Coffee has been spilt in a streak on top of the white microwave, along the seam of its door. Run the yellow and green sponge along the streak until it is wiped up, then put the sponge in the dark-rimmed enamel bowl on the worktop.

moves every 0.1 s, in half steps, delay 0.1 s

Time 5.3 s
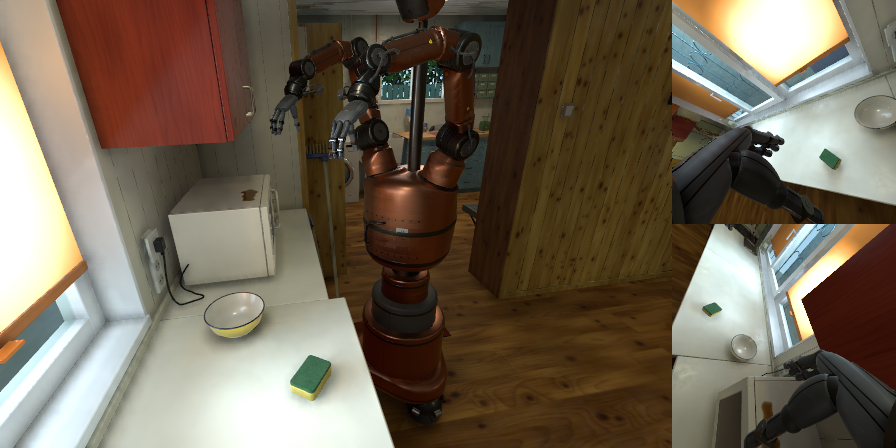C523 R457533535501600500443500418081t513490603i518589604m503590605r489590602e517470614 L503535444501600500557500582080t513510603i518411604m503411605r489410602e583478504

hold
R500502500 L500502500
R500508500e500508500 L500508500e500508500
R500516500e500518500 L500516500e500518500
R501524501e501528501 L501524501e500528500
R501532501e501534501 L500532500e500534500
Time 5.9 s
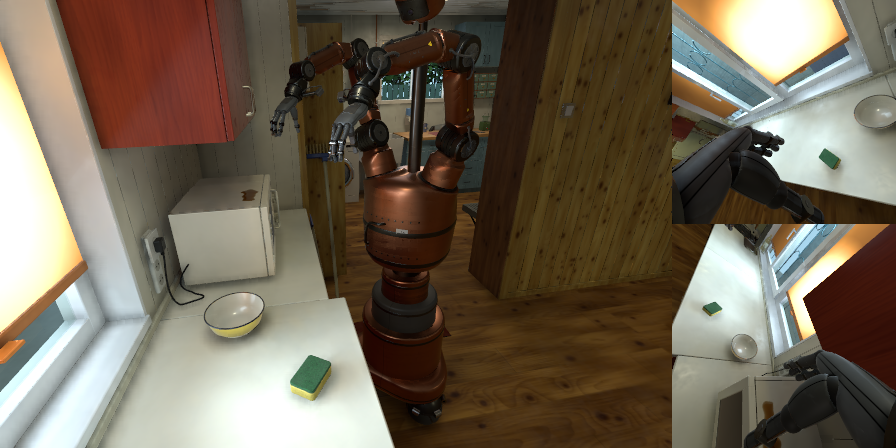C523 R457535535501600500443500418081t513490603i518589604m503590605r489590602e517472614 L503537444501600500557500582080t513510603i518411604m503411605r489410602e583480504

R501540501e500538500 L500538500e500538500
R500546500e499540499 L500546500e500540500
R500550500e497540497 L501550501e500542500
R500548500e499542499 L501548501e500542500
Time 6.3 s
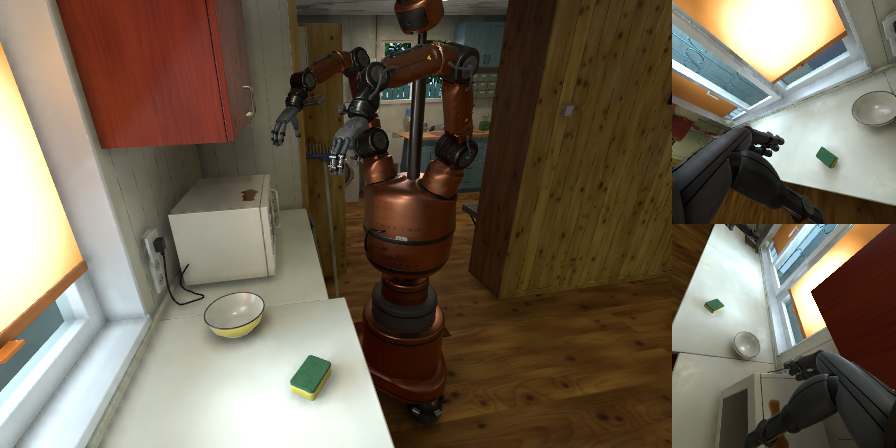C523 R457544535501600500443500418081t513490603i518589604m503590605r489590602e517479614 L503546444501600500557500582080t513510603i518411604m503411605r489410602e583488504

R500540500e500542500 L500542500e500542500
R500538500e500542500 L500540500e500542500
R500540500e500542500 L500540500e500542500
R500542500e500542500 L500542500e500542500
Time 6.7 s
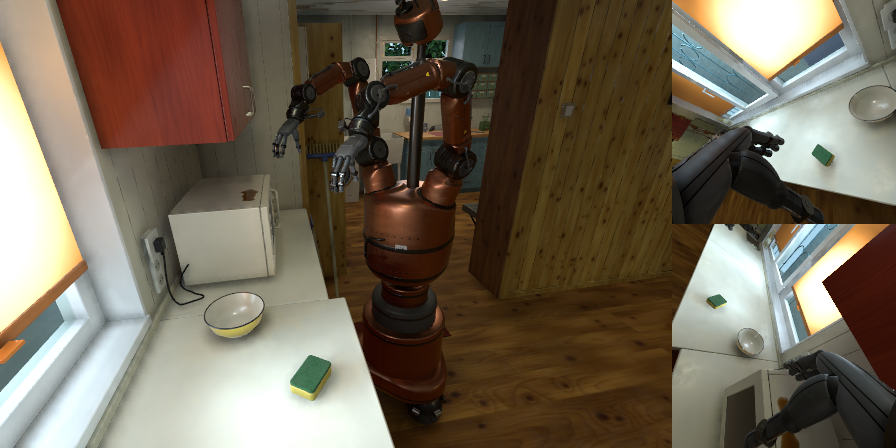C523 R457553535501600500443500418081t513490603i518589604m503590605r489590602e517488614 L503556444501600500557500582080t513510603i518411604m503411605r489410602e582497504

R500540500e500542500 L500540500e500542500
R500540500e500542500 L501540501e500542500
R501542501e500542500 L501542501e500542500
R501542501e500542500 L500542500e500542500
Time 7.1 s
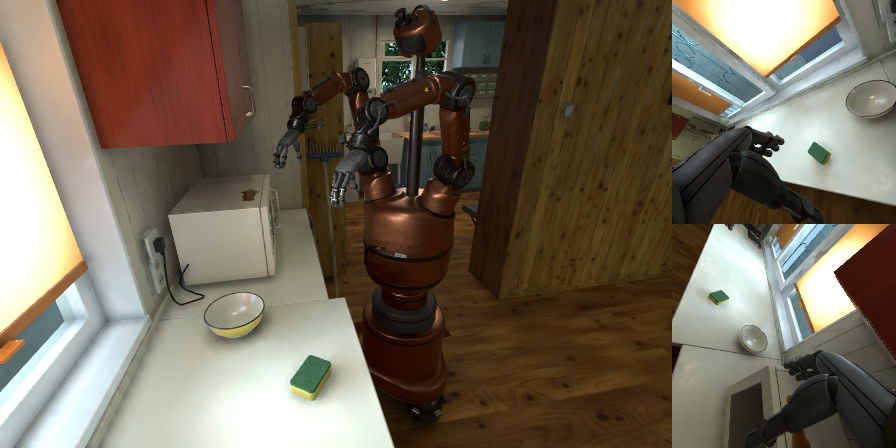C523 R457563535501600500443500418081t513490603i518589604m503590605r489590602e517498614 L503565444501600500557500582080t513510603i518411604m503411605r489410602e583506504

R500538500e500542500 L500540500e500542500
R500540500e500542500 L500540500e500542500
R500540500e500542500 L500540500e500540500
R501540501e500542500 L501538501e500542500
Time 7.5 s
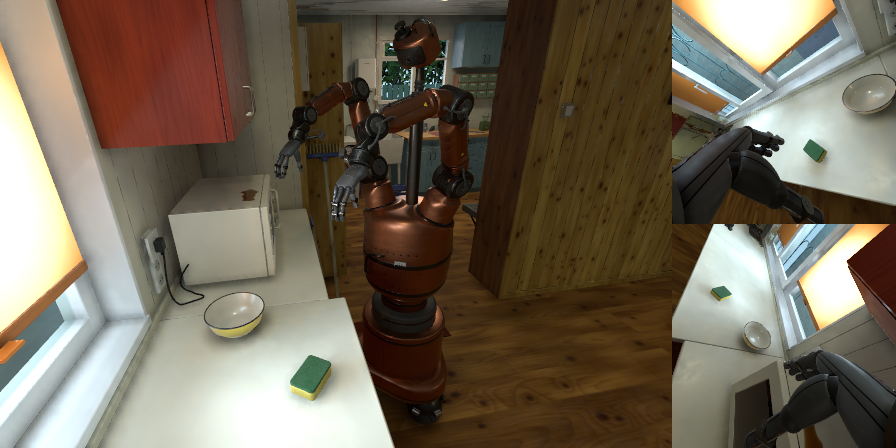C523 R457572535501600500443500418081t513490603i518589604m503590605r489590602e517507614 L503574444501600500557500582080t513510603i518411604m503411605r489410602e582515504

R500540500e500542500 L501540501e500542500
R500542500e500542500 L500542500e500542500
R500540500e500542500 L500540500e500542500
R500542500e500542500 L500542500e500542500
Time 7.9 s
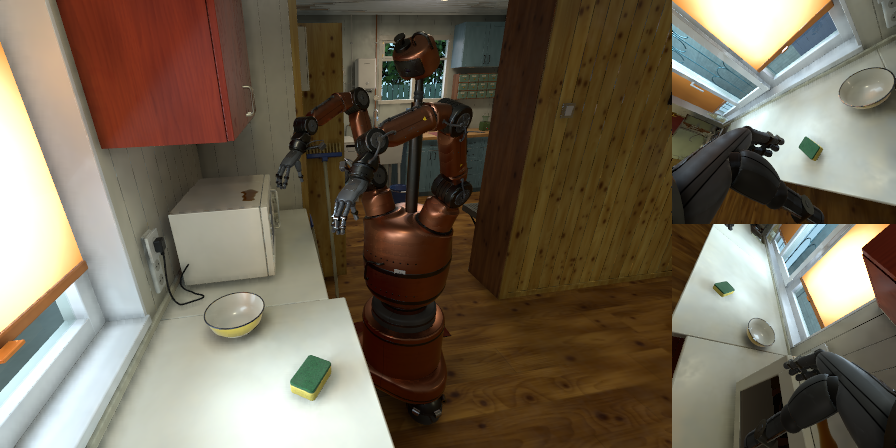C523 R457581535501600500443500418081t513490603i518589604m503590605r489590602e517516614 L503583444501600500557500582080t513510603i518411604m503411605r489410602e582525504

R501542501e500542500 L500544500e500542500
R501542501e500542500 L500542500e500542500
R500538500e500542500 L500538500e500540500
R500538500e500542500 L501538501e500540500
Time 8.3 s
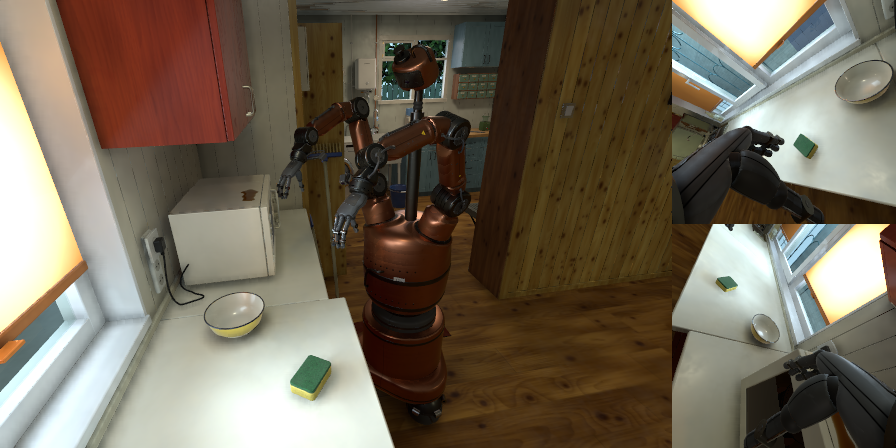C523 R457590535501600500443500418081t513490603i518589604m503590605r489590602e517525614 L503592444501600500557500582080t513510603i518411604m503411605r489410602e582534504

R500542500e500542500 L501540501e500542500
R500544500e500542500 L500542500e500542500
R500540500e500542500 L500540500e500542500
R500536500e501542501 L500538500e500542500
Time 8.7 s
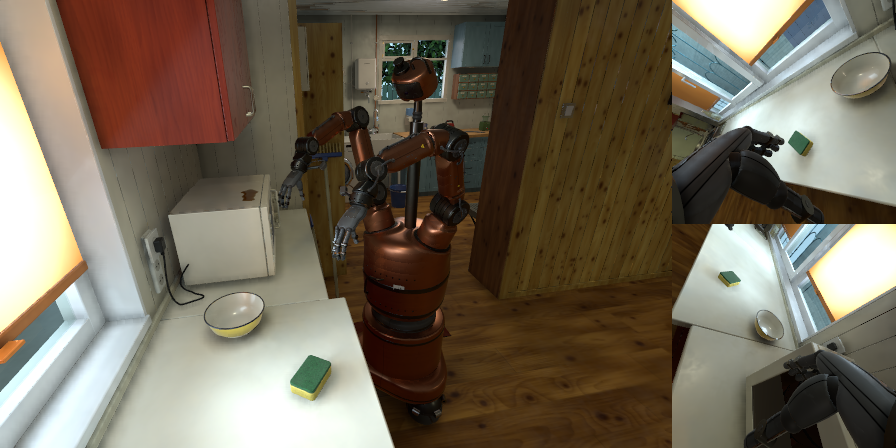C523 R457599535501600500443500418081t513490603i518589604m503590605r489590602e517534614 L503601444501600500557500582080t513510603i518411604m503411605r489410602e582543504

R501530501e503542503 L500532500e501540501
R501524501e503534503 L500524500e501534501
R500516500e501522501 L501514501e501522501
R500508500 L500506500
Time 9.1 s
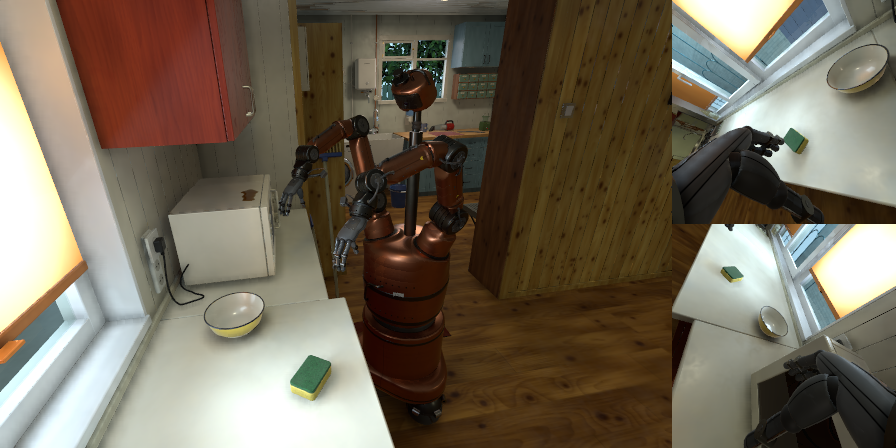C523 R457606535501600500443500418081t513490603i518589604m503590605r489590602e517543614 L503608444501600500557500582080t513510603i518411604m503411605r489410602e583551504

L500502500
hold
hold
hold
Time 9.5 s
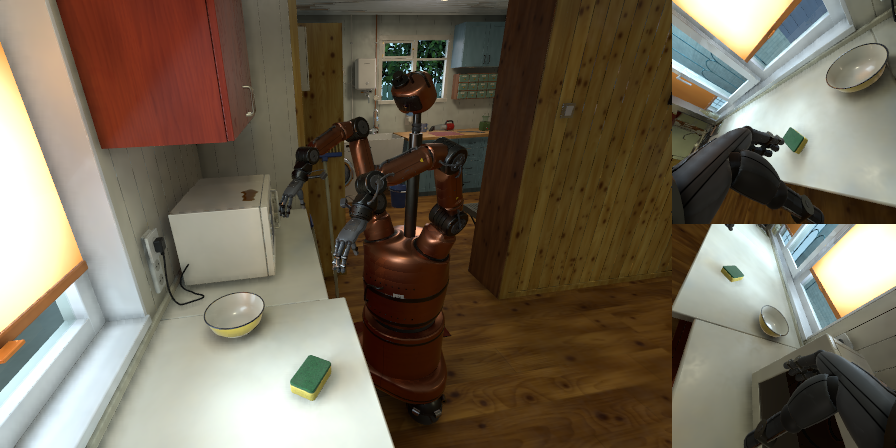C523 R457607535501600500443500418081t513490603i518589604m503590605r489590602e517544614 L503609444501600500557500582080t513510603i518411604m503411605r489410602e583552504

Lt516508496
Lt525512493
Lt523510493
Lt520505493
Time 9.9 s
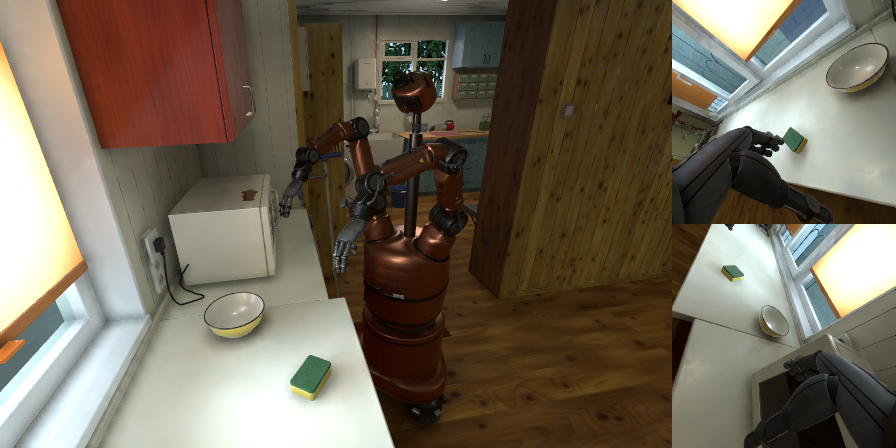C523 R457607535501600500443500418081t513490603i518589604m503590605r489590602e517544614 L503609444501600500557500582080t526517601i518411604m503411605r489410602e583552504

Lt522501491
Lt522499491
Lt520498490
Lt519497488
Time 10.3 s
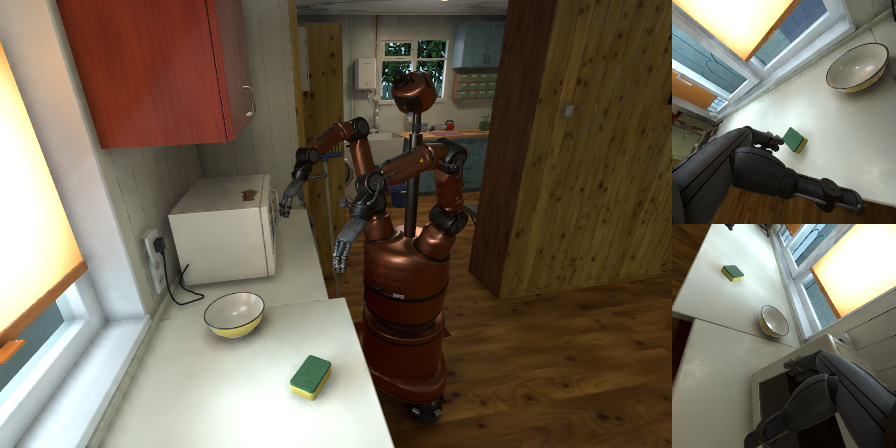C523 R457607535501600500443500418081t513490603i518589604m503590605r489590602e517544614 L503609444501600500557500582080t554520591i518411604m503411605r489410602e583552504

Lt519497485
Lt518495485
Lt516494485
Lt514493484
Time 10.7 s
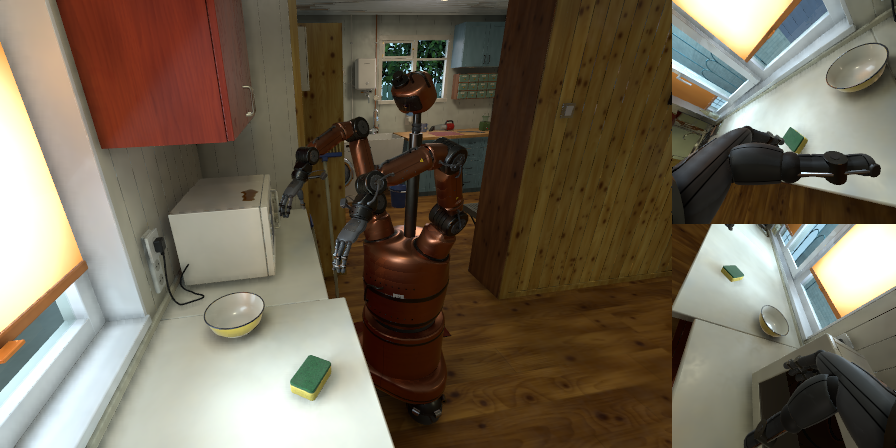C523 R457607535501600500443500418081t513490603i518589604m503590605r489590602e517544614 L503609444501600500557500582080t578515575i518411604m503411605r489410602e583552504

L499500499t513493480
L497506492499500501500t512493479
L491516480496498504500t509492481
L483532460492496509500t506495487
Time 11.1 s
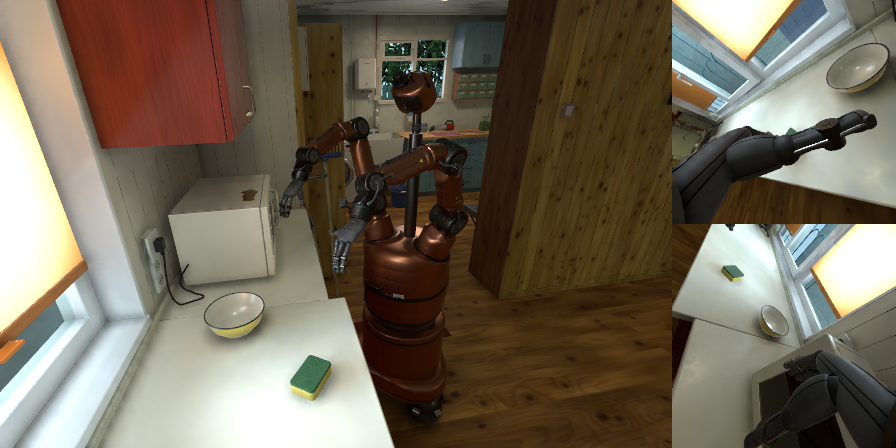C523 R457607535501600500443500418081t513490603i518589604m503590605r489590602e517544614 L503609443500600499557501582080t595505554i518411604m503411605r489410602e582553504

L473544442489496511500
L467556428487496516500
L461560422486496517500
L463562421485494516500
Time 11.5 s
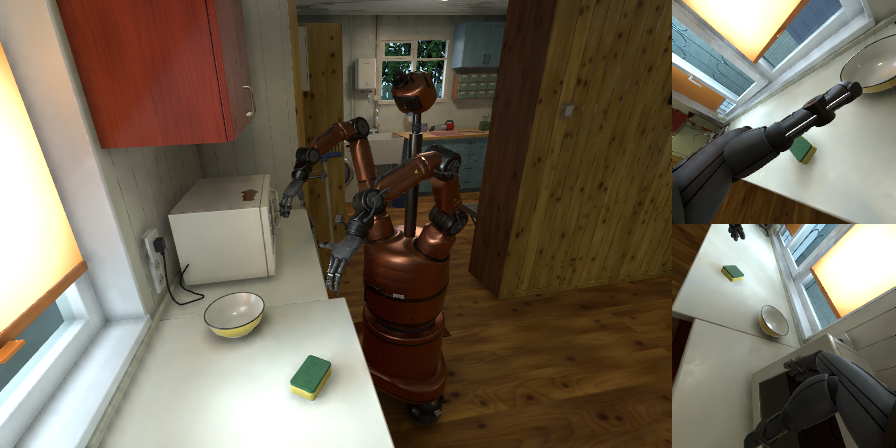C523 R457607535501600500443500418081t513490603i518589604m503590605r489590602e517544614 L497618431492599492554511583075t601498542i518411604m503410605r489410602e576558499

L461562420485494516500
L461560420485494518500
L463562418485494518500
L463562418483494517500
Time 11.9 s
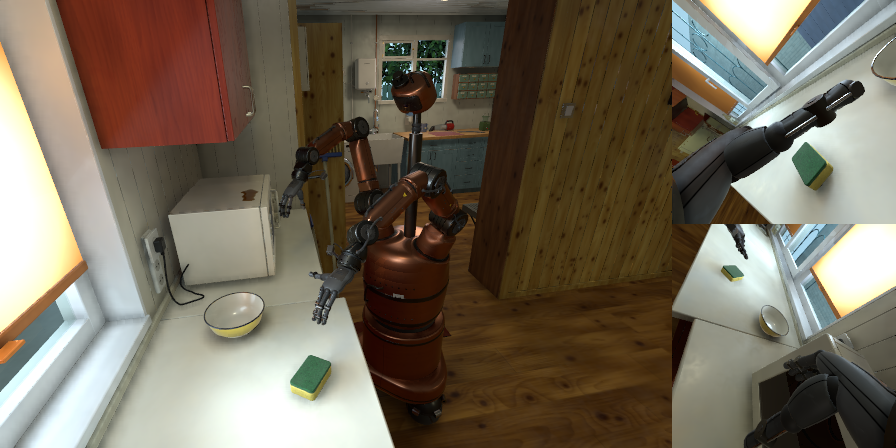C523 R457607535501600500443500418081t513490603i518589604m503590605r489590602e517544614 L489632414482596481549526583076t601499541i518411604m503410605r489410602e564570493

L463562421483494517500
L464556428485496516500
L467550434486496514500
L477536449490496513500
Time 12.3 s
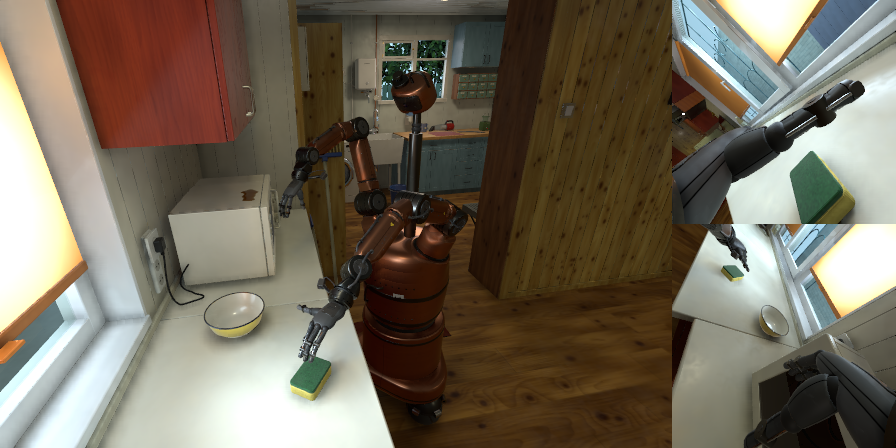C523 R457607535501600500443500418081t513490603i518589604m503590605r489590602e517544614 L481645397472591469542540581076t601500541i518411604m503410605r489410602e553591486

L486522469494498509500
L494508486
L499502496
hold
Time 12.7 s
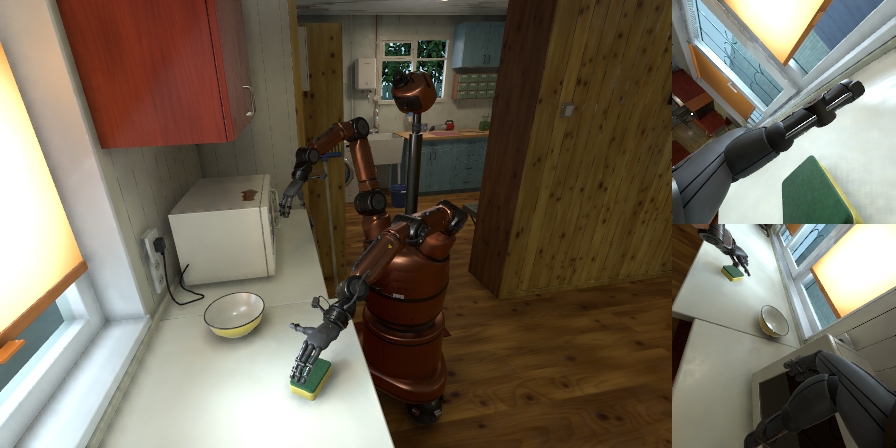C523 R457607535501600500443500418081t513490603i518589604m503590605r489590602e517544614 L477650389467588465538546580076t601500541i518411604m503410605r489410602e552606482

hold
L499510499497500500500
L497526497
L497542497499500501500
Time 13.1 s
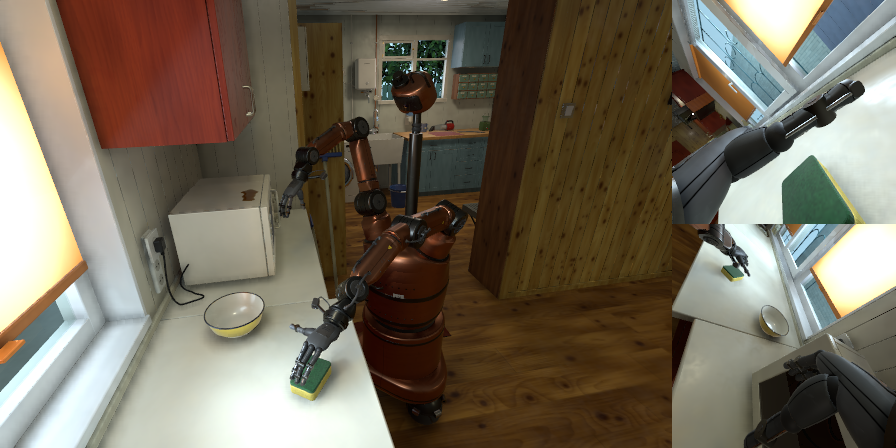C523 R457607535501600500443500418081t513490603i518589604m503590605r489590602e517544614 L477651389467587464538547579076t601500541i518411604m503410605r489410602e551607482

L499554496497500503500
L499550501
L500542511499498501500
L509526525501494499500
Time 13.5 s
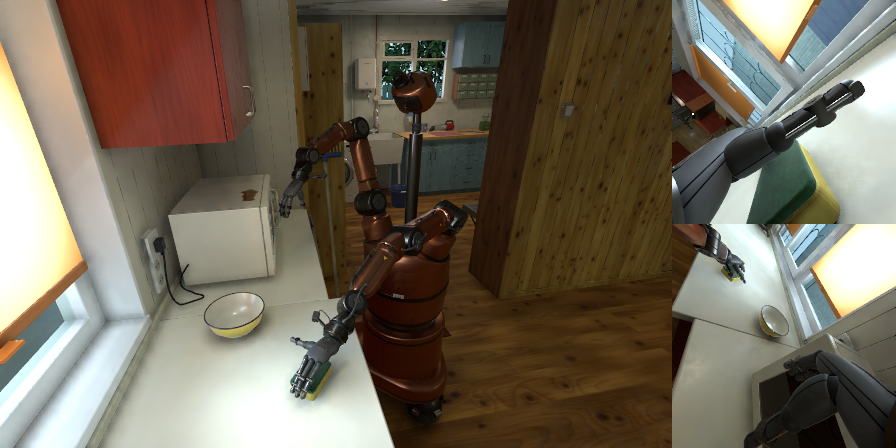C523 R457607535501600500443500418081t513490603i518589604m503590605r489590602e517544614 L477661388466586463538549579076t601500541i518411604m503410605r489410602e549615483

L516506538503488497500
L521494538503482497500
L520494537503478497500
L516498535504476499500
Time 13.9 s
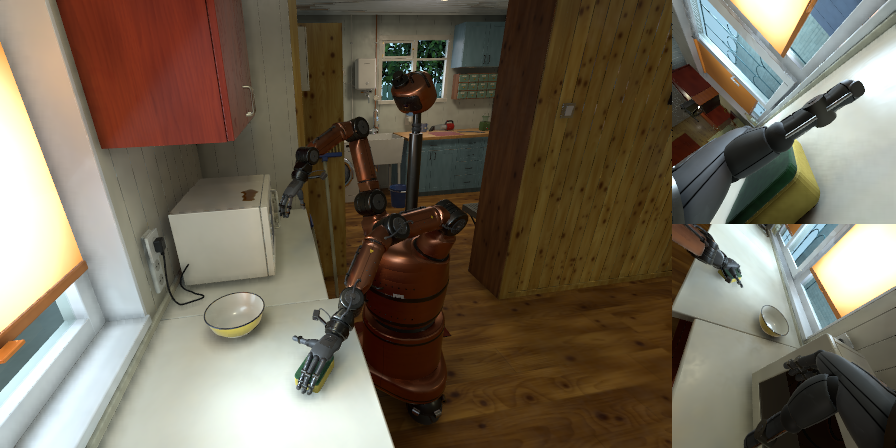C523 R457607535501600500443500418081t513490603i518589604m503590605r489590602e517544614 L479664395470587461532547582077t601500541i518410604m503410605r489410602e538609495

L512498537504476499500
L510496538504478499500
L509498537506478497500
L507500538506478497500
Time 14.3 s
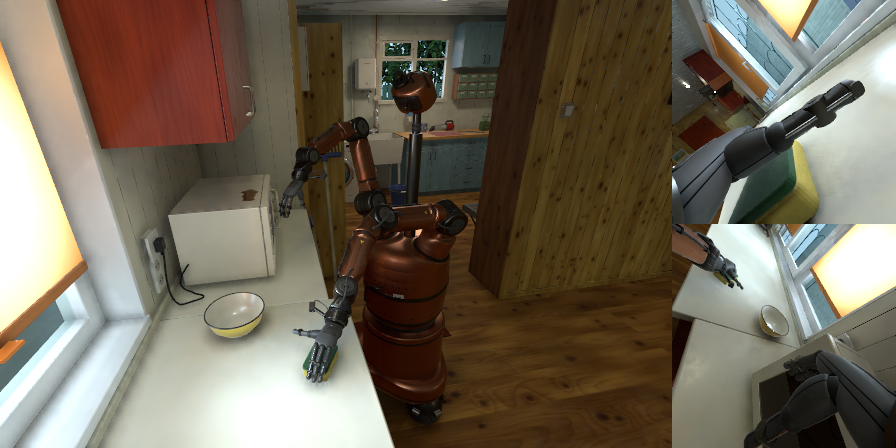C523 R457607535501600500443500418081t513490603i518589604m503590605r489590602e517544614 L482663403477588459517545588077t601500541i518410604m503410605r489410602e532606507

L504500538504478499500
L503498540504478499500
L502498538504476499500
L499498538506478500500e494490523
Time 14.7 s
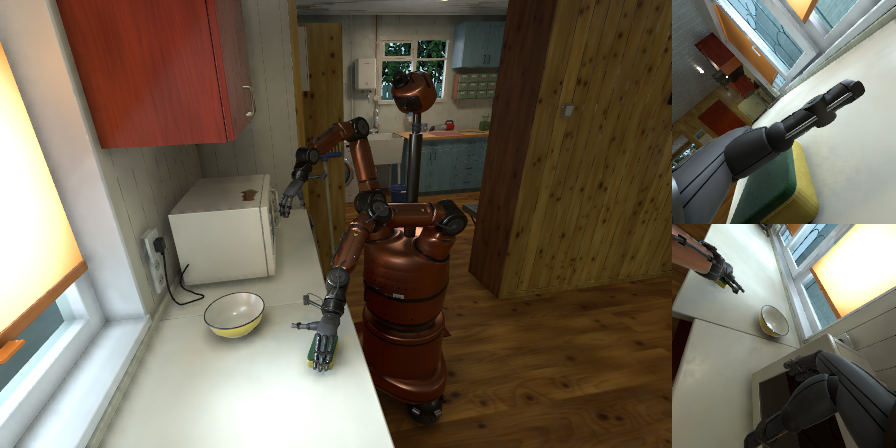C523 R457607535501600500443500418081t513490603i518589604m503590605r489590602e517544614 L483663411484590459503542591077t601500541i518410604m503410605r489410602e529605515

L497498540506480500500
L497496545506484500500
L495496557508488500500
L492494562508494500500
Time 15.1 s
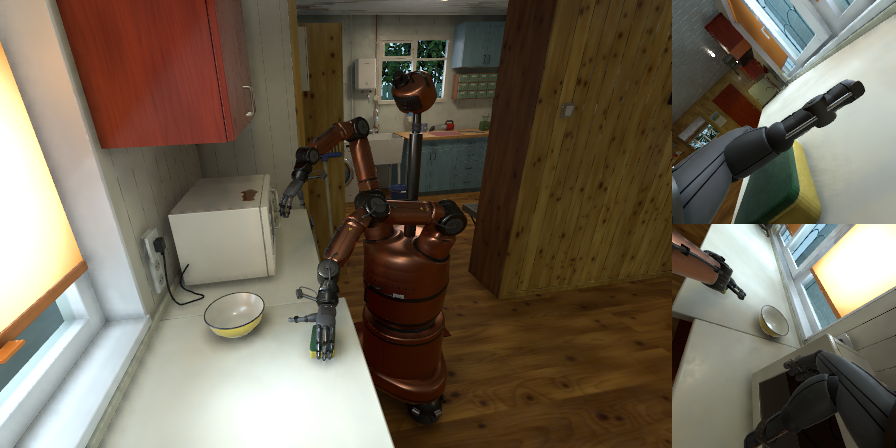C523 R457607535501600500443500418081t513490603i518589604m503590605r489590602e517543614 L483662420490592461489538592077t601500540i518410604m503410605r489410602e527603521

L490496564508498500500
L492496562508500500500
L493496561508500500500
L495486545506500500500
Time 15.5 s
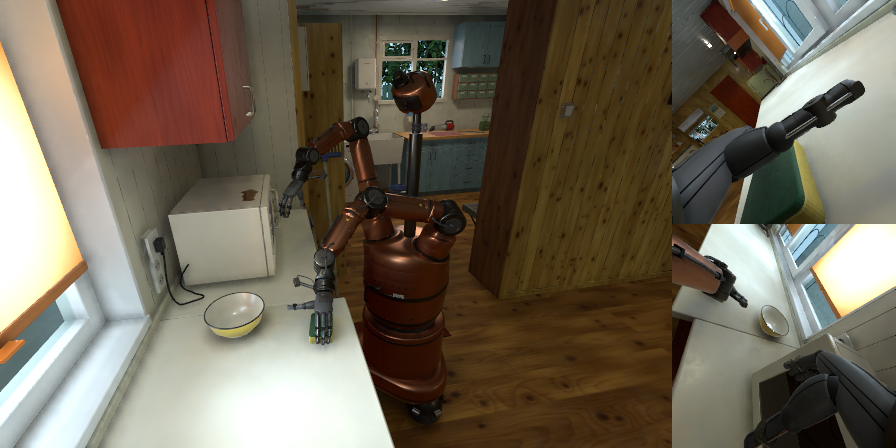C523 R457607535501600500443500418081t513490603i518589604m503590605r489590602e517543614 L481662434491594466487532594077t601500540i518410604m503410605r489410602e526597530

L497470525503500500500
L499452507
L500434497
L500438494
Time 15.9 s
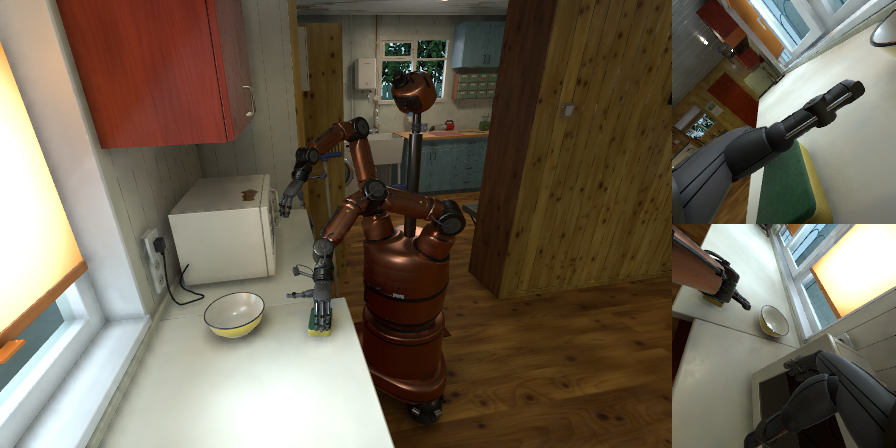C523 R457607535501600500443500418081t513490603i518589604m503590605r489590602e517543614 L480656440491595469486530595076t601500540i518411604m503410605r489410602e528591534

L501456496
L500476497
hold
hold
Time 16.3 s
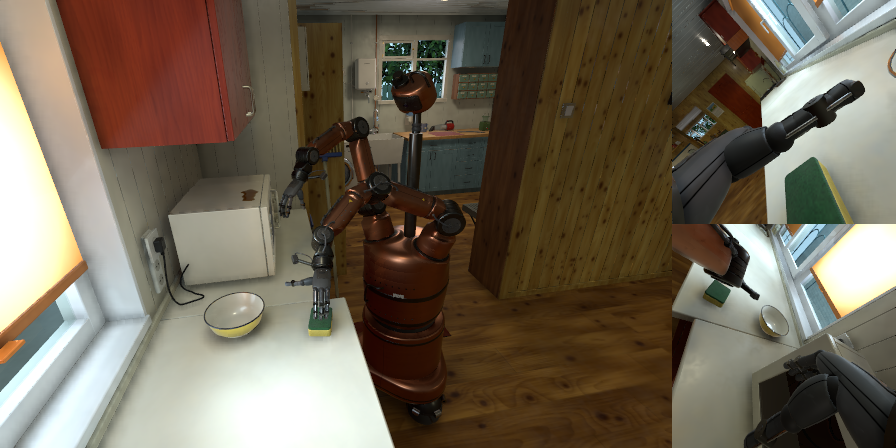C523 R457607535501600500443500418081t513490603i518589604m503590605r489590602e517543614 L480646439491595469486530595076t601500540i518411604m503410605r489410602e531586533

L511498497500502500500
R501500499 L525494491501504499500
R504502490500504500500 L547486481503506497500
R507508476499508501500 L565482474503508497500
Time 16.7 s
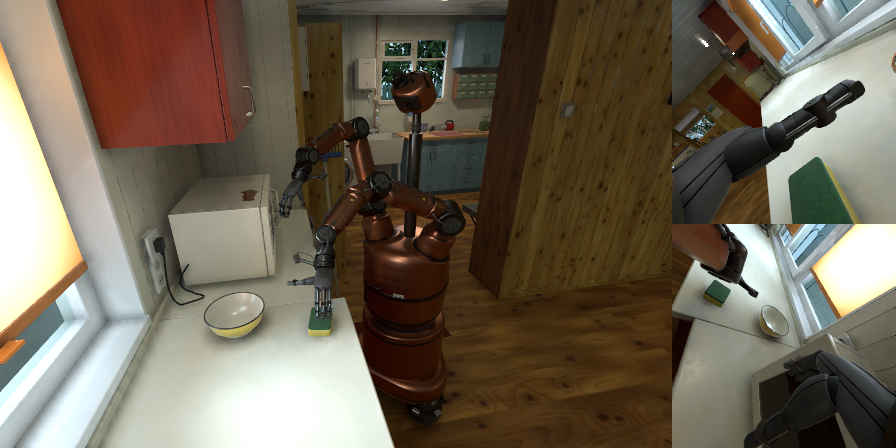C523 R457607535501600500443500418081t513490603i518589604m503590605r489590602e517543614 L483645438491595470488529595076t601500540i518411604m503410605r489410602e531584533

R512518453497514500500 L583478467503512497500
R517528432497520500500 L590476466504514496500
R521534416496524501500 L595474464504512496500
R524534408494526503500 L592476464503512494500
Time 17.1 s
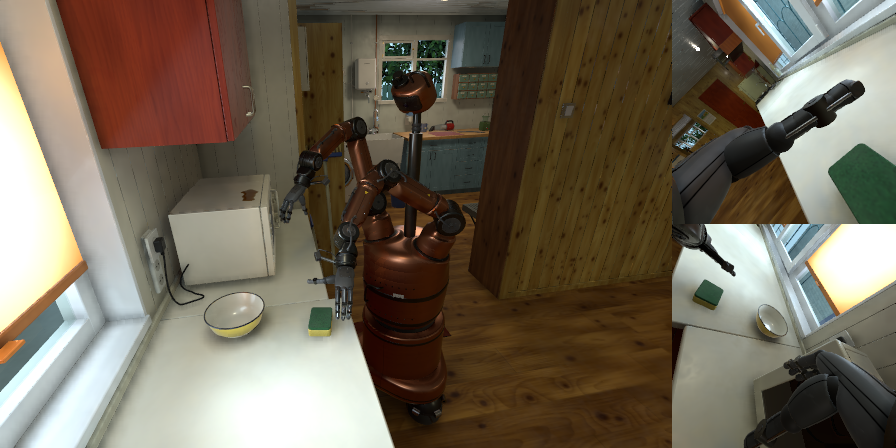C523 R459611526501600499435499424081t513490603i518589604m503590605r489590602e513543609 L499641432491596473497527596076t601500540i518411604m503410605r489410602e539572530

R525536407493528501500 L592474464503512494500
R523536405493530501500 L593474463504514496500
R523536402492530503500 L595476464504514496500
R525536401492530503500 L596476463504512496500
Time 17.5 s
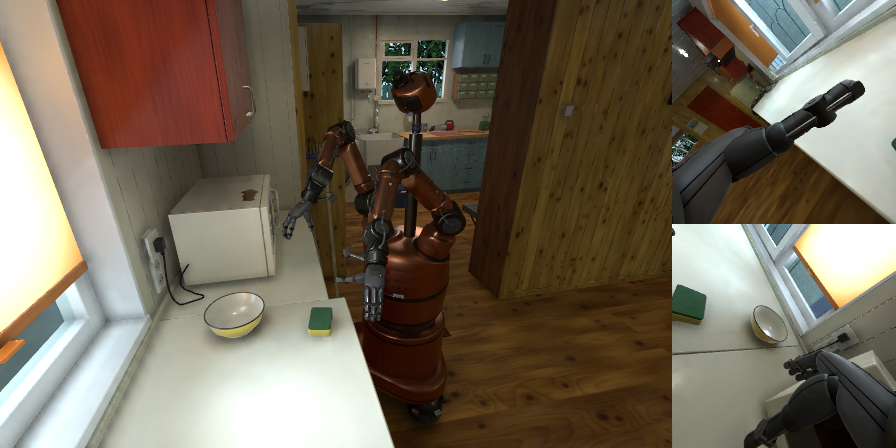C523 R465619506499600495422497438081t513490603i518589604m503590605r489590602e499546595 L519636425492597476507525597076t601500540i518411604m503410605r489410602e552561523

R525536404493530501500 L595474461503512494500
R525538404493530501500 L596474463503512494500
R525538404494530503500 L595476464504514496500
R526538405494530503500 L593476463504514496500
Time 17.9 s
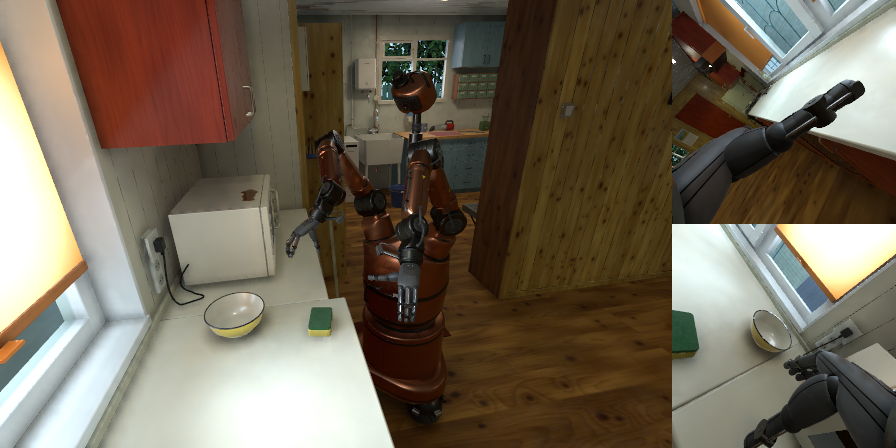C523 R470627485497600491410493457081t513490603i518589604m503590605r489590602e489554573 L540631418493598479517522596076t601500540i518411604m503410605r489410602e571552513

R526538405493528501500 L587476466504512496500
R525538407493528501500 L576478471504510496500
R525538407494528503500 L555482478503508497500
R525538407496528501500 L535488487
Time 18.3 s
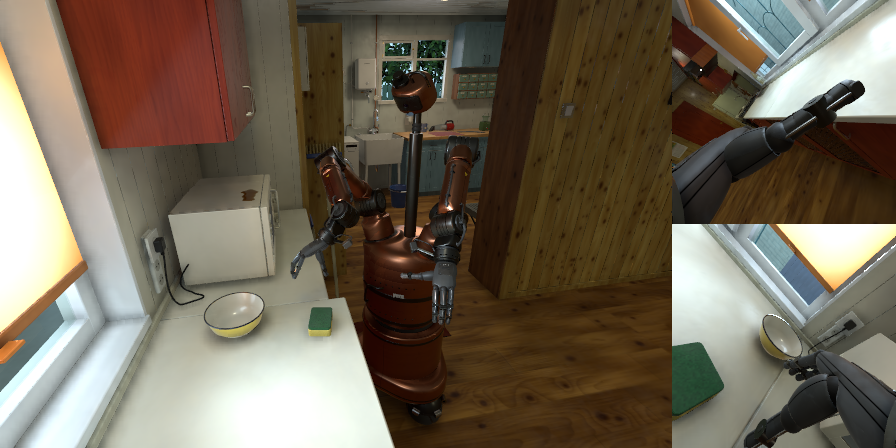C523 R476635464493599489403491478081t513490603i518589604m503590605r489590602e491567548 L559626411495598483527518595076t601500540i518411604m503410605r489410602e596549504

R522534412494526500500 L517494494500502500500
R519530421493524501500
R514522443496518501500
R510514465499510501500
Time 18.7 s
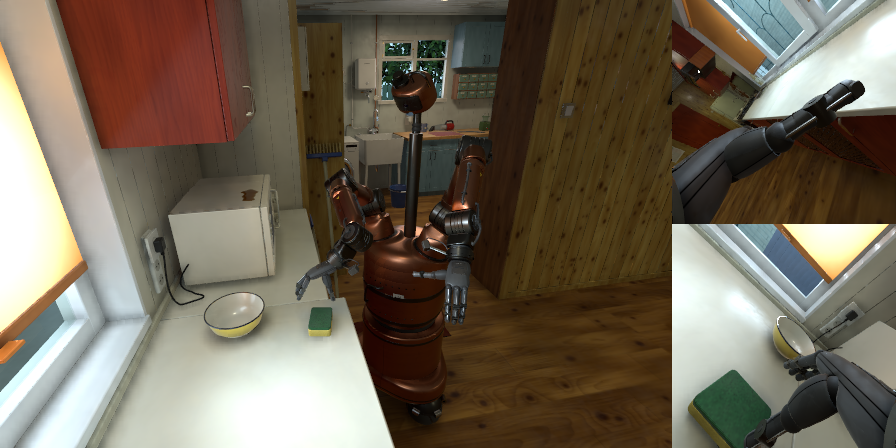C523 R481642447491599487401490496081t513490603i518589604m503590605r489590602e501583527 L564625409495598483529518594076t601500540i518411604m503410605r489410602e602550503

R504504484499504501500
hold
hold
hold
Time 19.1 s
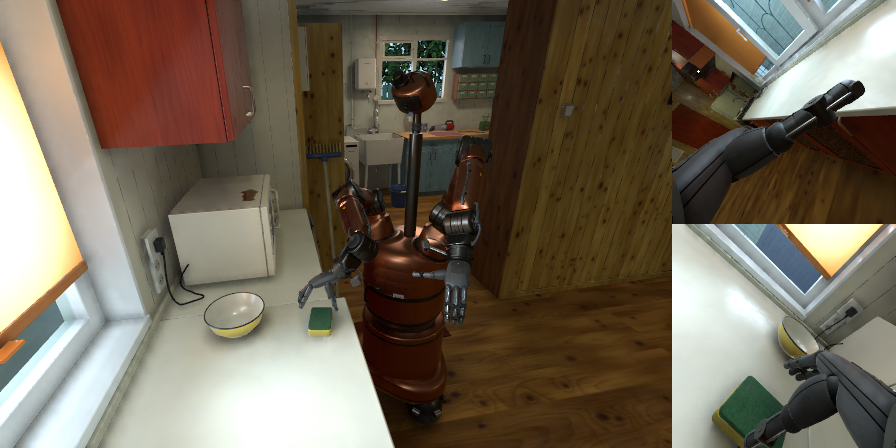C523 R483645440489599487401490503081t513490603i518589604m503590605r489590602e506589522 L564625409495598483529518594076t601500540i518411604m503410605r489410602e602550503

hold
hold
R499498501
hold
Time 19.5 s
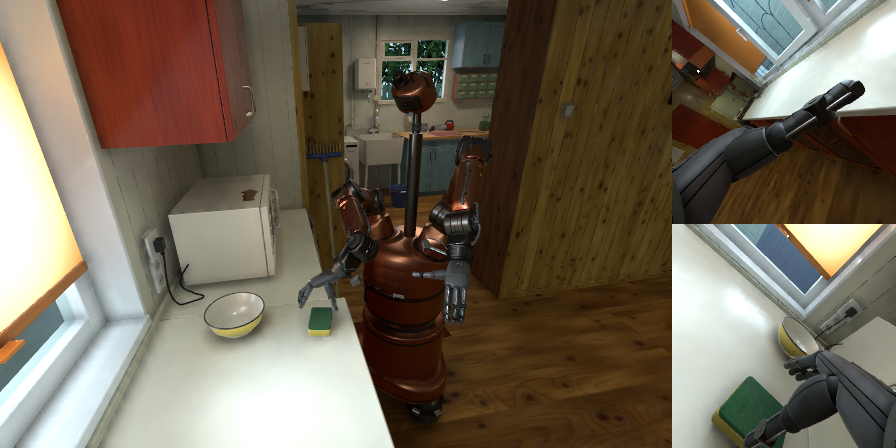C523 R482645440489599487401490503081t513490603i518589604m503590605r489590602e506589522 L564625409495598483529517594076t601500540i518411604m503410605r489410602e602550503

R500498500
hold
hold
R500510503t500505501i500497501m500498500r500496500
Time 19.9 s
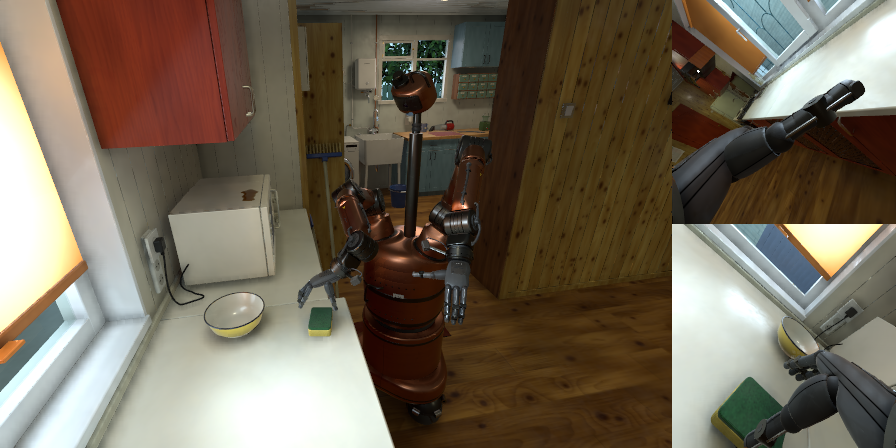C523 R482645440489599487401490503081t513490603i518589604m503590605r489590602e506589522 L564625409495598483529517594076t601500540i518411604m503410605r489410602e602550503

R500524503t500524504i500487503m500493501
R500542506t500510502i500493502m500495500
R500552506t500497500i500501500m500498500e486520500
R500546506i500505499
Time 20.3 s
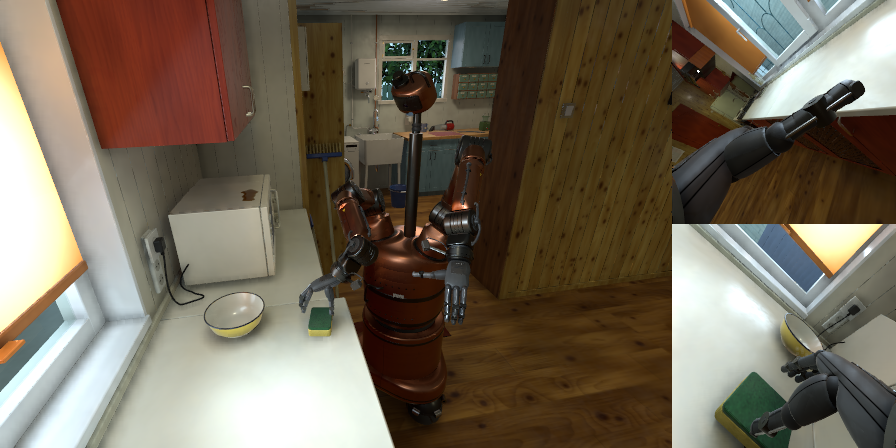C523 R482650441489599487401489503066t513504606i518580607m503585606r490586602e505590522 L564625409495598483529517594076t601500540i518411604m503410605r489410602e602550503

R501532504
R500518503t500496499
Rt499498500
hold
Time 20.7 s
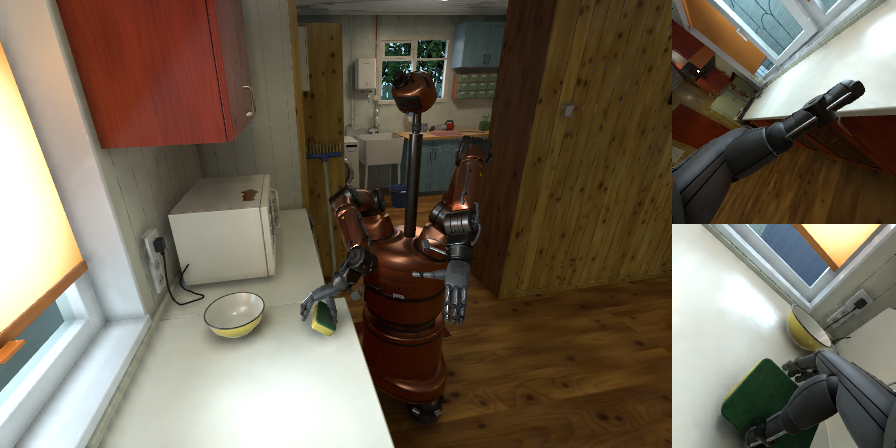C523 R483657442489599487401490503080t513492604i518585606m503585605r490586602e504593522 L564625409495598483529518594076t601500540i518411604m503410605r489410602e602550503

hold
Ri500501500m500499500r500499500
R500498500499498501500t500512501i500491500m500489500r500488500
hold
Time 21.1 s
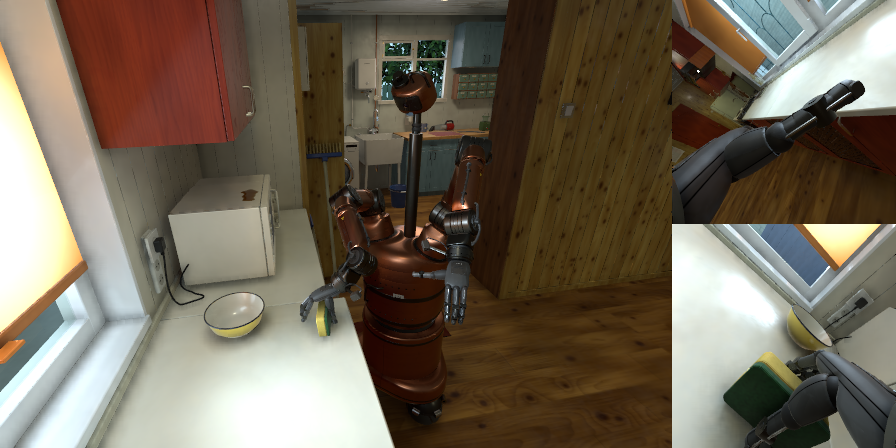C523 R482658442489599487401490503081t512492604i518585606m503585605r490586602e504594522 L564625409495598483529517594076t601500540i518411604m503410605r489410602e602550503

Rt500512500i500491499m500489500r500489500
Rt500509499i500492499m500490499r500494500
Rt500509500i500491500m500495500r500495500
Rt500505500i500495500m500495500r500495500
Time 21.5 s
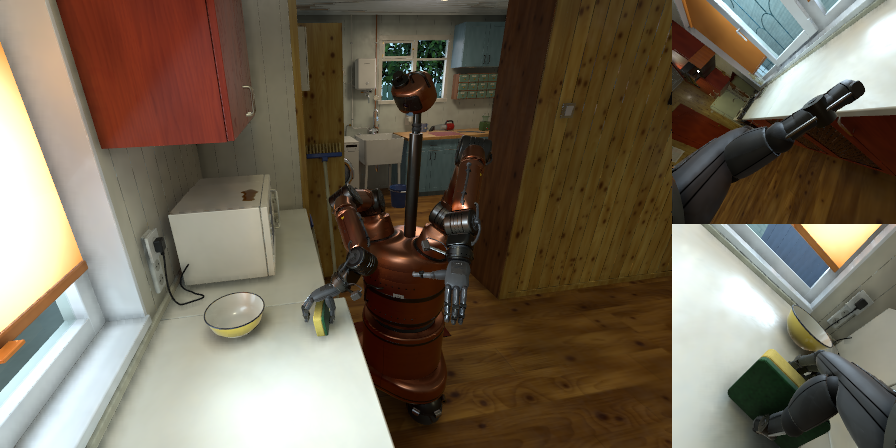C523 R482657442489598486401489502055t512506605i518573605m503572605r490572602e503593522 L564625409495598483529517594076t601500540i518411604m503410605r489410602e602550503

Rt500502500i500499500m500499500r500493500
Rt500505500i500498500m500497500r500494500
Rt500499500i500499500m500499500r500498500
Rt500504500i500496500m500498500r500497500
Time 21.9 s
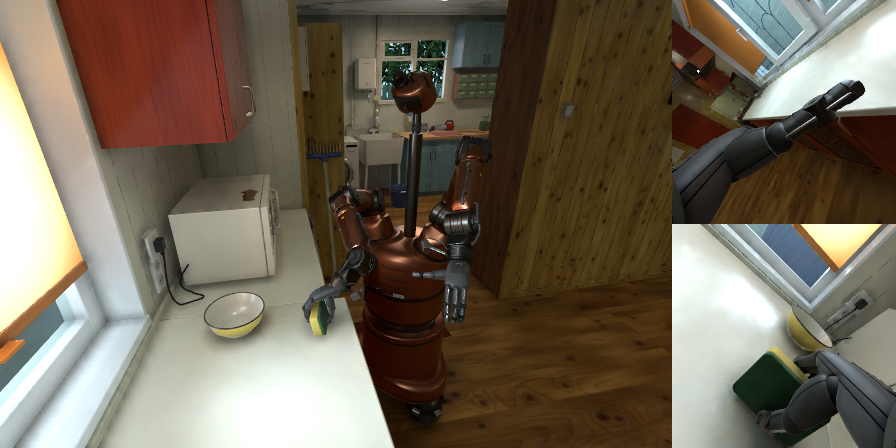C523 R482657442489598486401489502045t513511605i518568605m503567605r490565602e503593522 L564625409495598483529517594076t601500540i518411604m503410605r489410602e602550503

R501492501t500499500i500499500m500501500r500503500
R501478501t500501500m500501500
R497454503t500499500i500501500m500501500
R494432506
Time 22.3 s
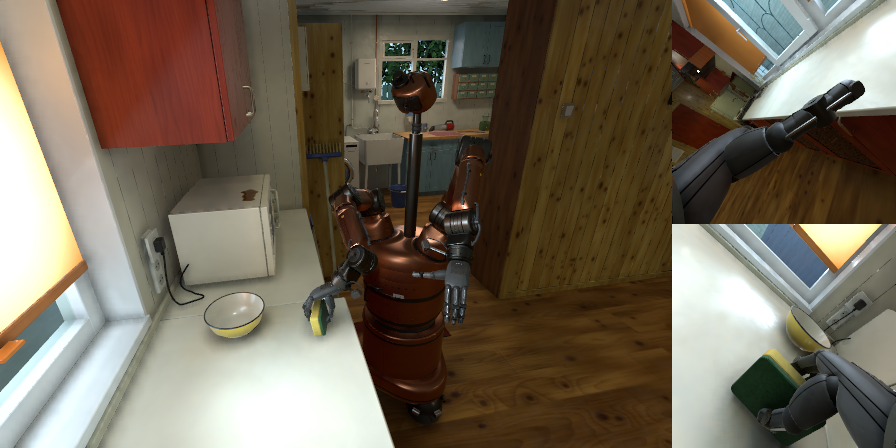C523 R482655442489598486401489502042t513512605i518566605m503567605r490566602e503592522 L564625409495598483529517594076t601500540i518411604m503410605r489410602e602550503

R487414516
R476408527
R462408538501498499500
R454412547
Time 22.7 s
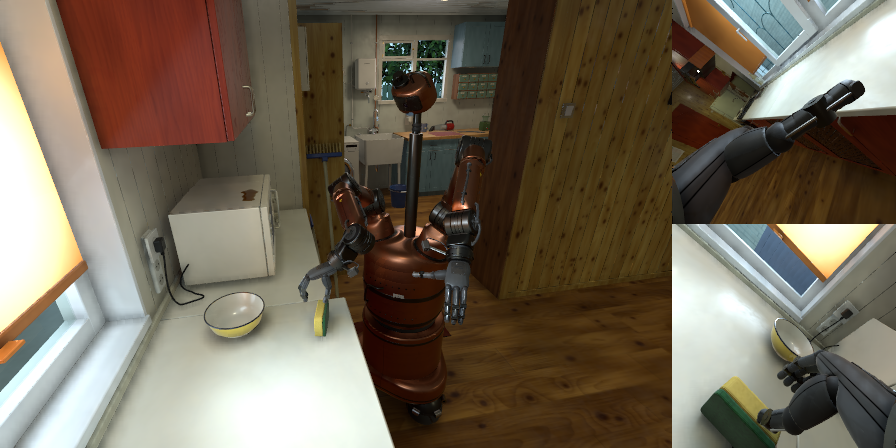C523 R479638445489598486401489502043t513512605i518567605m503567605r490567602e502583527 L564625409495598483529517594076t601500540i518411604m503410605r489410602e602550503

R449414551500496500500e466448560
R449414554500496500500e468452561
R448416555500496500500e473454561
R447418557500496500500e479458561
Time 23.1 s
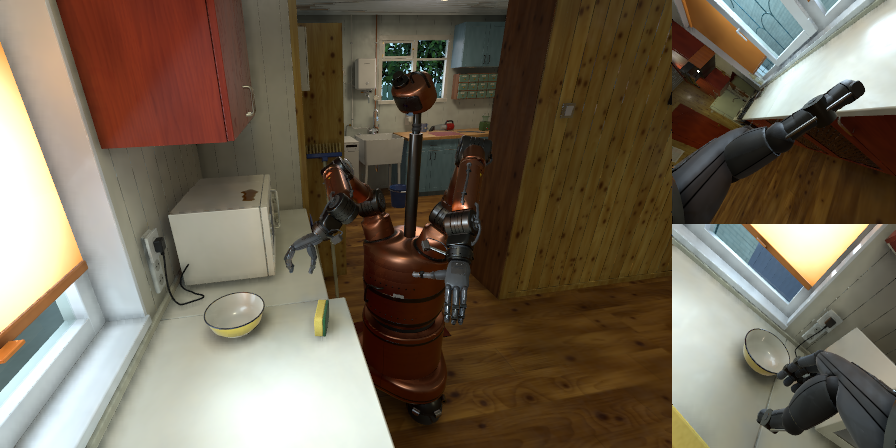C523 R469620455490598486401489499043t513512605i518567605m503567605r490567602e495571540 L564625409495598483529517594076t601500540i518411604m503410605r489410602e602550503

R445422558500496500500e482462561
R445424561500496500500e485466561
R445426564501496499500e486468559
R442428567501496499500e489472559
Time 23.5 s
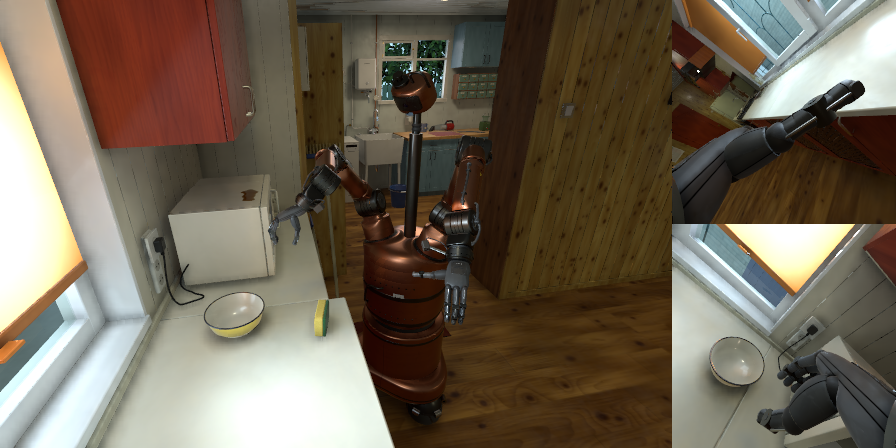C523 R457603467490598485401489496043t513512605i518567605m503567605r490567602e491563553 L563625409495598483529517594076t601500540i518411604m503410605r489410602e602550503

R440432570500496500500e490474561
R440438572500496500500
R440444575500494500500
R438448577500494500500
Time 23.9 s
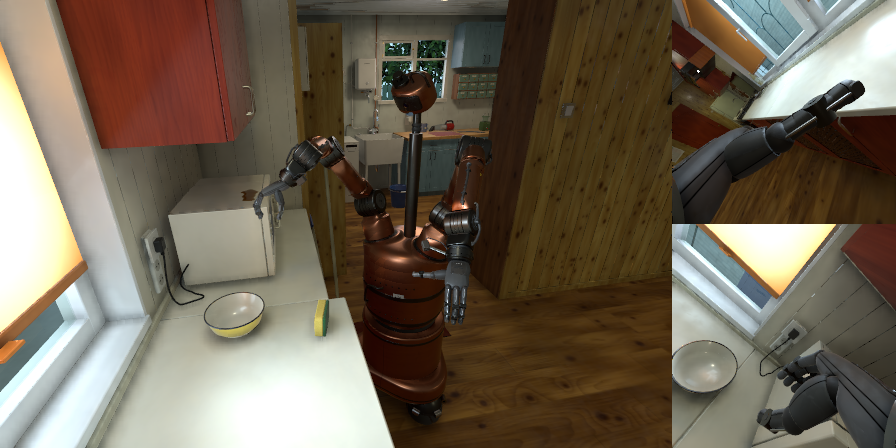C523 R444588482491599485401490493043t513512605i518567605m503567605r490567602e489557566 L563625409495598483529517594076t601500540i518411604m503410605r489410602e602550503

R438456580500494500500
R437462584500494500500
R435472588500494500500
R435482591501494501500
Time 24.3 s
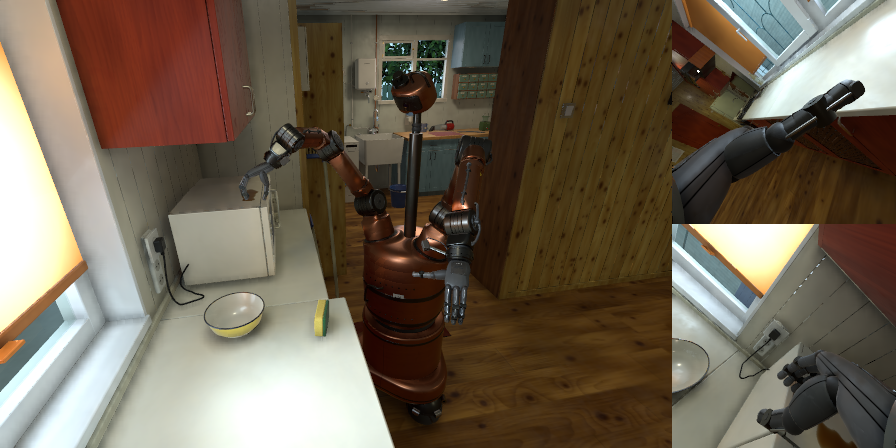C523 R430579498492598485401490488043t513512605i518567605m503567605r490567602e489553579 L564625409495598483529517594076t601500540i518411604m503410605r489410602e602550503

R440492587501494501500
R445502581500494500500
R457506564500496500500
R472506543500498500500
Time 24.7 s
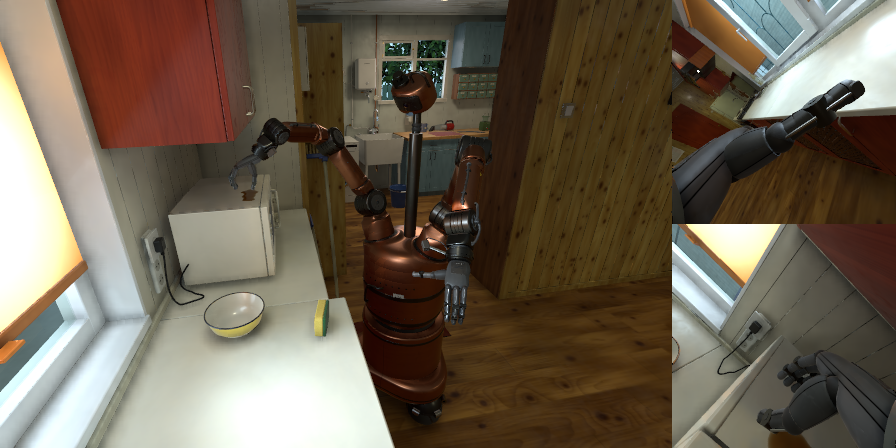C523 R416577517492598485402489483043t513512605i518567605m503567605r490567602e490551590 L564625409495598483529517594076t601500540i518411604m503410605r489410602e602550503

R486504523500498500500
hold
R499500501
R500500500
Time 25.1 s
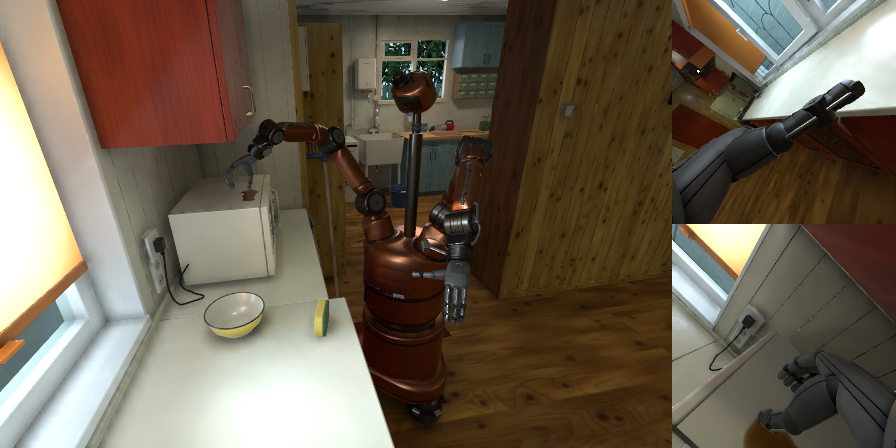C523 R412578523492598484402489482043t513512605i518567605m503567605r490567602e490551592 L564625409495598483529517594076t601500540i518411604m503410605r489410602e602550503

Rt500499500i500501500m500501500r500501500
R506498494t500487500i500513500m500513500r500513500
R510496484t500478499i500520500m500522500r500522500
R521496465
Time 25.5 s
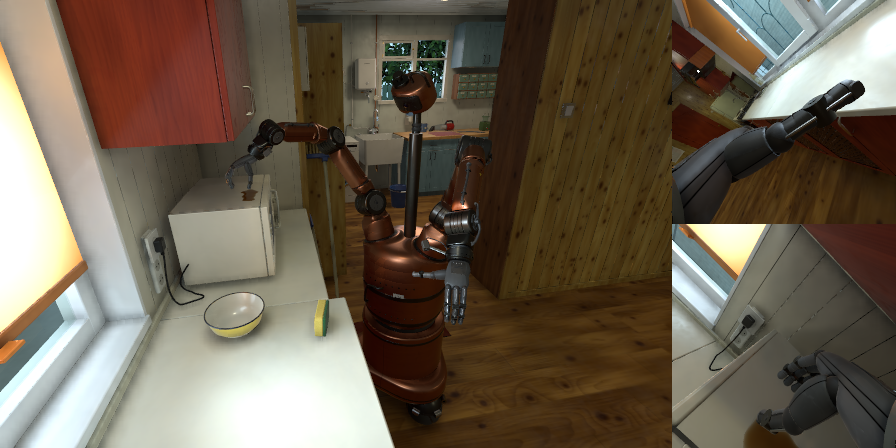C523 R413578522492598484402489482048t512509605i518570606m503570605r490570603e490551592 L563625409495598483529518594076t601500540i518411604m503410605r489410602e602550503

R535498442i500511498r500511499
R548504426500502500500e488510466
R553512418500504500500e488512460
R558522416500504500500m500501500
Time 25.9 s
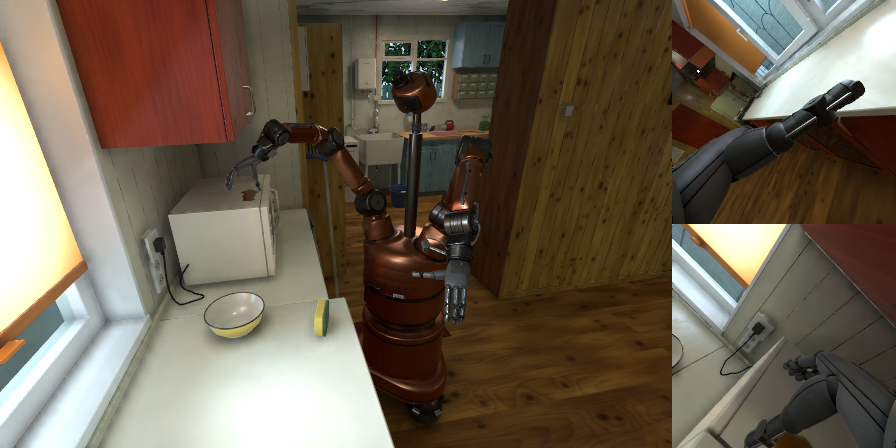C523 R420578511492598484402489482081t512490603i518588605m503589605r489590602e489552587 L564625409495598483529517594076t601500540i518411604m503410605r489410602e602550503

R560528416500504500500
R560536419500504500500
R559542420500504500500
R556548423500506500500
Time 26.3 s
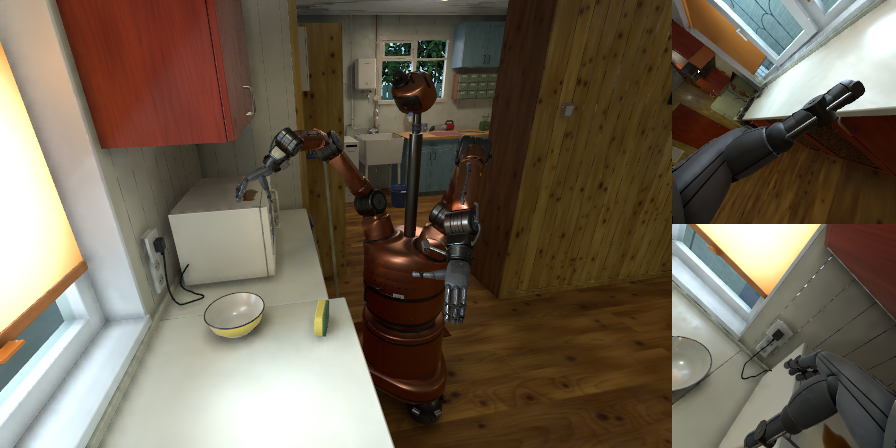C523 R433584493492599485402489486081t512490603i518589604m503590605r489590602e488554577 L564625409495598483529518594076t601500540i518411604m503410605r489410602e602550503

R555552428500506500500
R558556430500506500500
R558560433500506500500
R556562435500506500500e502530441
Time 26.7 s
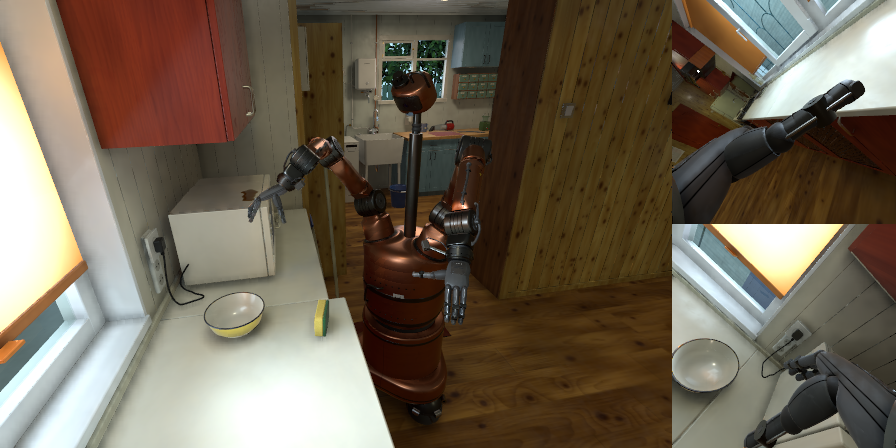C523 R445595478491599486401489490081t512490603i518589604m503590605r489590602e489558564 L564625409495598483529518594076t601500540i518411604m503410605r489410602e602550503

R555564436499506501500
R553566437497506500500
R553568440499506499500
R552570442500508500500
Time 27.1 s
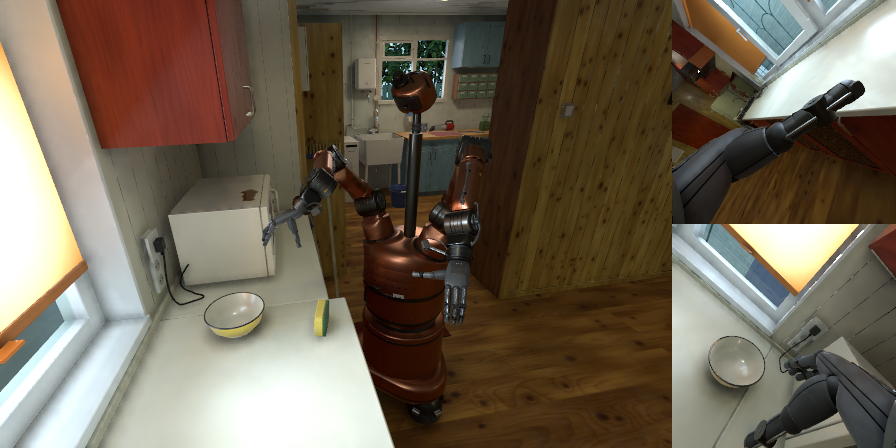C523 R457609464490598486401489495081t512490603i518589604m503590605r489590602e491565551 L563625409495598483529518594076t601500540i518411604m503410605r489410602e602550503

R552572442500508500500
R553574443500506500500
R552576447500506500500
R549570450499508501500
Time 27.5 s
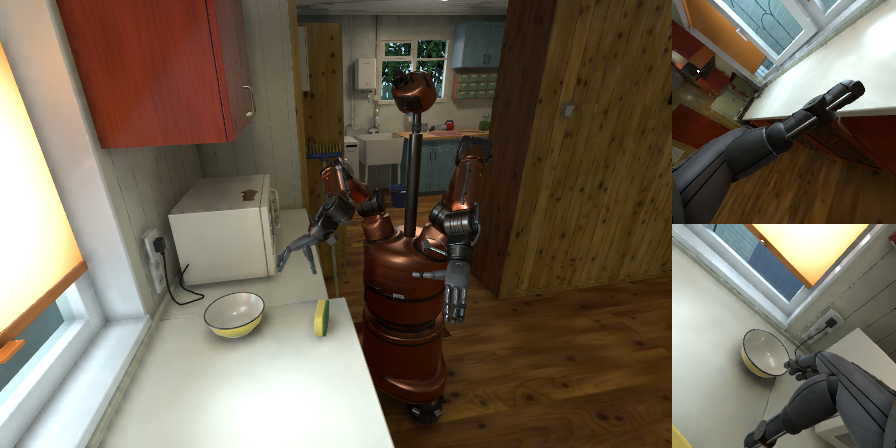C523 R469625452490599486401490500081t512490603i518589604m503590605r489590602e497574536 L564625409495598483529517594076t601500540i518411604m503410605r489410602e602550503

R542564455499508501500
R534552466
R521534479500502500500
R513516490
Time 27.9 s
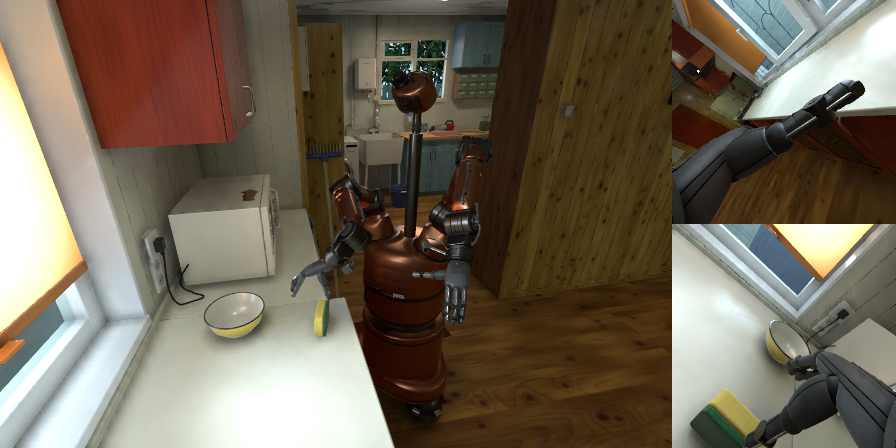C523 R478639442489598487401489505081t512490603i518589604m503590605r489590602e504586525 L564625409495598483529517594076t601500540i518411604m503410605r489410602e602550503

R506506497
hold
hold
R501510501
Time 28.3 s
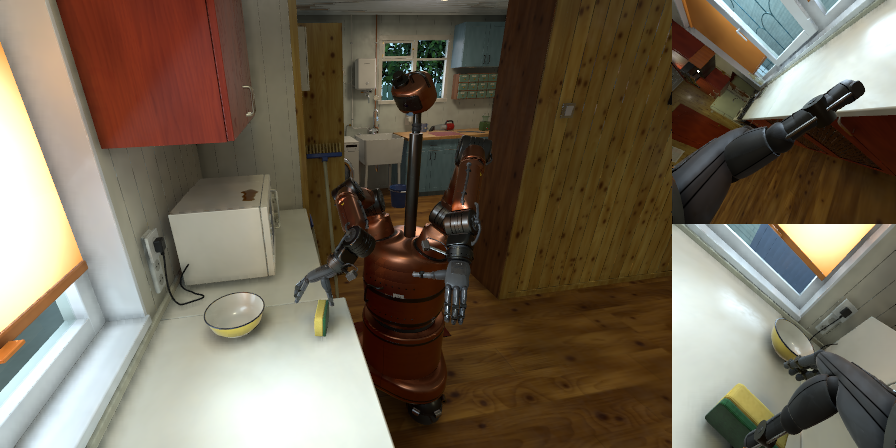C523 R480641441489598487401489506081t512490603i518589604m503590605r489590602e506588523 L564625409495598483529517594076t601500540i518411604m503410605r489410602e602550503

R503524503e490510499
R501538504
R499544504
R490530504
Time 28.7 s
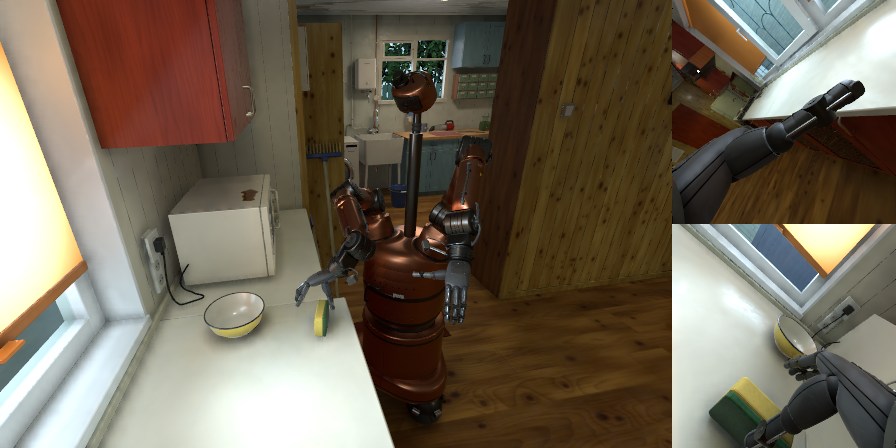C523 R480646442489598487401489506081t512490603i518589604m503590605r489590602e504590523 L564625409495598483529517594076t601500540i518411604m503410605r489410602e602550503

R477510503
R469492503
R469486503
R469486503
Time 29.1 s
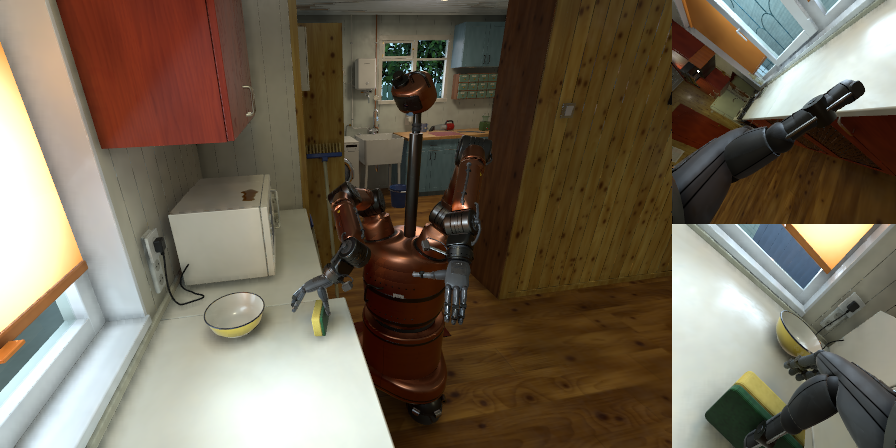C523 R476649442489598487401489506081t512490603i518589604m503590605r489590602e502591523 L564625409495598483529517594076t601500540i518411604m503410605r489410602e602550503

R467490504
R469494503
R475496503
R487498501
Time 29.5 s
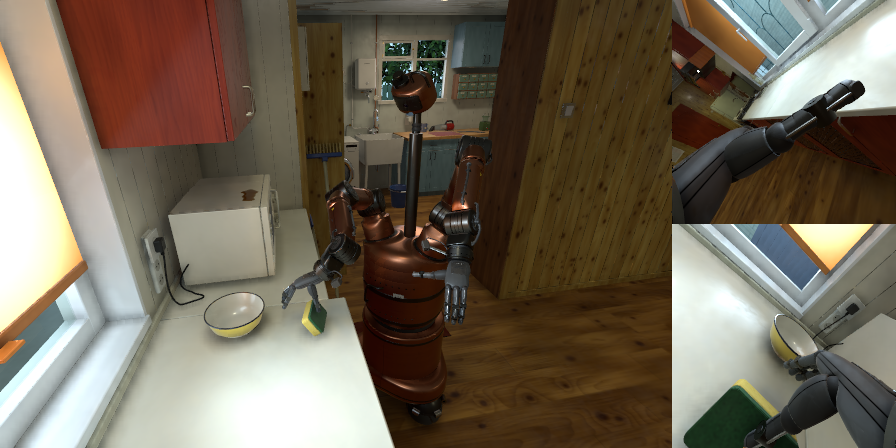C523 R469647442489598487401489506081t512490603i518589604m503590605r489590602e500591524 L564625409495598483529517594076t601500540i518411604m503410605r489410602e602550503

hold
hold
hold
hold
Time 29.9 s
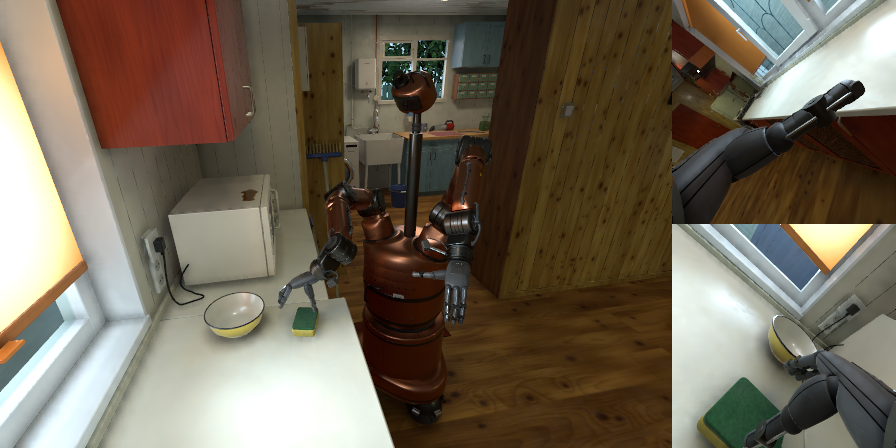C523 R468647443489598487401489506081t512490603i518589604m503590605r489590602e499591524 L564625409495598483529517594076t601500540i518411604m503410605r489410602e602550503

hold
hold
hold
R513508499500502500500
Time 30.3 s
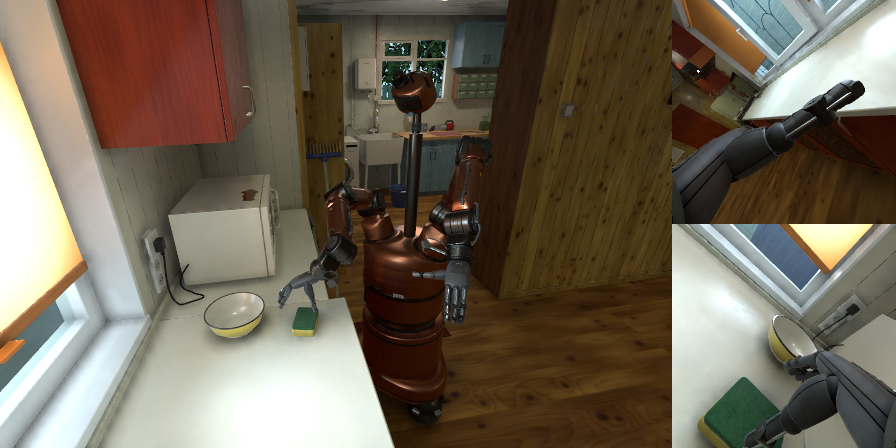C523 R468647443489598487401489506081t512490603i518589604m503590605r489590602e499591524 L564625409495598483529517594076t601500540i518411604m503410605r489410602e602550503

R523516497
R524530496
R517540497
R510542499
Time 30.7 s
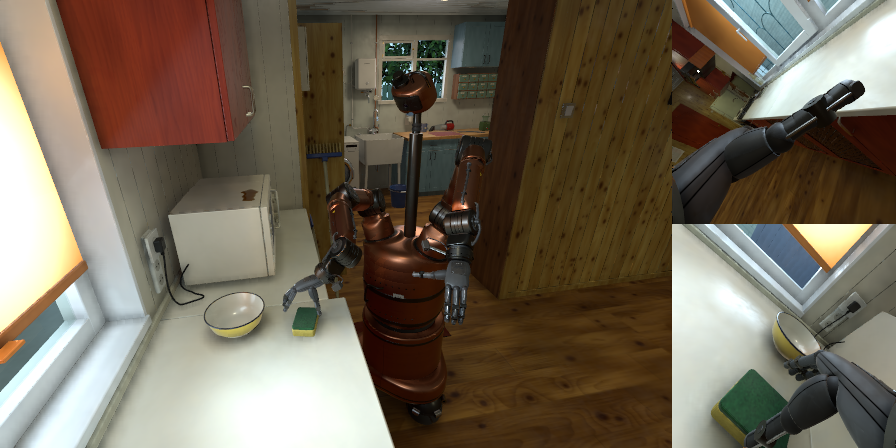C523 R471651442488598487401489506081t512490603i518589604m503590605r489590602e501592523 L564625409495598483529517594076t601500540i518411604m503410605r489410602e602550503

R503532500
R499516501
R499506501
hold
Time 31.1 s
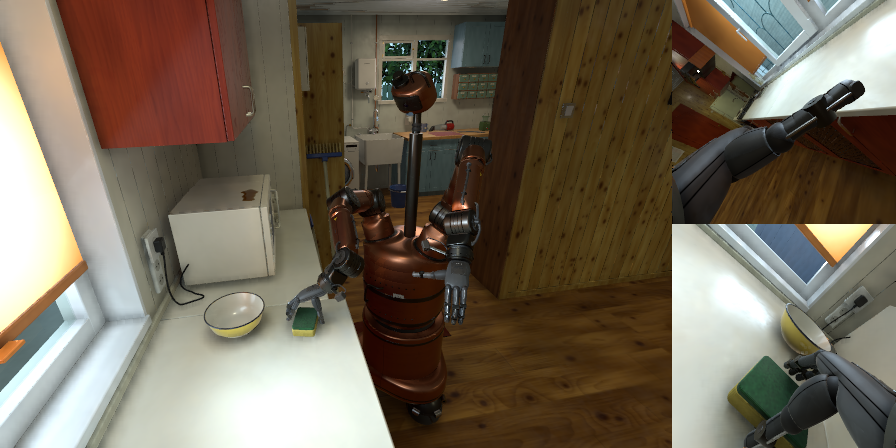C523 R472658442489598487401489507081t512490603i518589604m503590605r489590602e501595522 L564625409495598483529517594076t601500540i518411604m503410605r489410602e602550503

hold
R500502500t500509501i500495501m500494500r500494500
R500506500t500516501i500488501m500488500r500488500
Ri500486501m500488500r500488500
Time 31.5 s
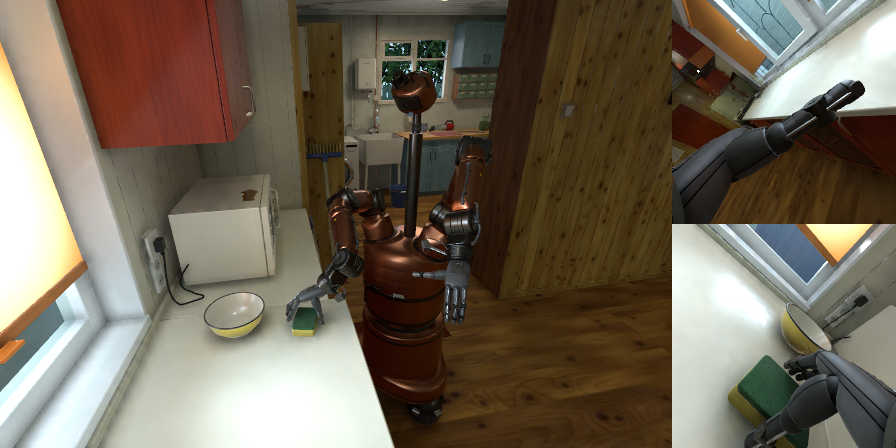C523 R472658442489598487401489507081t513492604i518588605m503589605r490589602e501596522 L564625409495598483529517594076t601500540i518411604m503410605r489410602e602550503

Rt500512500i500488500m500488500r500488500
Rt500505500i500488500m500488500r500488500
Rt500506500i500495500m500490500r500495500
Rt500502500i500495500m500495500r500495500
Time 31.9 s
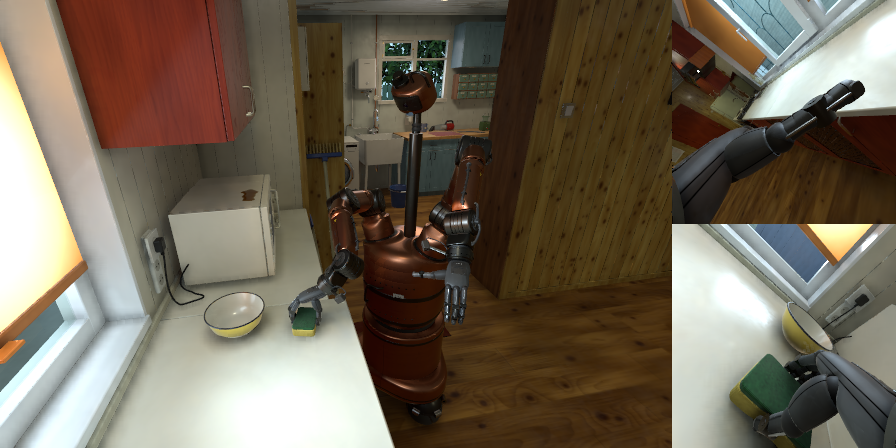C523 R472659442489598487401489507056t513505604i518573605m503574605r490573602e501596522 L564625409495598483529517594076t601500540i518411604m503410605r489410602e602550503

Ri500499500m500500499r500494500
R501496501t500508500i500496500m500499499
R501486501t500514500i500494500m500497500
R500472500t500516500i500492500m500496500
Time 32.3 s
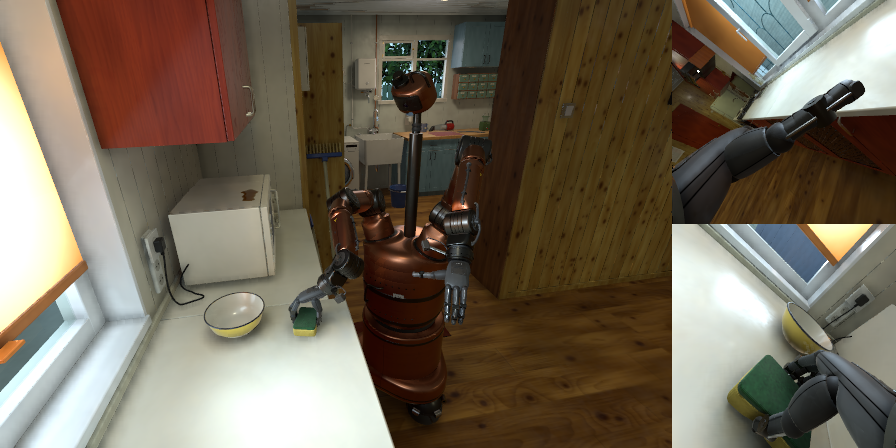C523 R472659442489598487401489507054t513504604i518571605m503570605r489568602e501596522 L564625409495598483529517594076t601500540i518411604m503410605r489410602e602550503

R497448503t500515499i500493499r500497500
R494426509t500513498i500492499m500495499r500495500e492468517
R486412520t500513498i500492499m500494499r500494500
R476410530500498500500t500512498i500492499m500494499r500494500
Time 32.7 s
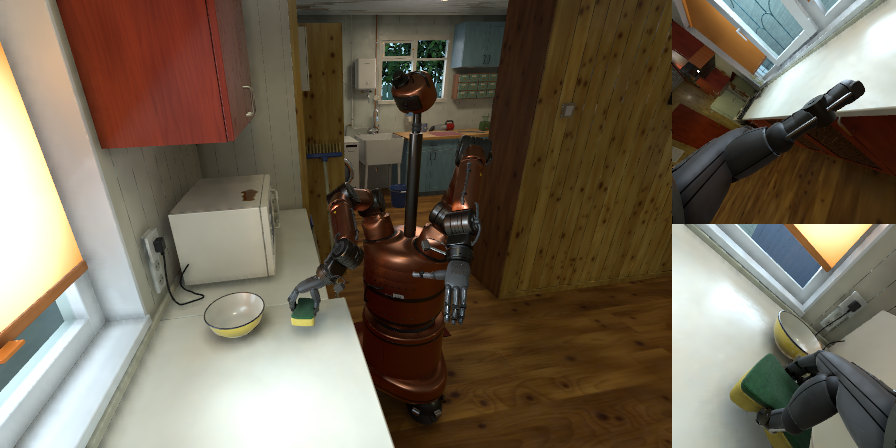C523 R472648442489598487401489506043t514512605i518567605m503568605r489567603e501591524 L564625409495598483529517594076t601500540i518411604m503410605r489410602e602550503

R466410540500496500500t499510499r500494499
R459412547t499507500i500495500r500494499
R456414553501496499500t499505500i500497500m500497500
R455414554501496499500t499505500m500498500
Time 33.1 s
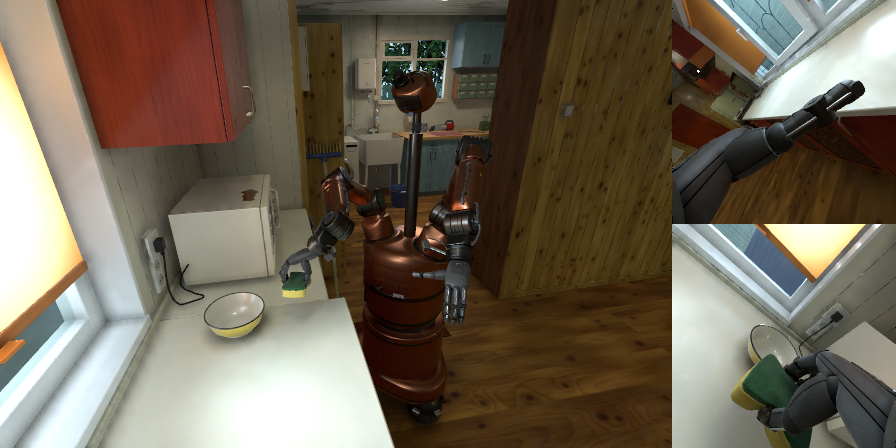C523 R465629450489598486401489505039t514513604i518564605m503564605r489563602e496579533 L564625409495598483529517594076t601500540i518411604m503410605r489410602e602550503

R455418557500496500500t499505500i500498500
R455418557500496500500t499505499m500499500
R454420558500494500500t499505499i500498500e479464561
R454424561501494499500t499505499
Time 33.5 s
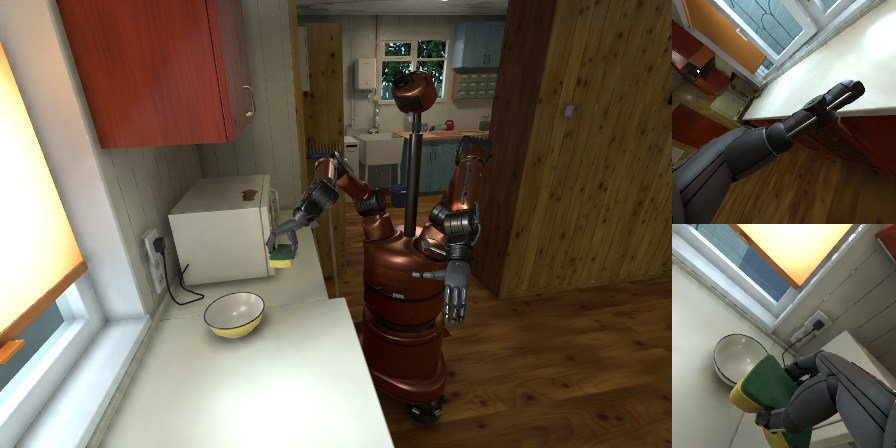C523 R455611462489598486401489501043t513510605i518565606m503564605r489562602e492567546 L564625409495598483529517594076t601500540i518411604m503410605r489410602e602550503

R451428564500496500500i500498500
R451428567500496500500
R451432570500494500500t500506500
R448436572500494500500m500499500
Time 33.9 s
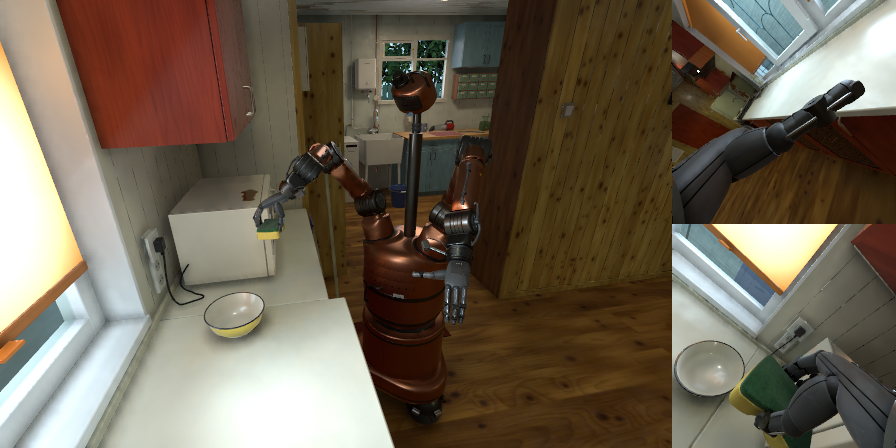C523 R444595475490598486401490497045t513508604i518565606m503564605r489562602e488561559 L564625409495598483529517594076t601500540i518411604m503410605r489410602e602550503

R447442577500494500500
R447450579500492500500t499508500
R445456584500492500500t499512499i500495499m500497499
R445464587500492500500t500516499i500493499m500496499
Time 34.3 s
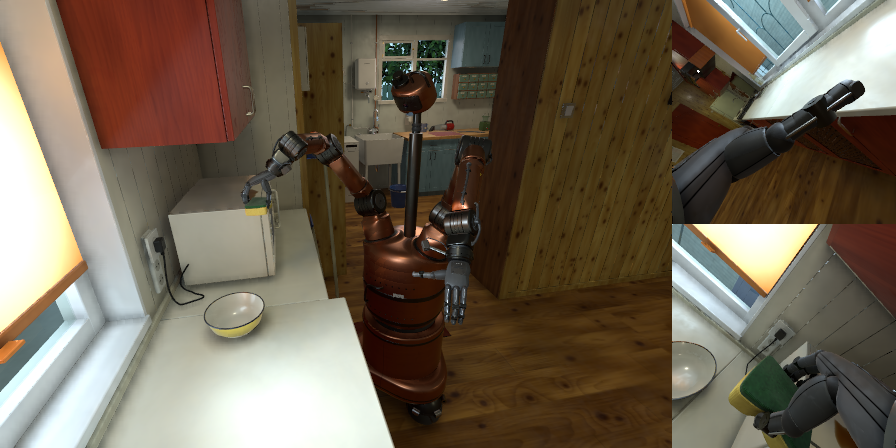C523 R432583491491598485401489492046t513507604i518566606m503565605r489562602e488555572 L564625409495598483529517594076t601500540i518411604m503410605r489410602e602550503

R444476588500492500500t500516499i500493499
R445486589503492500500t500511499i500495499m500498500
R451496587501494499500t499507499i500497499
R457504578500494500500
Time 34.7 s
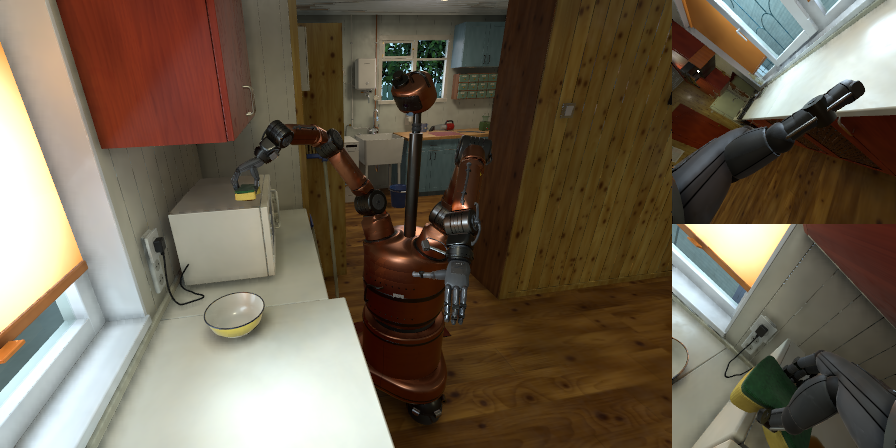C523 R420577509492599485402490486039t514512605i517564605m503563605r489562602e488552585 L564625409495598483529517594076t601500540i518411604m503410605r489410602e602550503

R469508557t499505500i500498500e504498535
R480508534500496500500t499505500m500499500
R492504514500498500500t499505500i500498500
hold
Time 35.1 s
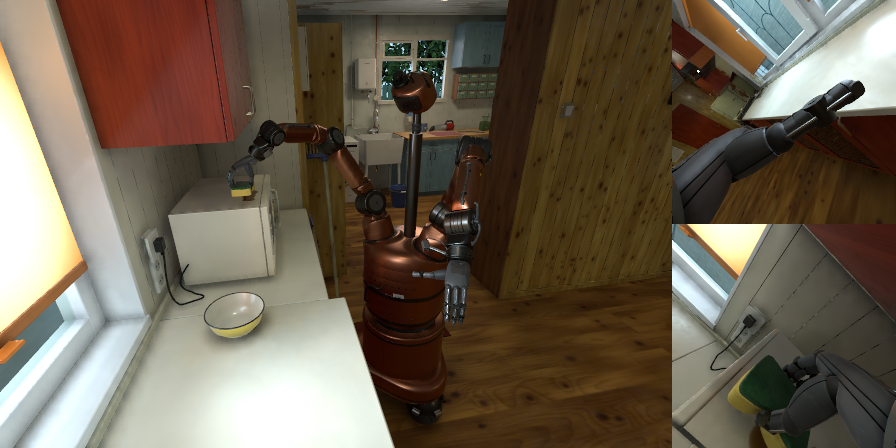C523 R413579522492598484402490482043t513509605i517565605m503564605r489562602e489551593 L564625409495598483529517594076t601500540i518411604m503410605r489410602e602550503

Rt499506500
Ri500498500
R500502500
R499512501t500508500i500497500
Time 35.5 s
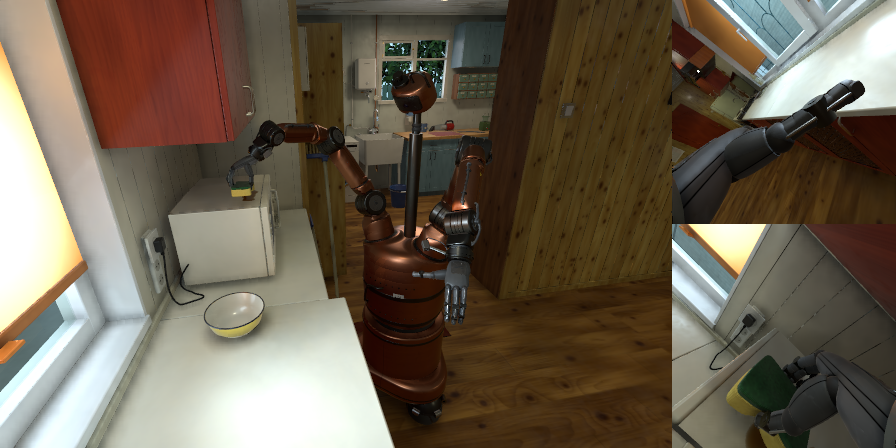C523 R412579522492598485402489482044t513508605i517565605m503564605r489562602e490551593 L564625409495598483529518594076t601500540i518411604m503410605r489410602e602550503

R497524503t500513498i500494499m500497499
R496536504t500518498i500491499m500496499
R494542509t500518498m500495499
R492532526t500512498i500494499m500497499
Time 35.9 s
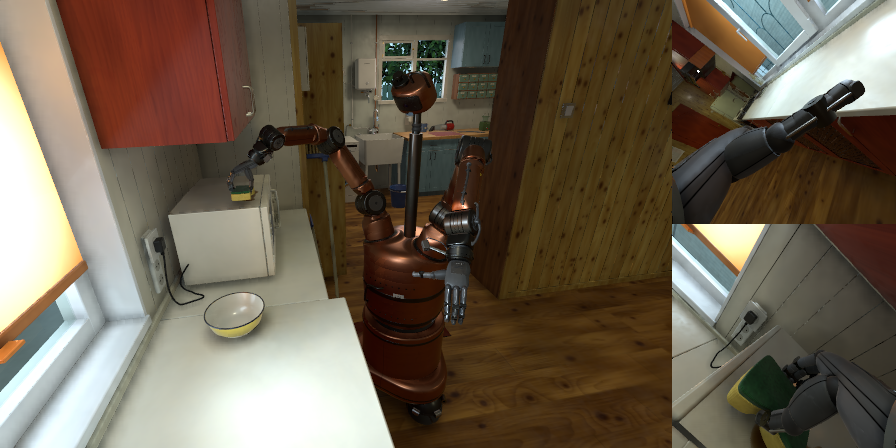C523 R412584523492598485402489482040t514511604i517564605m503563605r489562602e490551594 L564625409495598483529517594076t601500540i518411604m503410605r489410602e602550503

R490516544t499508499i500496500r501496500
R492504557t499506500i500497500m500498500r501495500
R490502561t499505500
R489502562t499505499i500497499m500499500
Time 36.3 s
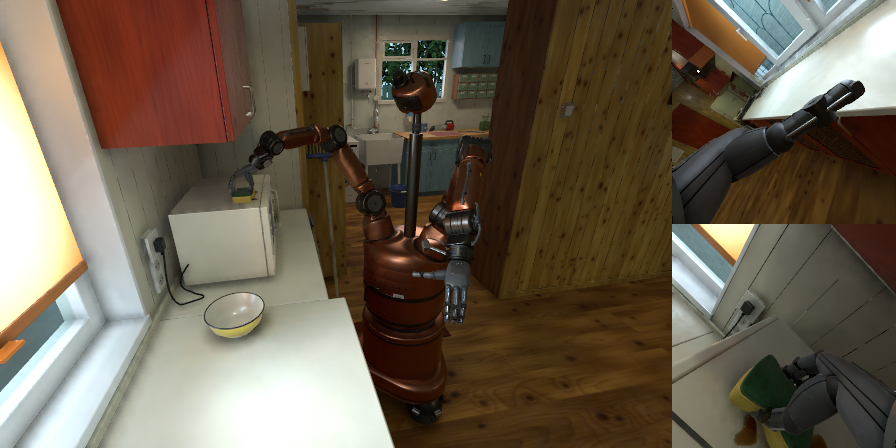C523 R410588531492598484402489482038t514512605i517563606m503562605r490561603e493549598 L564625409495598483529517594076t601500540i518411604m503410605r489410602e602550503

R489502562
R492502562t499506500i500498500
R490500561t499506500
R490500561
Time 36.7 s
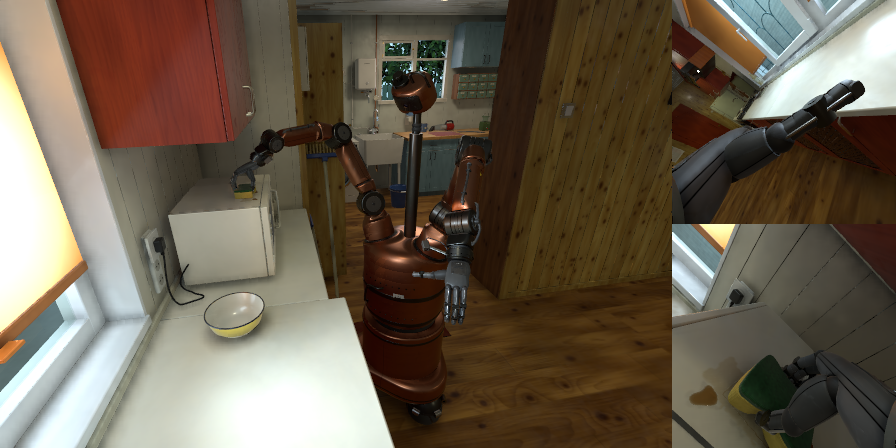C523 R408588544492598484402489482041t514510604i517564605m503563605r490560603e498547602 L564625409495598483529517594076t601500540i518411604m503410605r489410602e602550503

R490502561
R495502557
R502502549t499507500
R520500531
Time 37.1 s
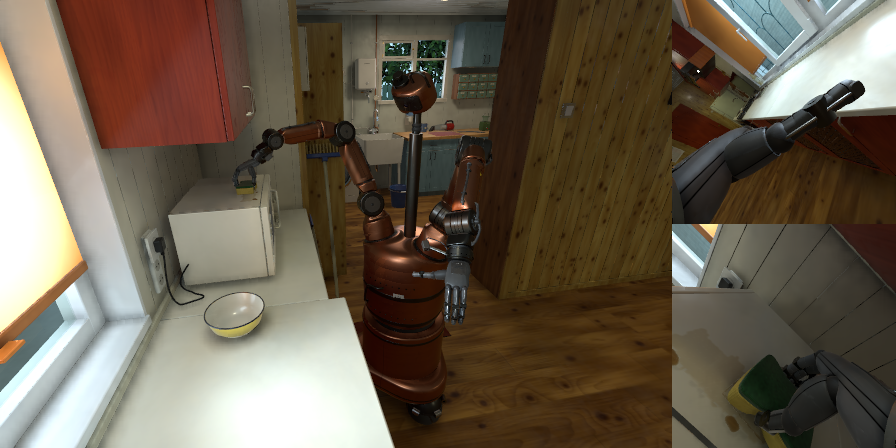C523 R406588556492598484402489483043t514509605i517565606m503563605r490560603e502546604 L564625409495598483529517594076t601500540i518411604m503410605r489410602e602550503

R533502510
R531502480r500498499
R521500456
R514500441r500499499
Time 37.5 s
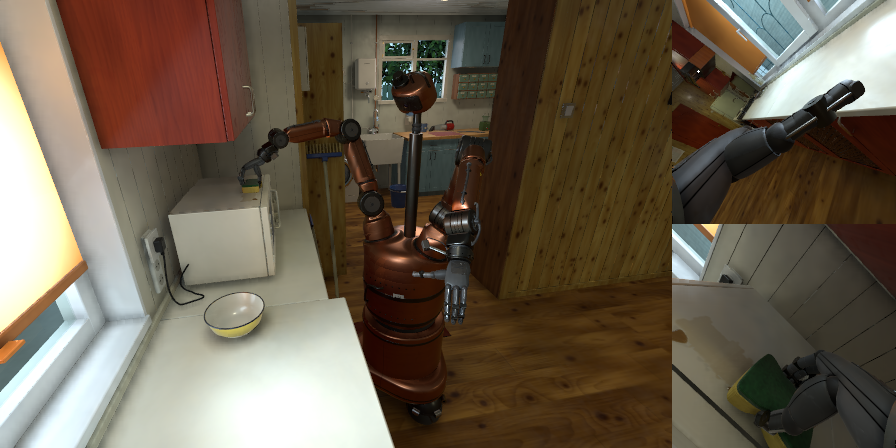C523 R411588559492598484402489483043t514508605i517565606m503563605r490560603e508544605 L564625409495598483529518594076t601500540i518411604m503410605r489410602e602550503

R510502436r500499500
R510502436r500499500
R510500436r500499500
R510500436
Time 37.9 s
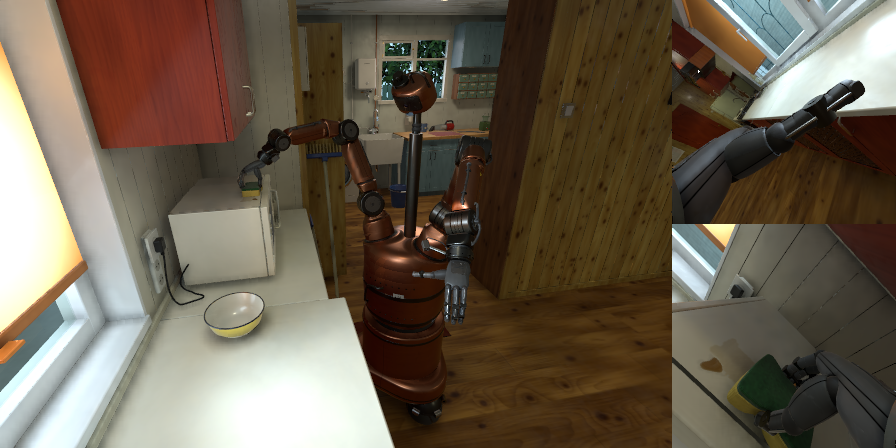C523 R413588547492598485402489483043t513508605i517565606m503563605r490561603e505545604 L564625409495598483529518594076t601500540i518411604m503410605r489410602e602550503

R510502436
R510500436r500499500
R510500436
R511502435
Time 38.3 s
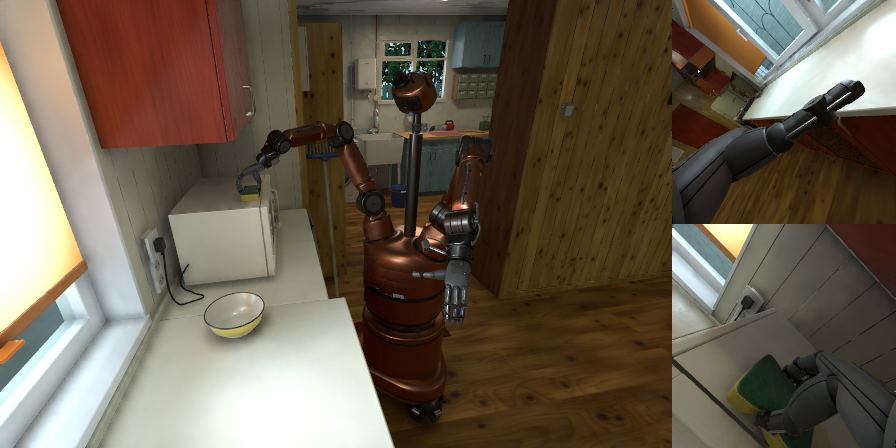C523 R416588534492599485402489483043t513508605i517565606m503563605r489562603e499547601 L564625409495598483529518594076t601500540i518411604m503410605r489410602e602550503

R510500436
R509490428
R511482421
R511474418e457526449
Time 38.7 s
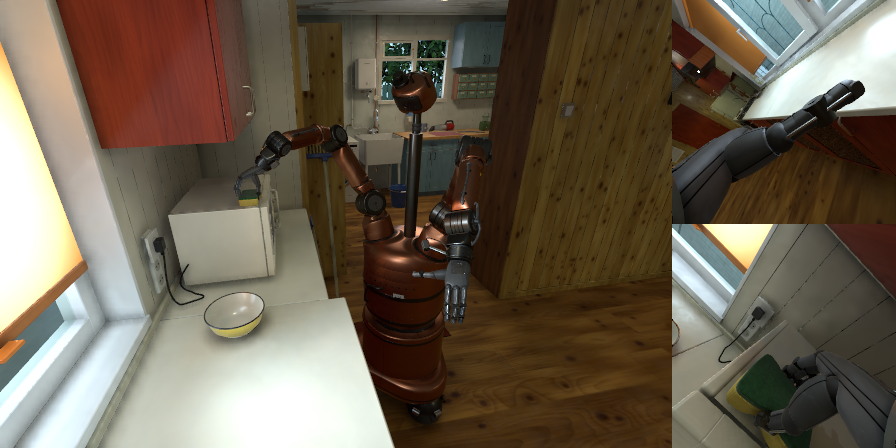C523 R418587520492599485402490482043t513508605i517565606m503563605r489563603e492550595 L564625409495598483529518594076t601500540i518411604m503410605r489410602e602550503

R511470418r500498499
R509470422
R511472426
R508478446t499508499r500499500
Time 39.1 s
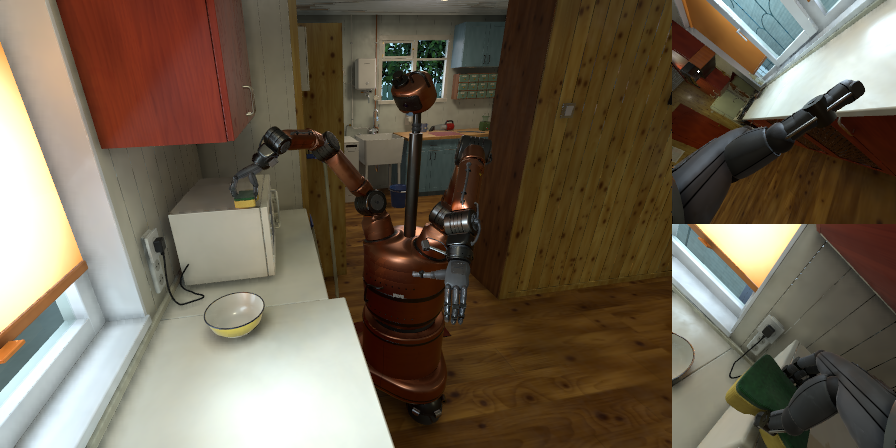C523 R421582502492599485402490482044t513508605i517565606m503563605r489563602e484556582 L563625409495598483529518594076t601500540i518411604m503410605r489410602e602550503

R505486466
R503494486
hold
hold
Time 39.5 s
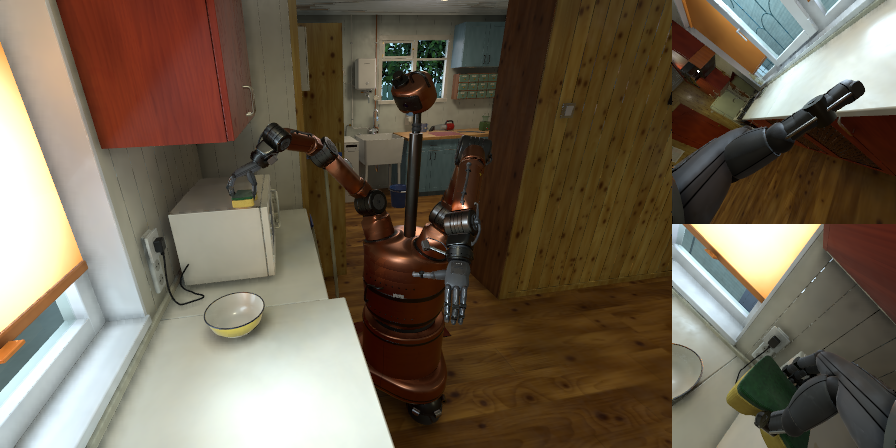C523 R422578494492599485402490482043t513508605i517565606m503563605r489563603e483559573 L564625409495598483529517594076t601500540i518411604m503410605r489410602e602550503

hold
R500508492499498501500
R498518479499496501500t500507500
R497538460499492504500
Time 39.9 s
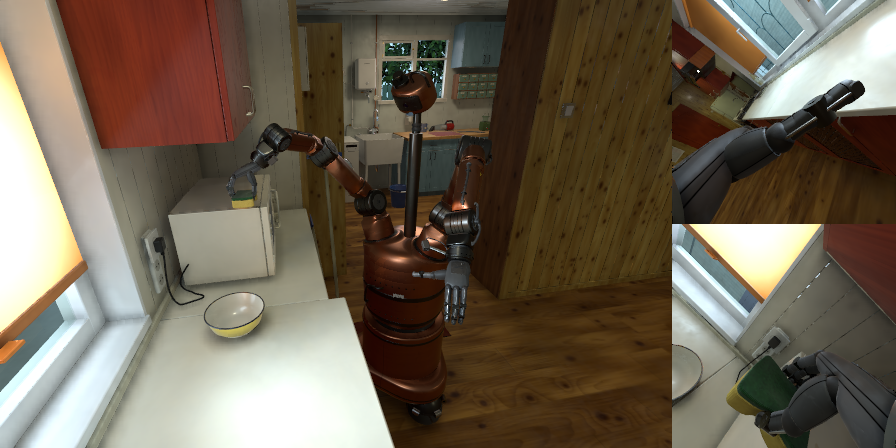C523 R422579493492598484402489482043t513508604i517565606m503563605r489563603e482559573 L564625409495598483529518594076t601500540i518411604m503410605r489410602e602550503

R497554443499488507500
R498568431497486509500
R498574425497486509500
R497576424497486509500t499507500
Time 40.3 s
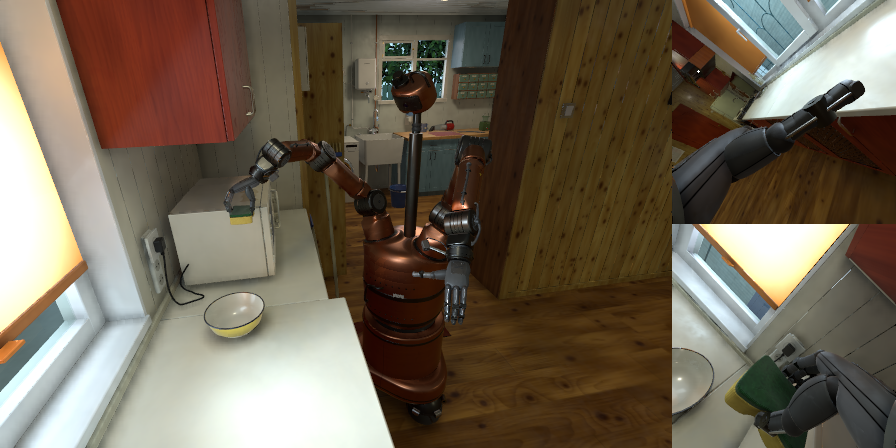C523 R422590482489598482405485474044t513508605i517565606m503563605r489563603e480563568 L564625409495598483529518594076t601500540i518411604m503410605r489410602e602550503

R497576424496484510500e477546458
R497576424496484510500e481550453
R495576425496484507500
R498574422496484507500t500510499i500496499
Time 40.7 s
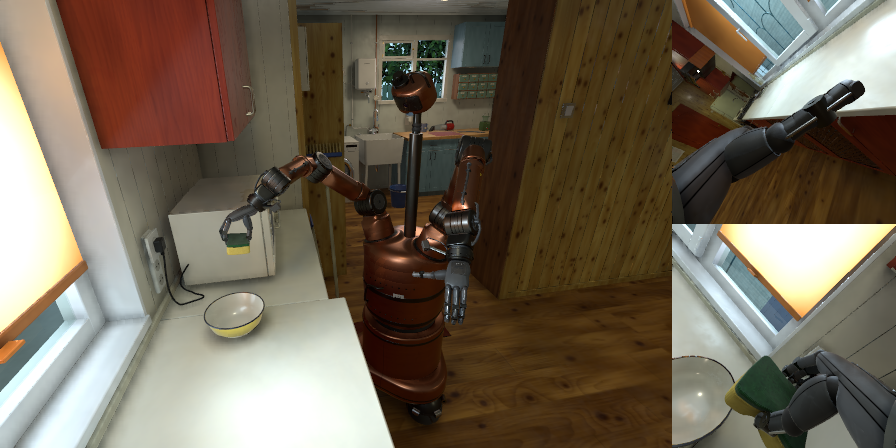C523 R421607465485597479409478464044t513507605i517565606m503563605r489563603e476573558 L563625409495598483529517594076t601500540i518411604m503410605r489410602e602550503

R497578424496486510500t500511499
R498580431496488510500t500511499i500496499
R498580442497488509500t499509500
R498580459499492504500t499508500i500497500
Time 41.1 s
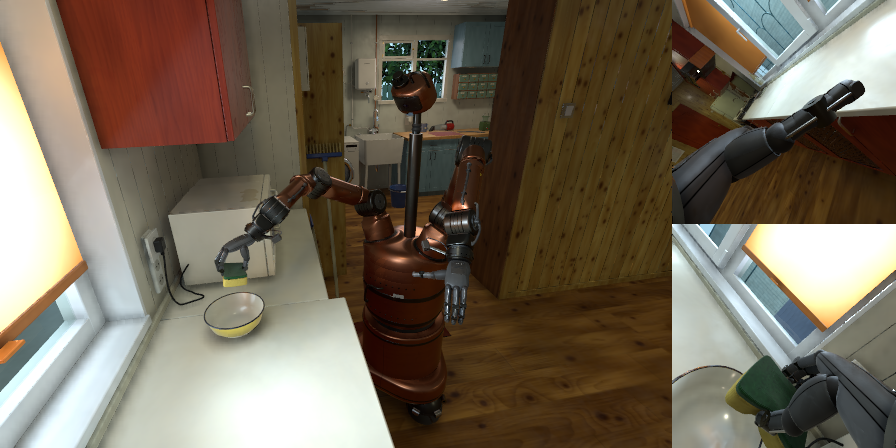C523 R421624449482595474415472456042t513509605i517564605m503563605r489564603e476585546 L564625409495598483529517594076t601500540i518411604m503410605r489410602e602550503

R498582473499494504500t499507500
R497578486
R500574494i500497500e490536493
R501566499t499507500
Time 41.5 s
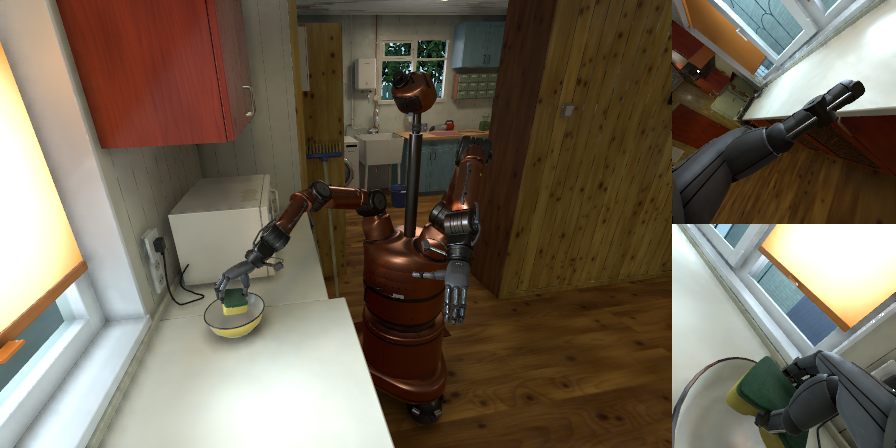C523 R420641442480594473418469452043t513509605i517564606m503563605r489564603e476595540 L563625409495598483529517594076t601500540i518411604m503410605r489410602e602550503

R500554500
R500540500
R501528501t500508499
R500516503t500511499i500495499m501497500
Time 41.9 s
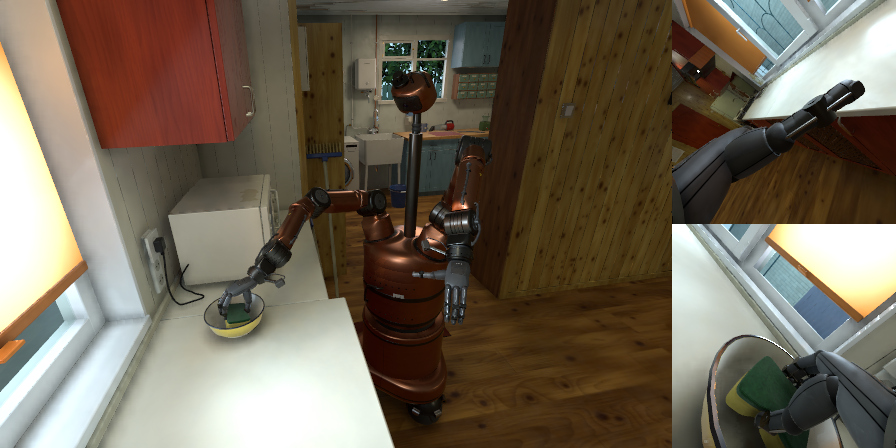C523 R420654442480594473418469452043t513508605i517565606m503563605r489564603e475601539 L564625409495598483529517594076t601500540i518411604m503410605r489410602e602550503

Rt500513499i500494499
R500498500t500510499i500495499
Rt500508499
Ri500497499m500498499
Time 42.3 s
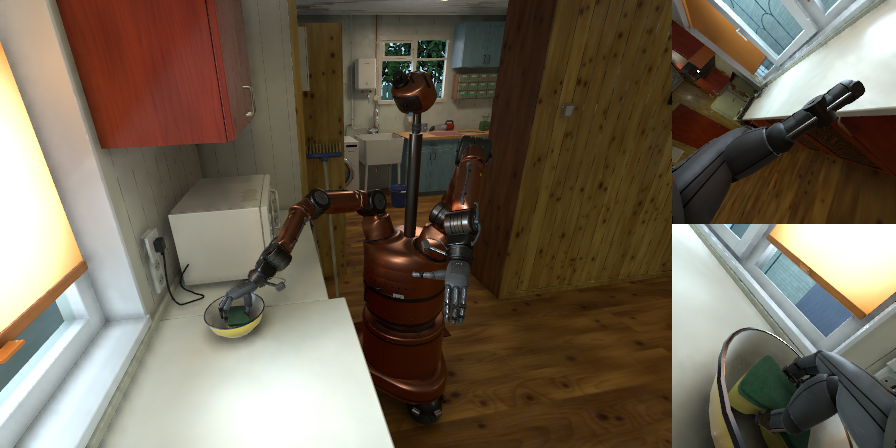C523 R420656442480594473418469452040t513510605i517564605m504563606r489564603e475601539 L563625409495598483529517594076t601500540i518411604m503410605r489410602e602550503

Rt499505500i500499500m499500500r501500500
Rt499497502i500508502m500508501r500508501
Rt499487500i500516501m500518500r500518500
Rt500485499i500519499m500520499r500519499
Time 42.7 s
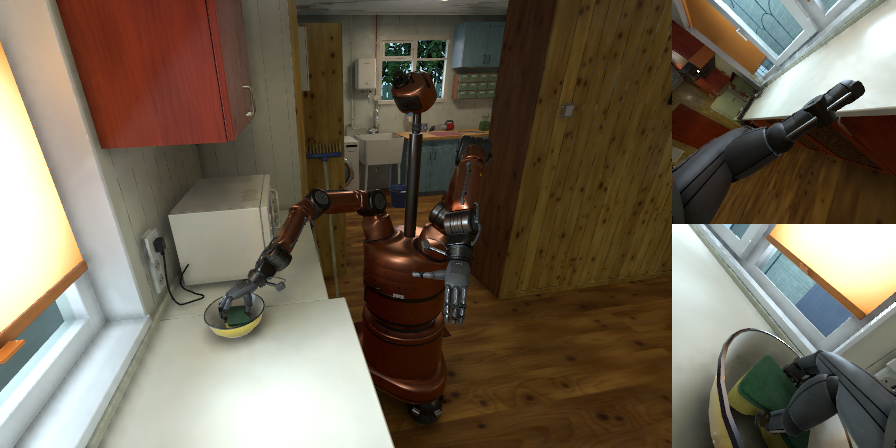C523 R420656442480594473418469452047t513507605i517567606m503566606r490566603e475601539 L563625409495598483529517594076t601500540i518411604m503410605r489410602e602550503

Rt500487498i500516498m500517498r500516498
Rt500493499i500508499m500508499r500508499
Rt500499500i500502500m500502500r500502500
R500500500
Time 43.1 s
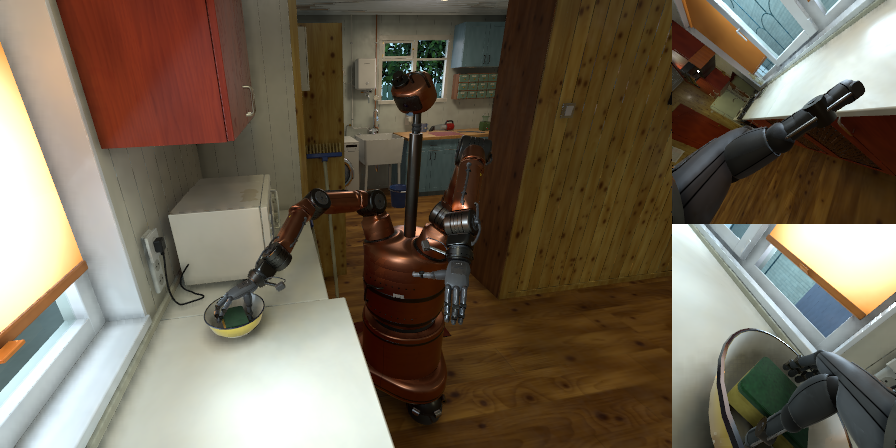C523 R420656442480594473418469452081t513492604i518587605m503587605r489587602e475601539 L564625409495598483529517594076t601500540i518411604m503410605r489410602e602550503

R500494500
R500482500
R501462501
R503438503
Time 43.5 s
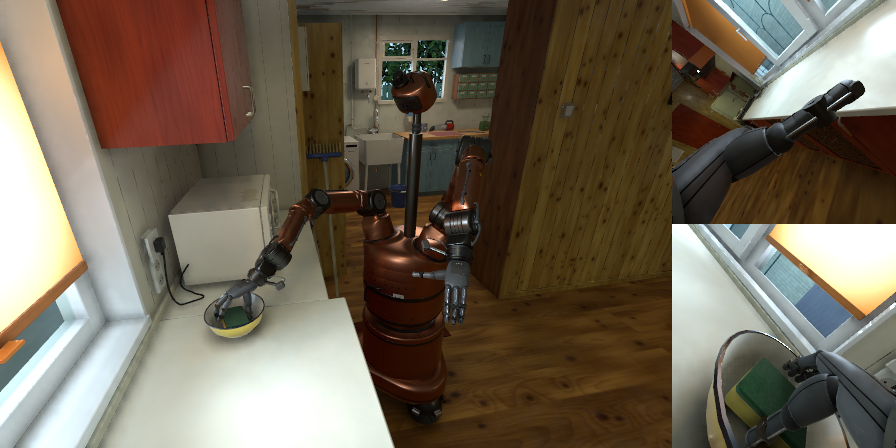C523 R420654442480594473418469452081t513493604i518586605m503586605r489586602e475601539 L563625409495598483529517594076t601500540i518411604m503410605r489410602e602550503

R506418508
R511410517
R520412525
R527420535
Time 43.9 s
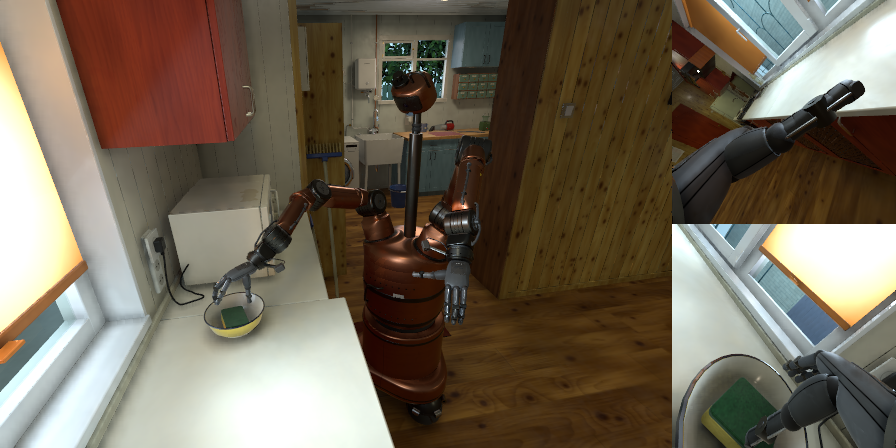C523 R422638444480594473418469452081t513493604i518586605m503586605r489586602e475592542 L564625409495598483529517594076t601500540i518411604m503410605r489410602e602550503

R527434535
R519456527
R510476515e497484520
hold
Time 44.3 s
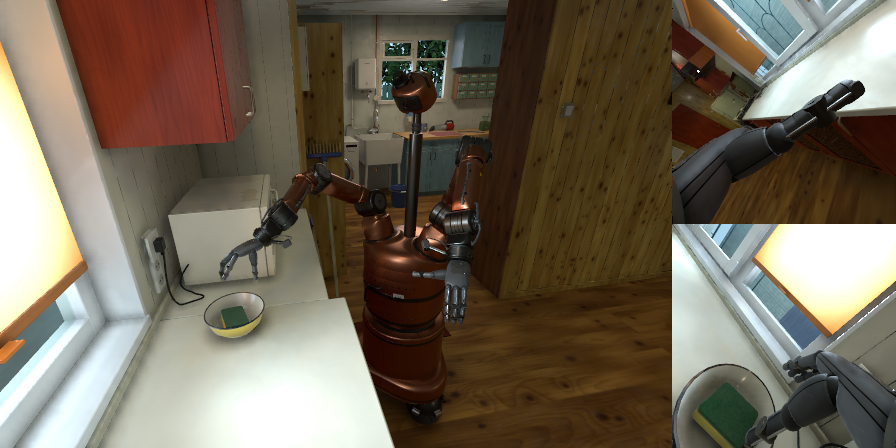C523 R427624450480594472418468452081t513493604i518586605m503586605r489586602e477579550 L564625409495598483529518594076t601500540i518411604m503410605r489410602e602550503

R501498501
hold
hold
hold
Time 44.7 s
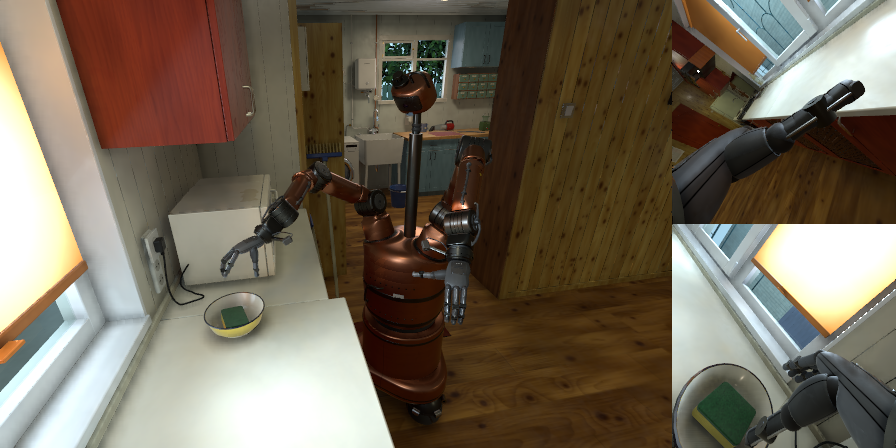C523 R427623451480594473418469452081t513493604i518586605m503586605r489586602e476579552 L564625409495598483529517594076t601500540i518411604m503410605r489410602e602550503

hold
hold
hold
hold
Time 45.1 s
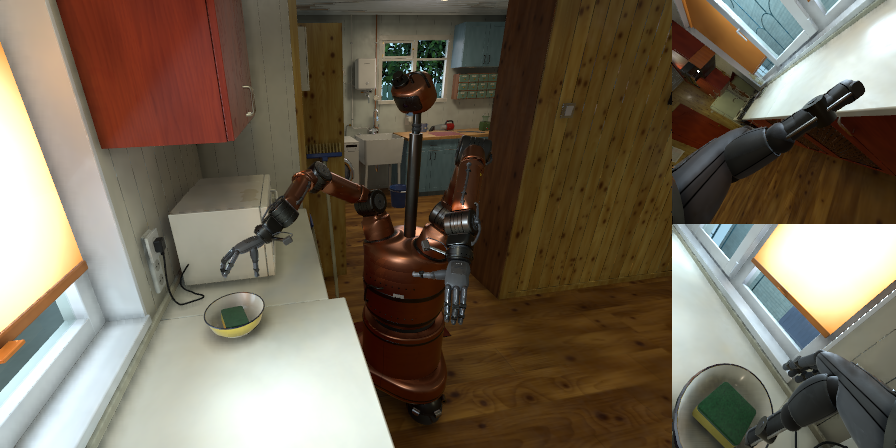C523 R427623451480594473418469452081t513493604i518586605m503586605r489586602e476579551 L563625409495598483529517594076t601500540i518411604m503410605r489410602e602550503

hold
hold
hold
hold
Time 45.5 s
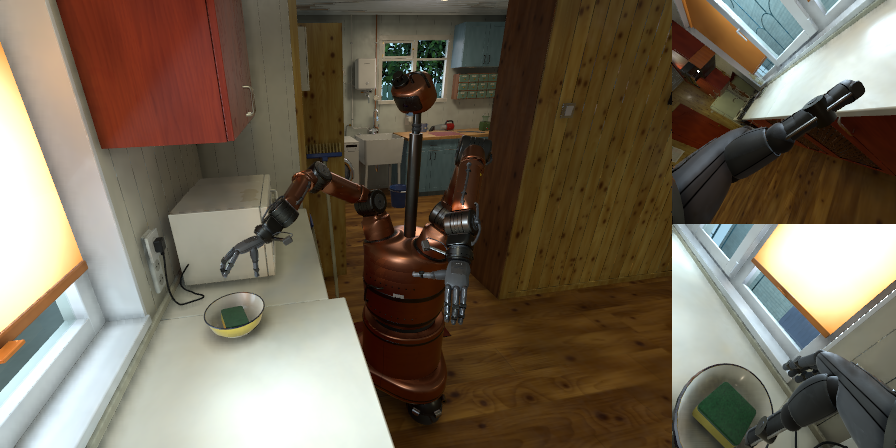C523 R427623451480594473418469452081t513493604i518586605m503586605r489586602e476579551 L563625409495598483529517594076t601500540i518411604m503410605r489410602e602550503

hold
hold
hold
hold
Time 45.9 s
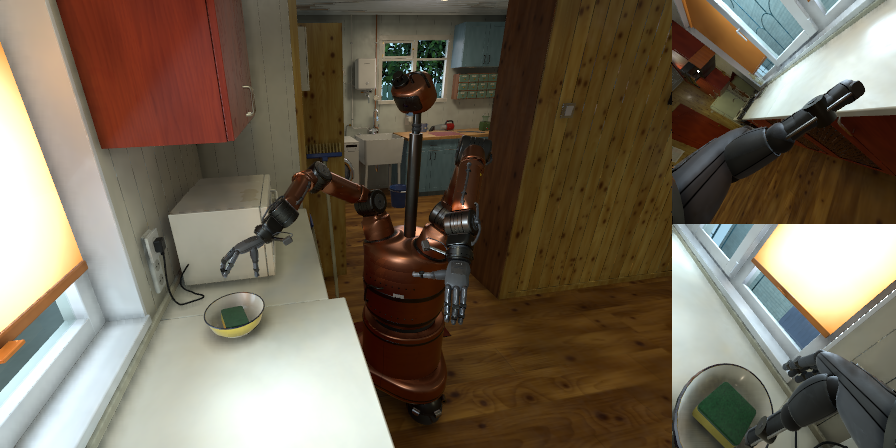C523 R427623451480594473418469452081t513493604i518586605m503586605r489586602e476579551 L564625409495598483529517594076t601500540i518411604m503410605r489410602e602550503

done
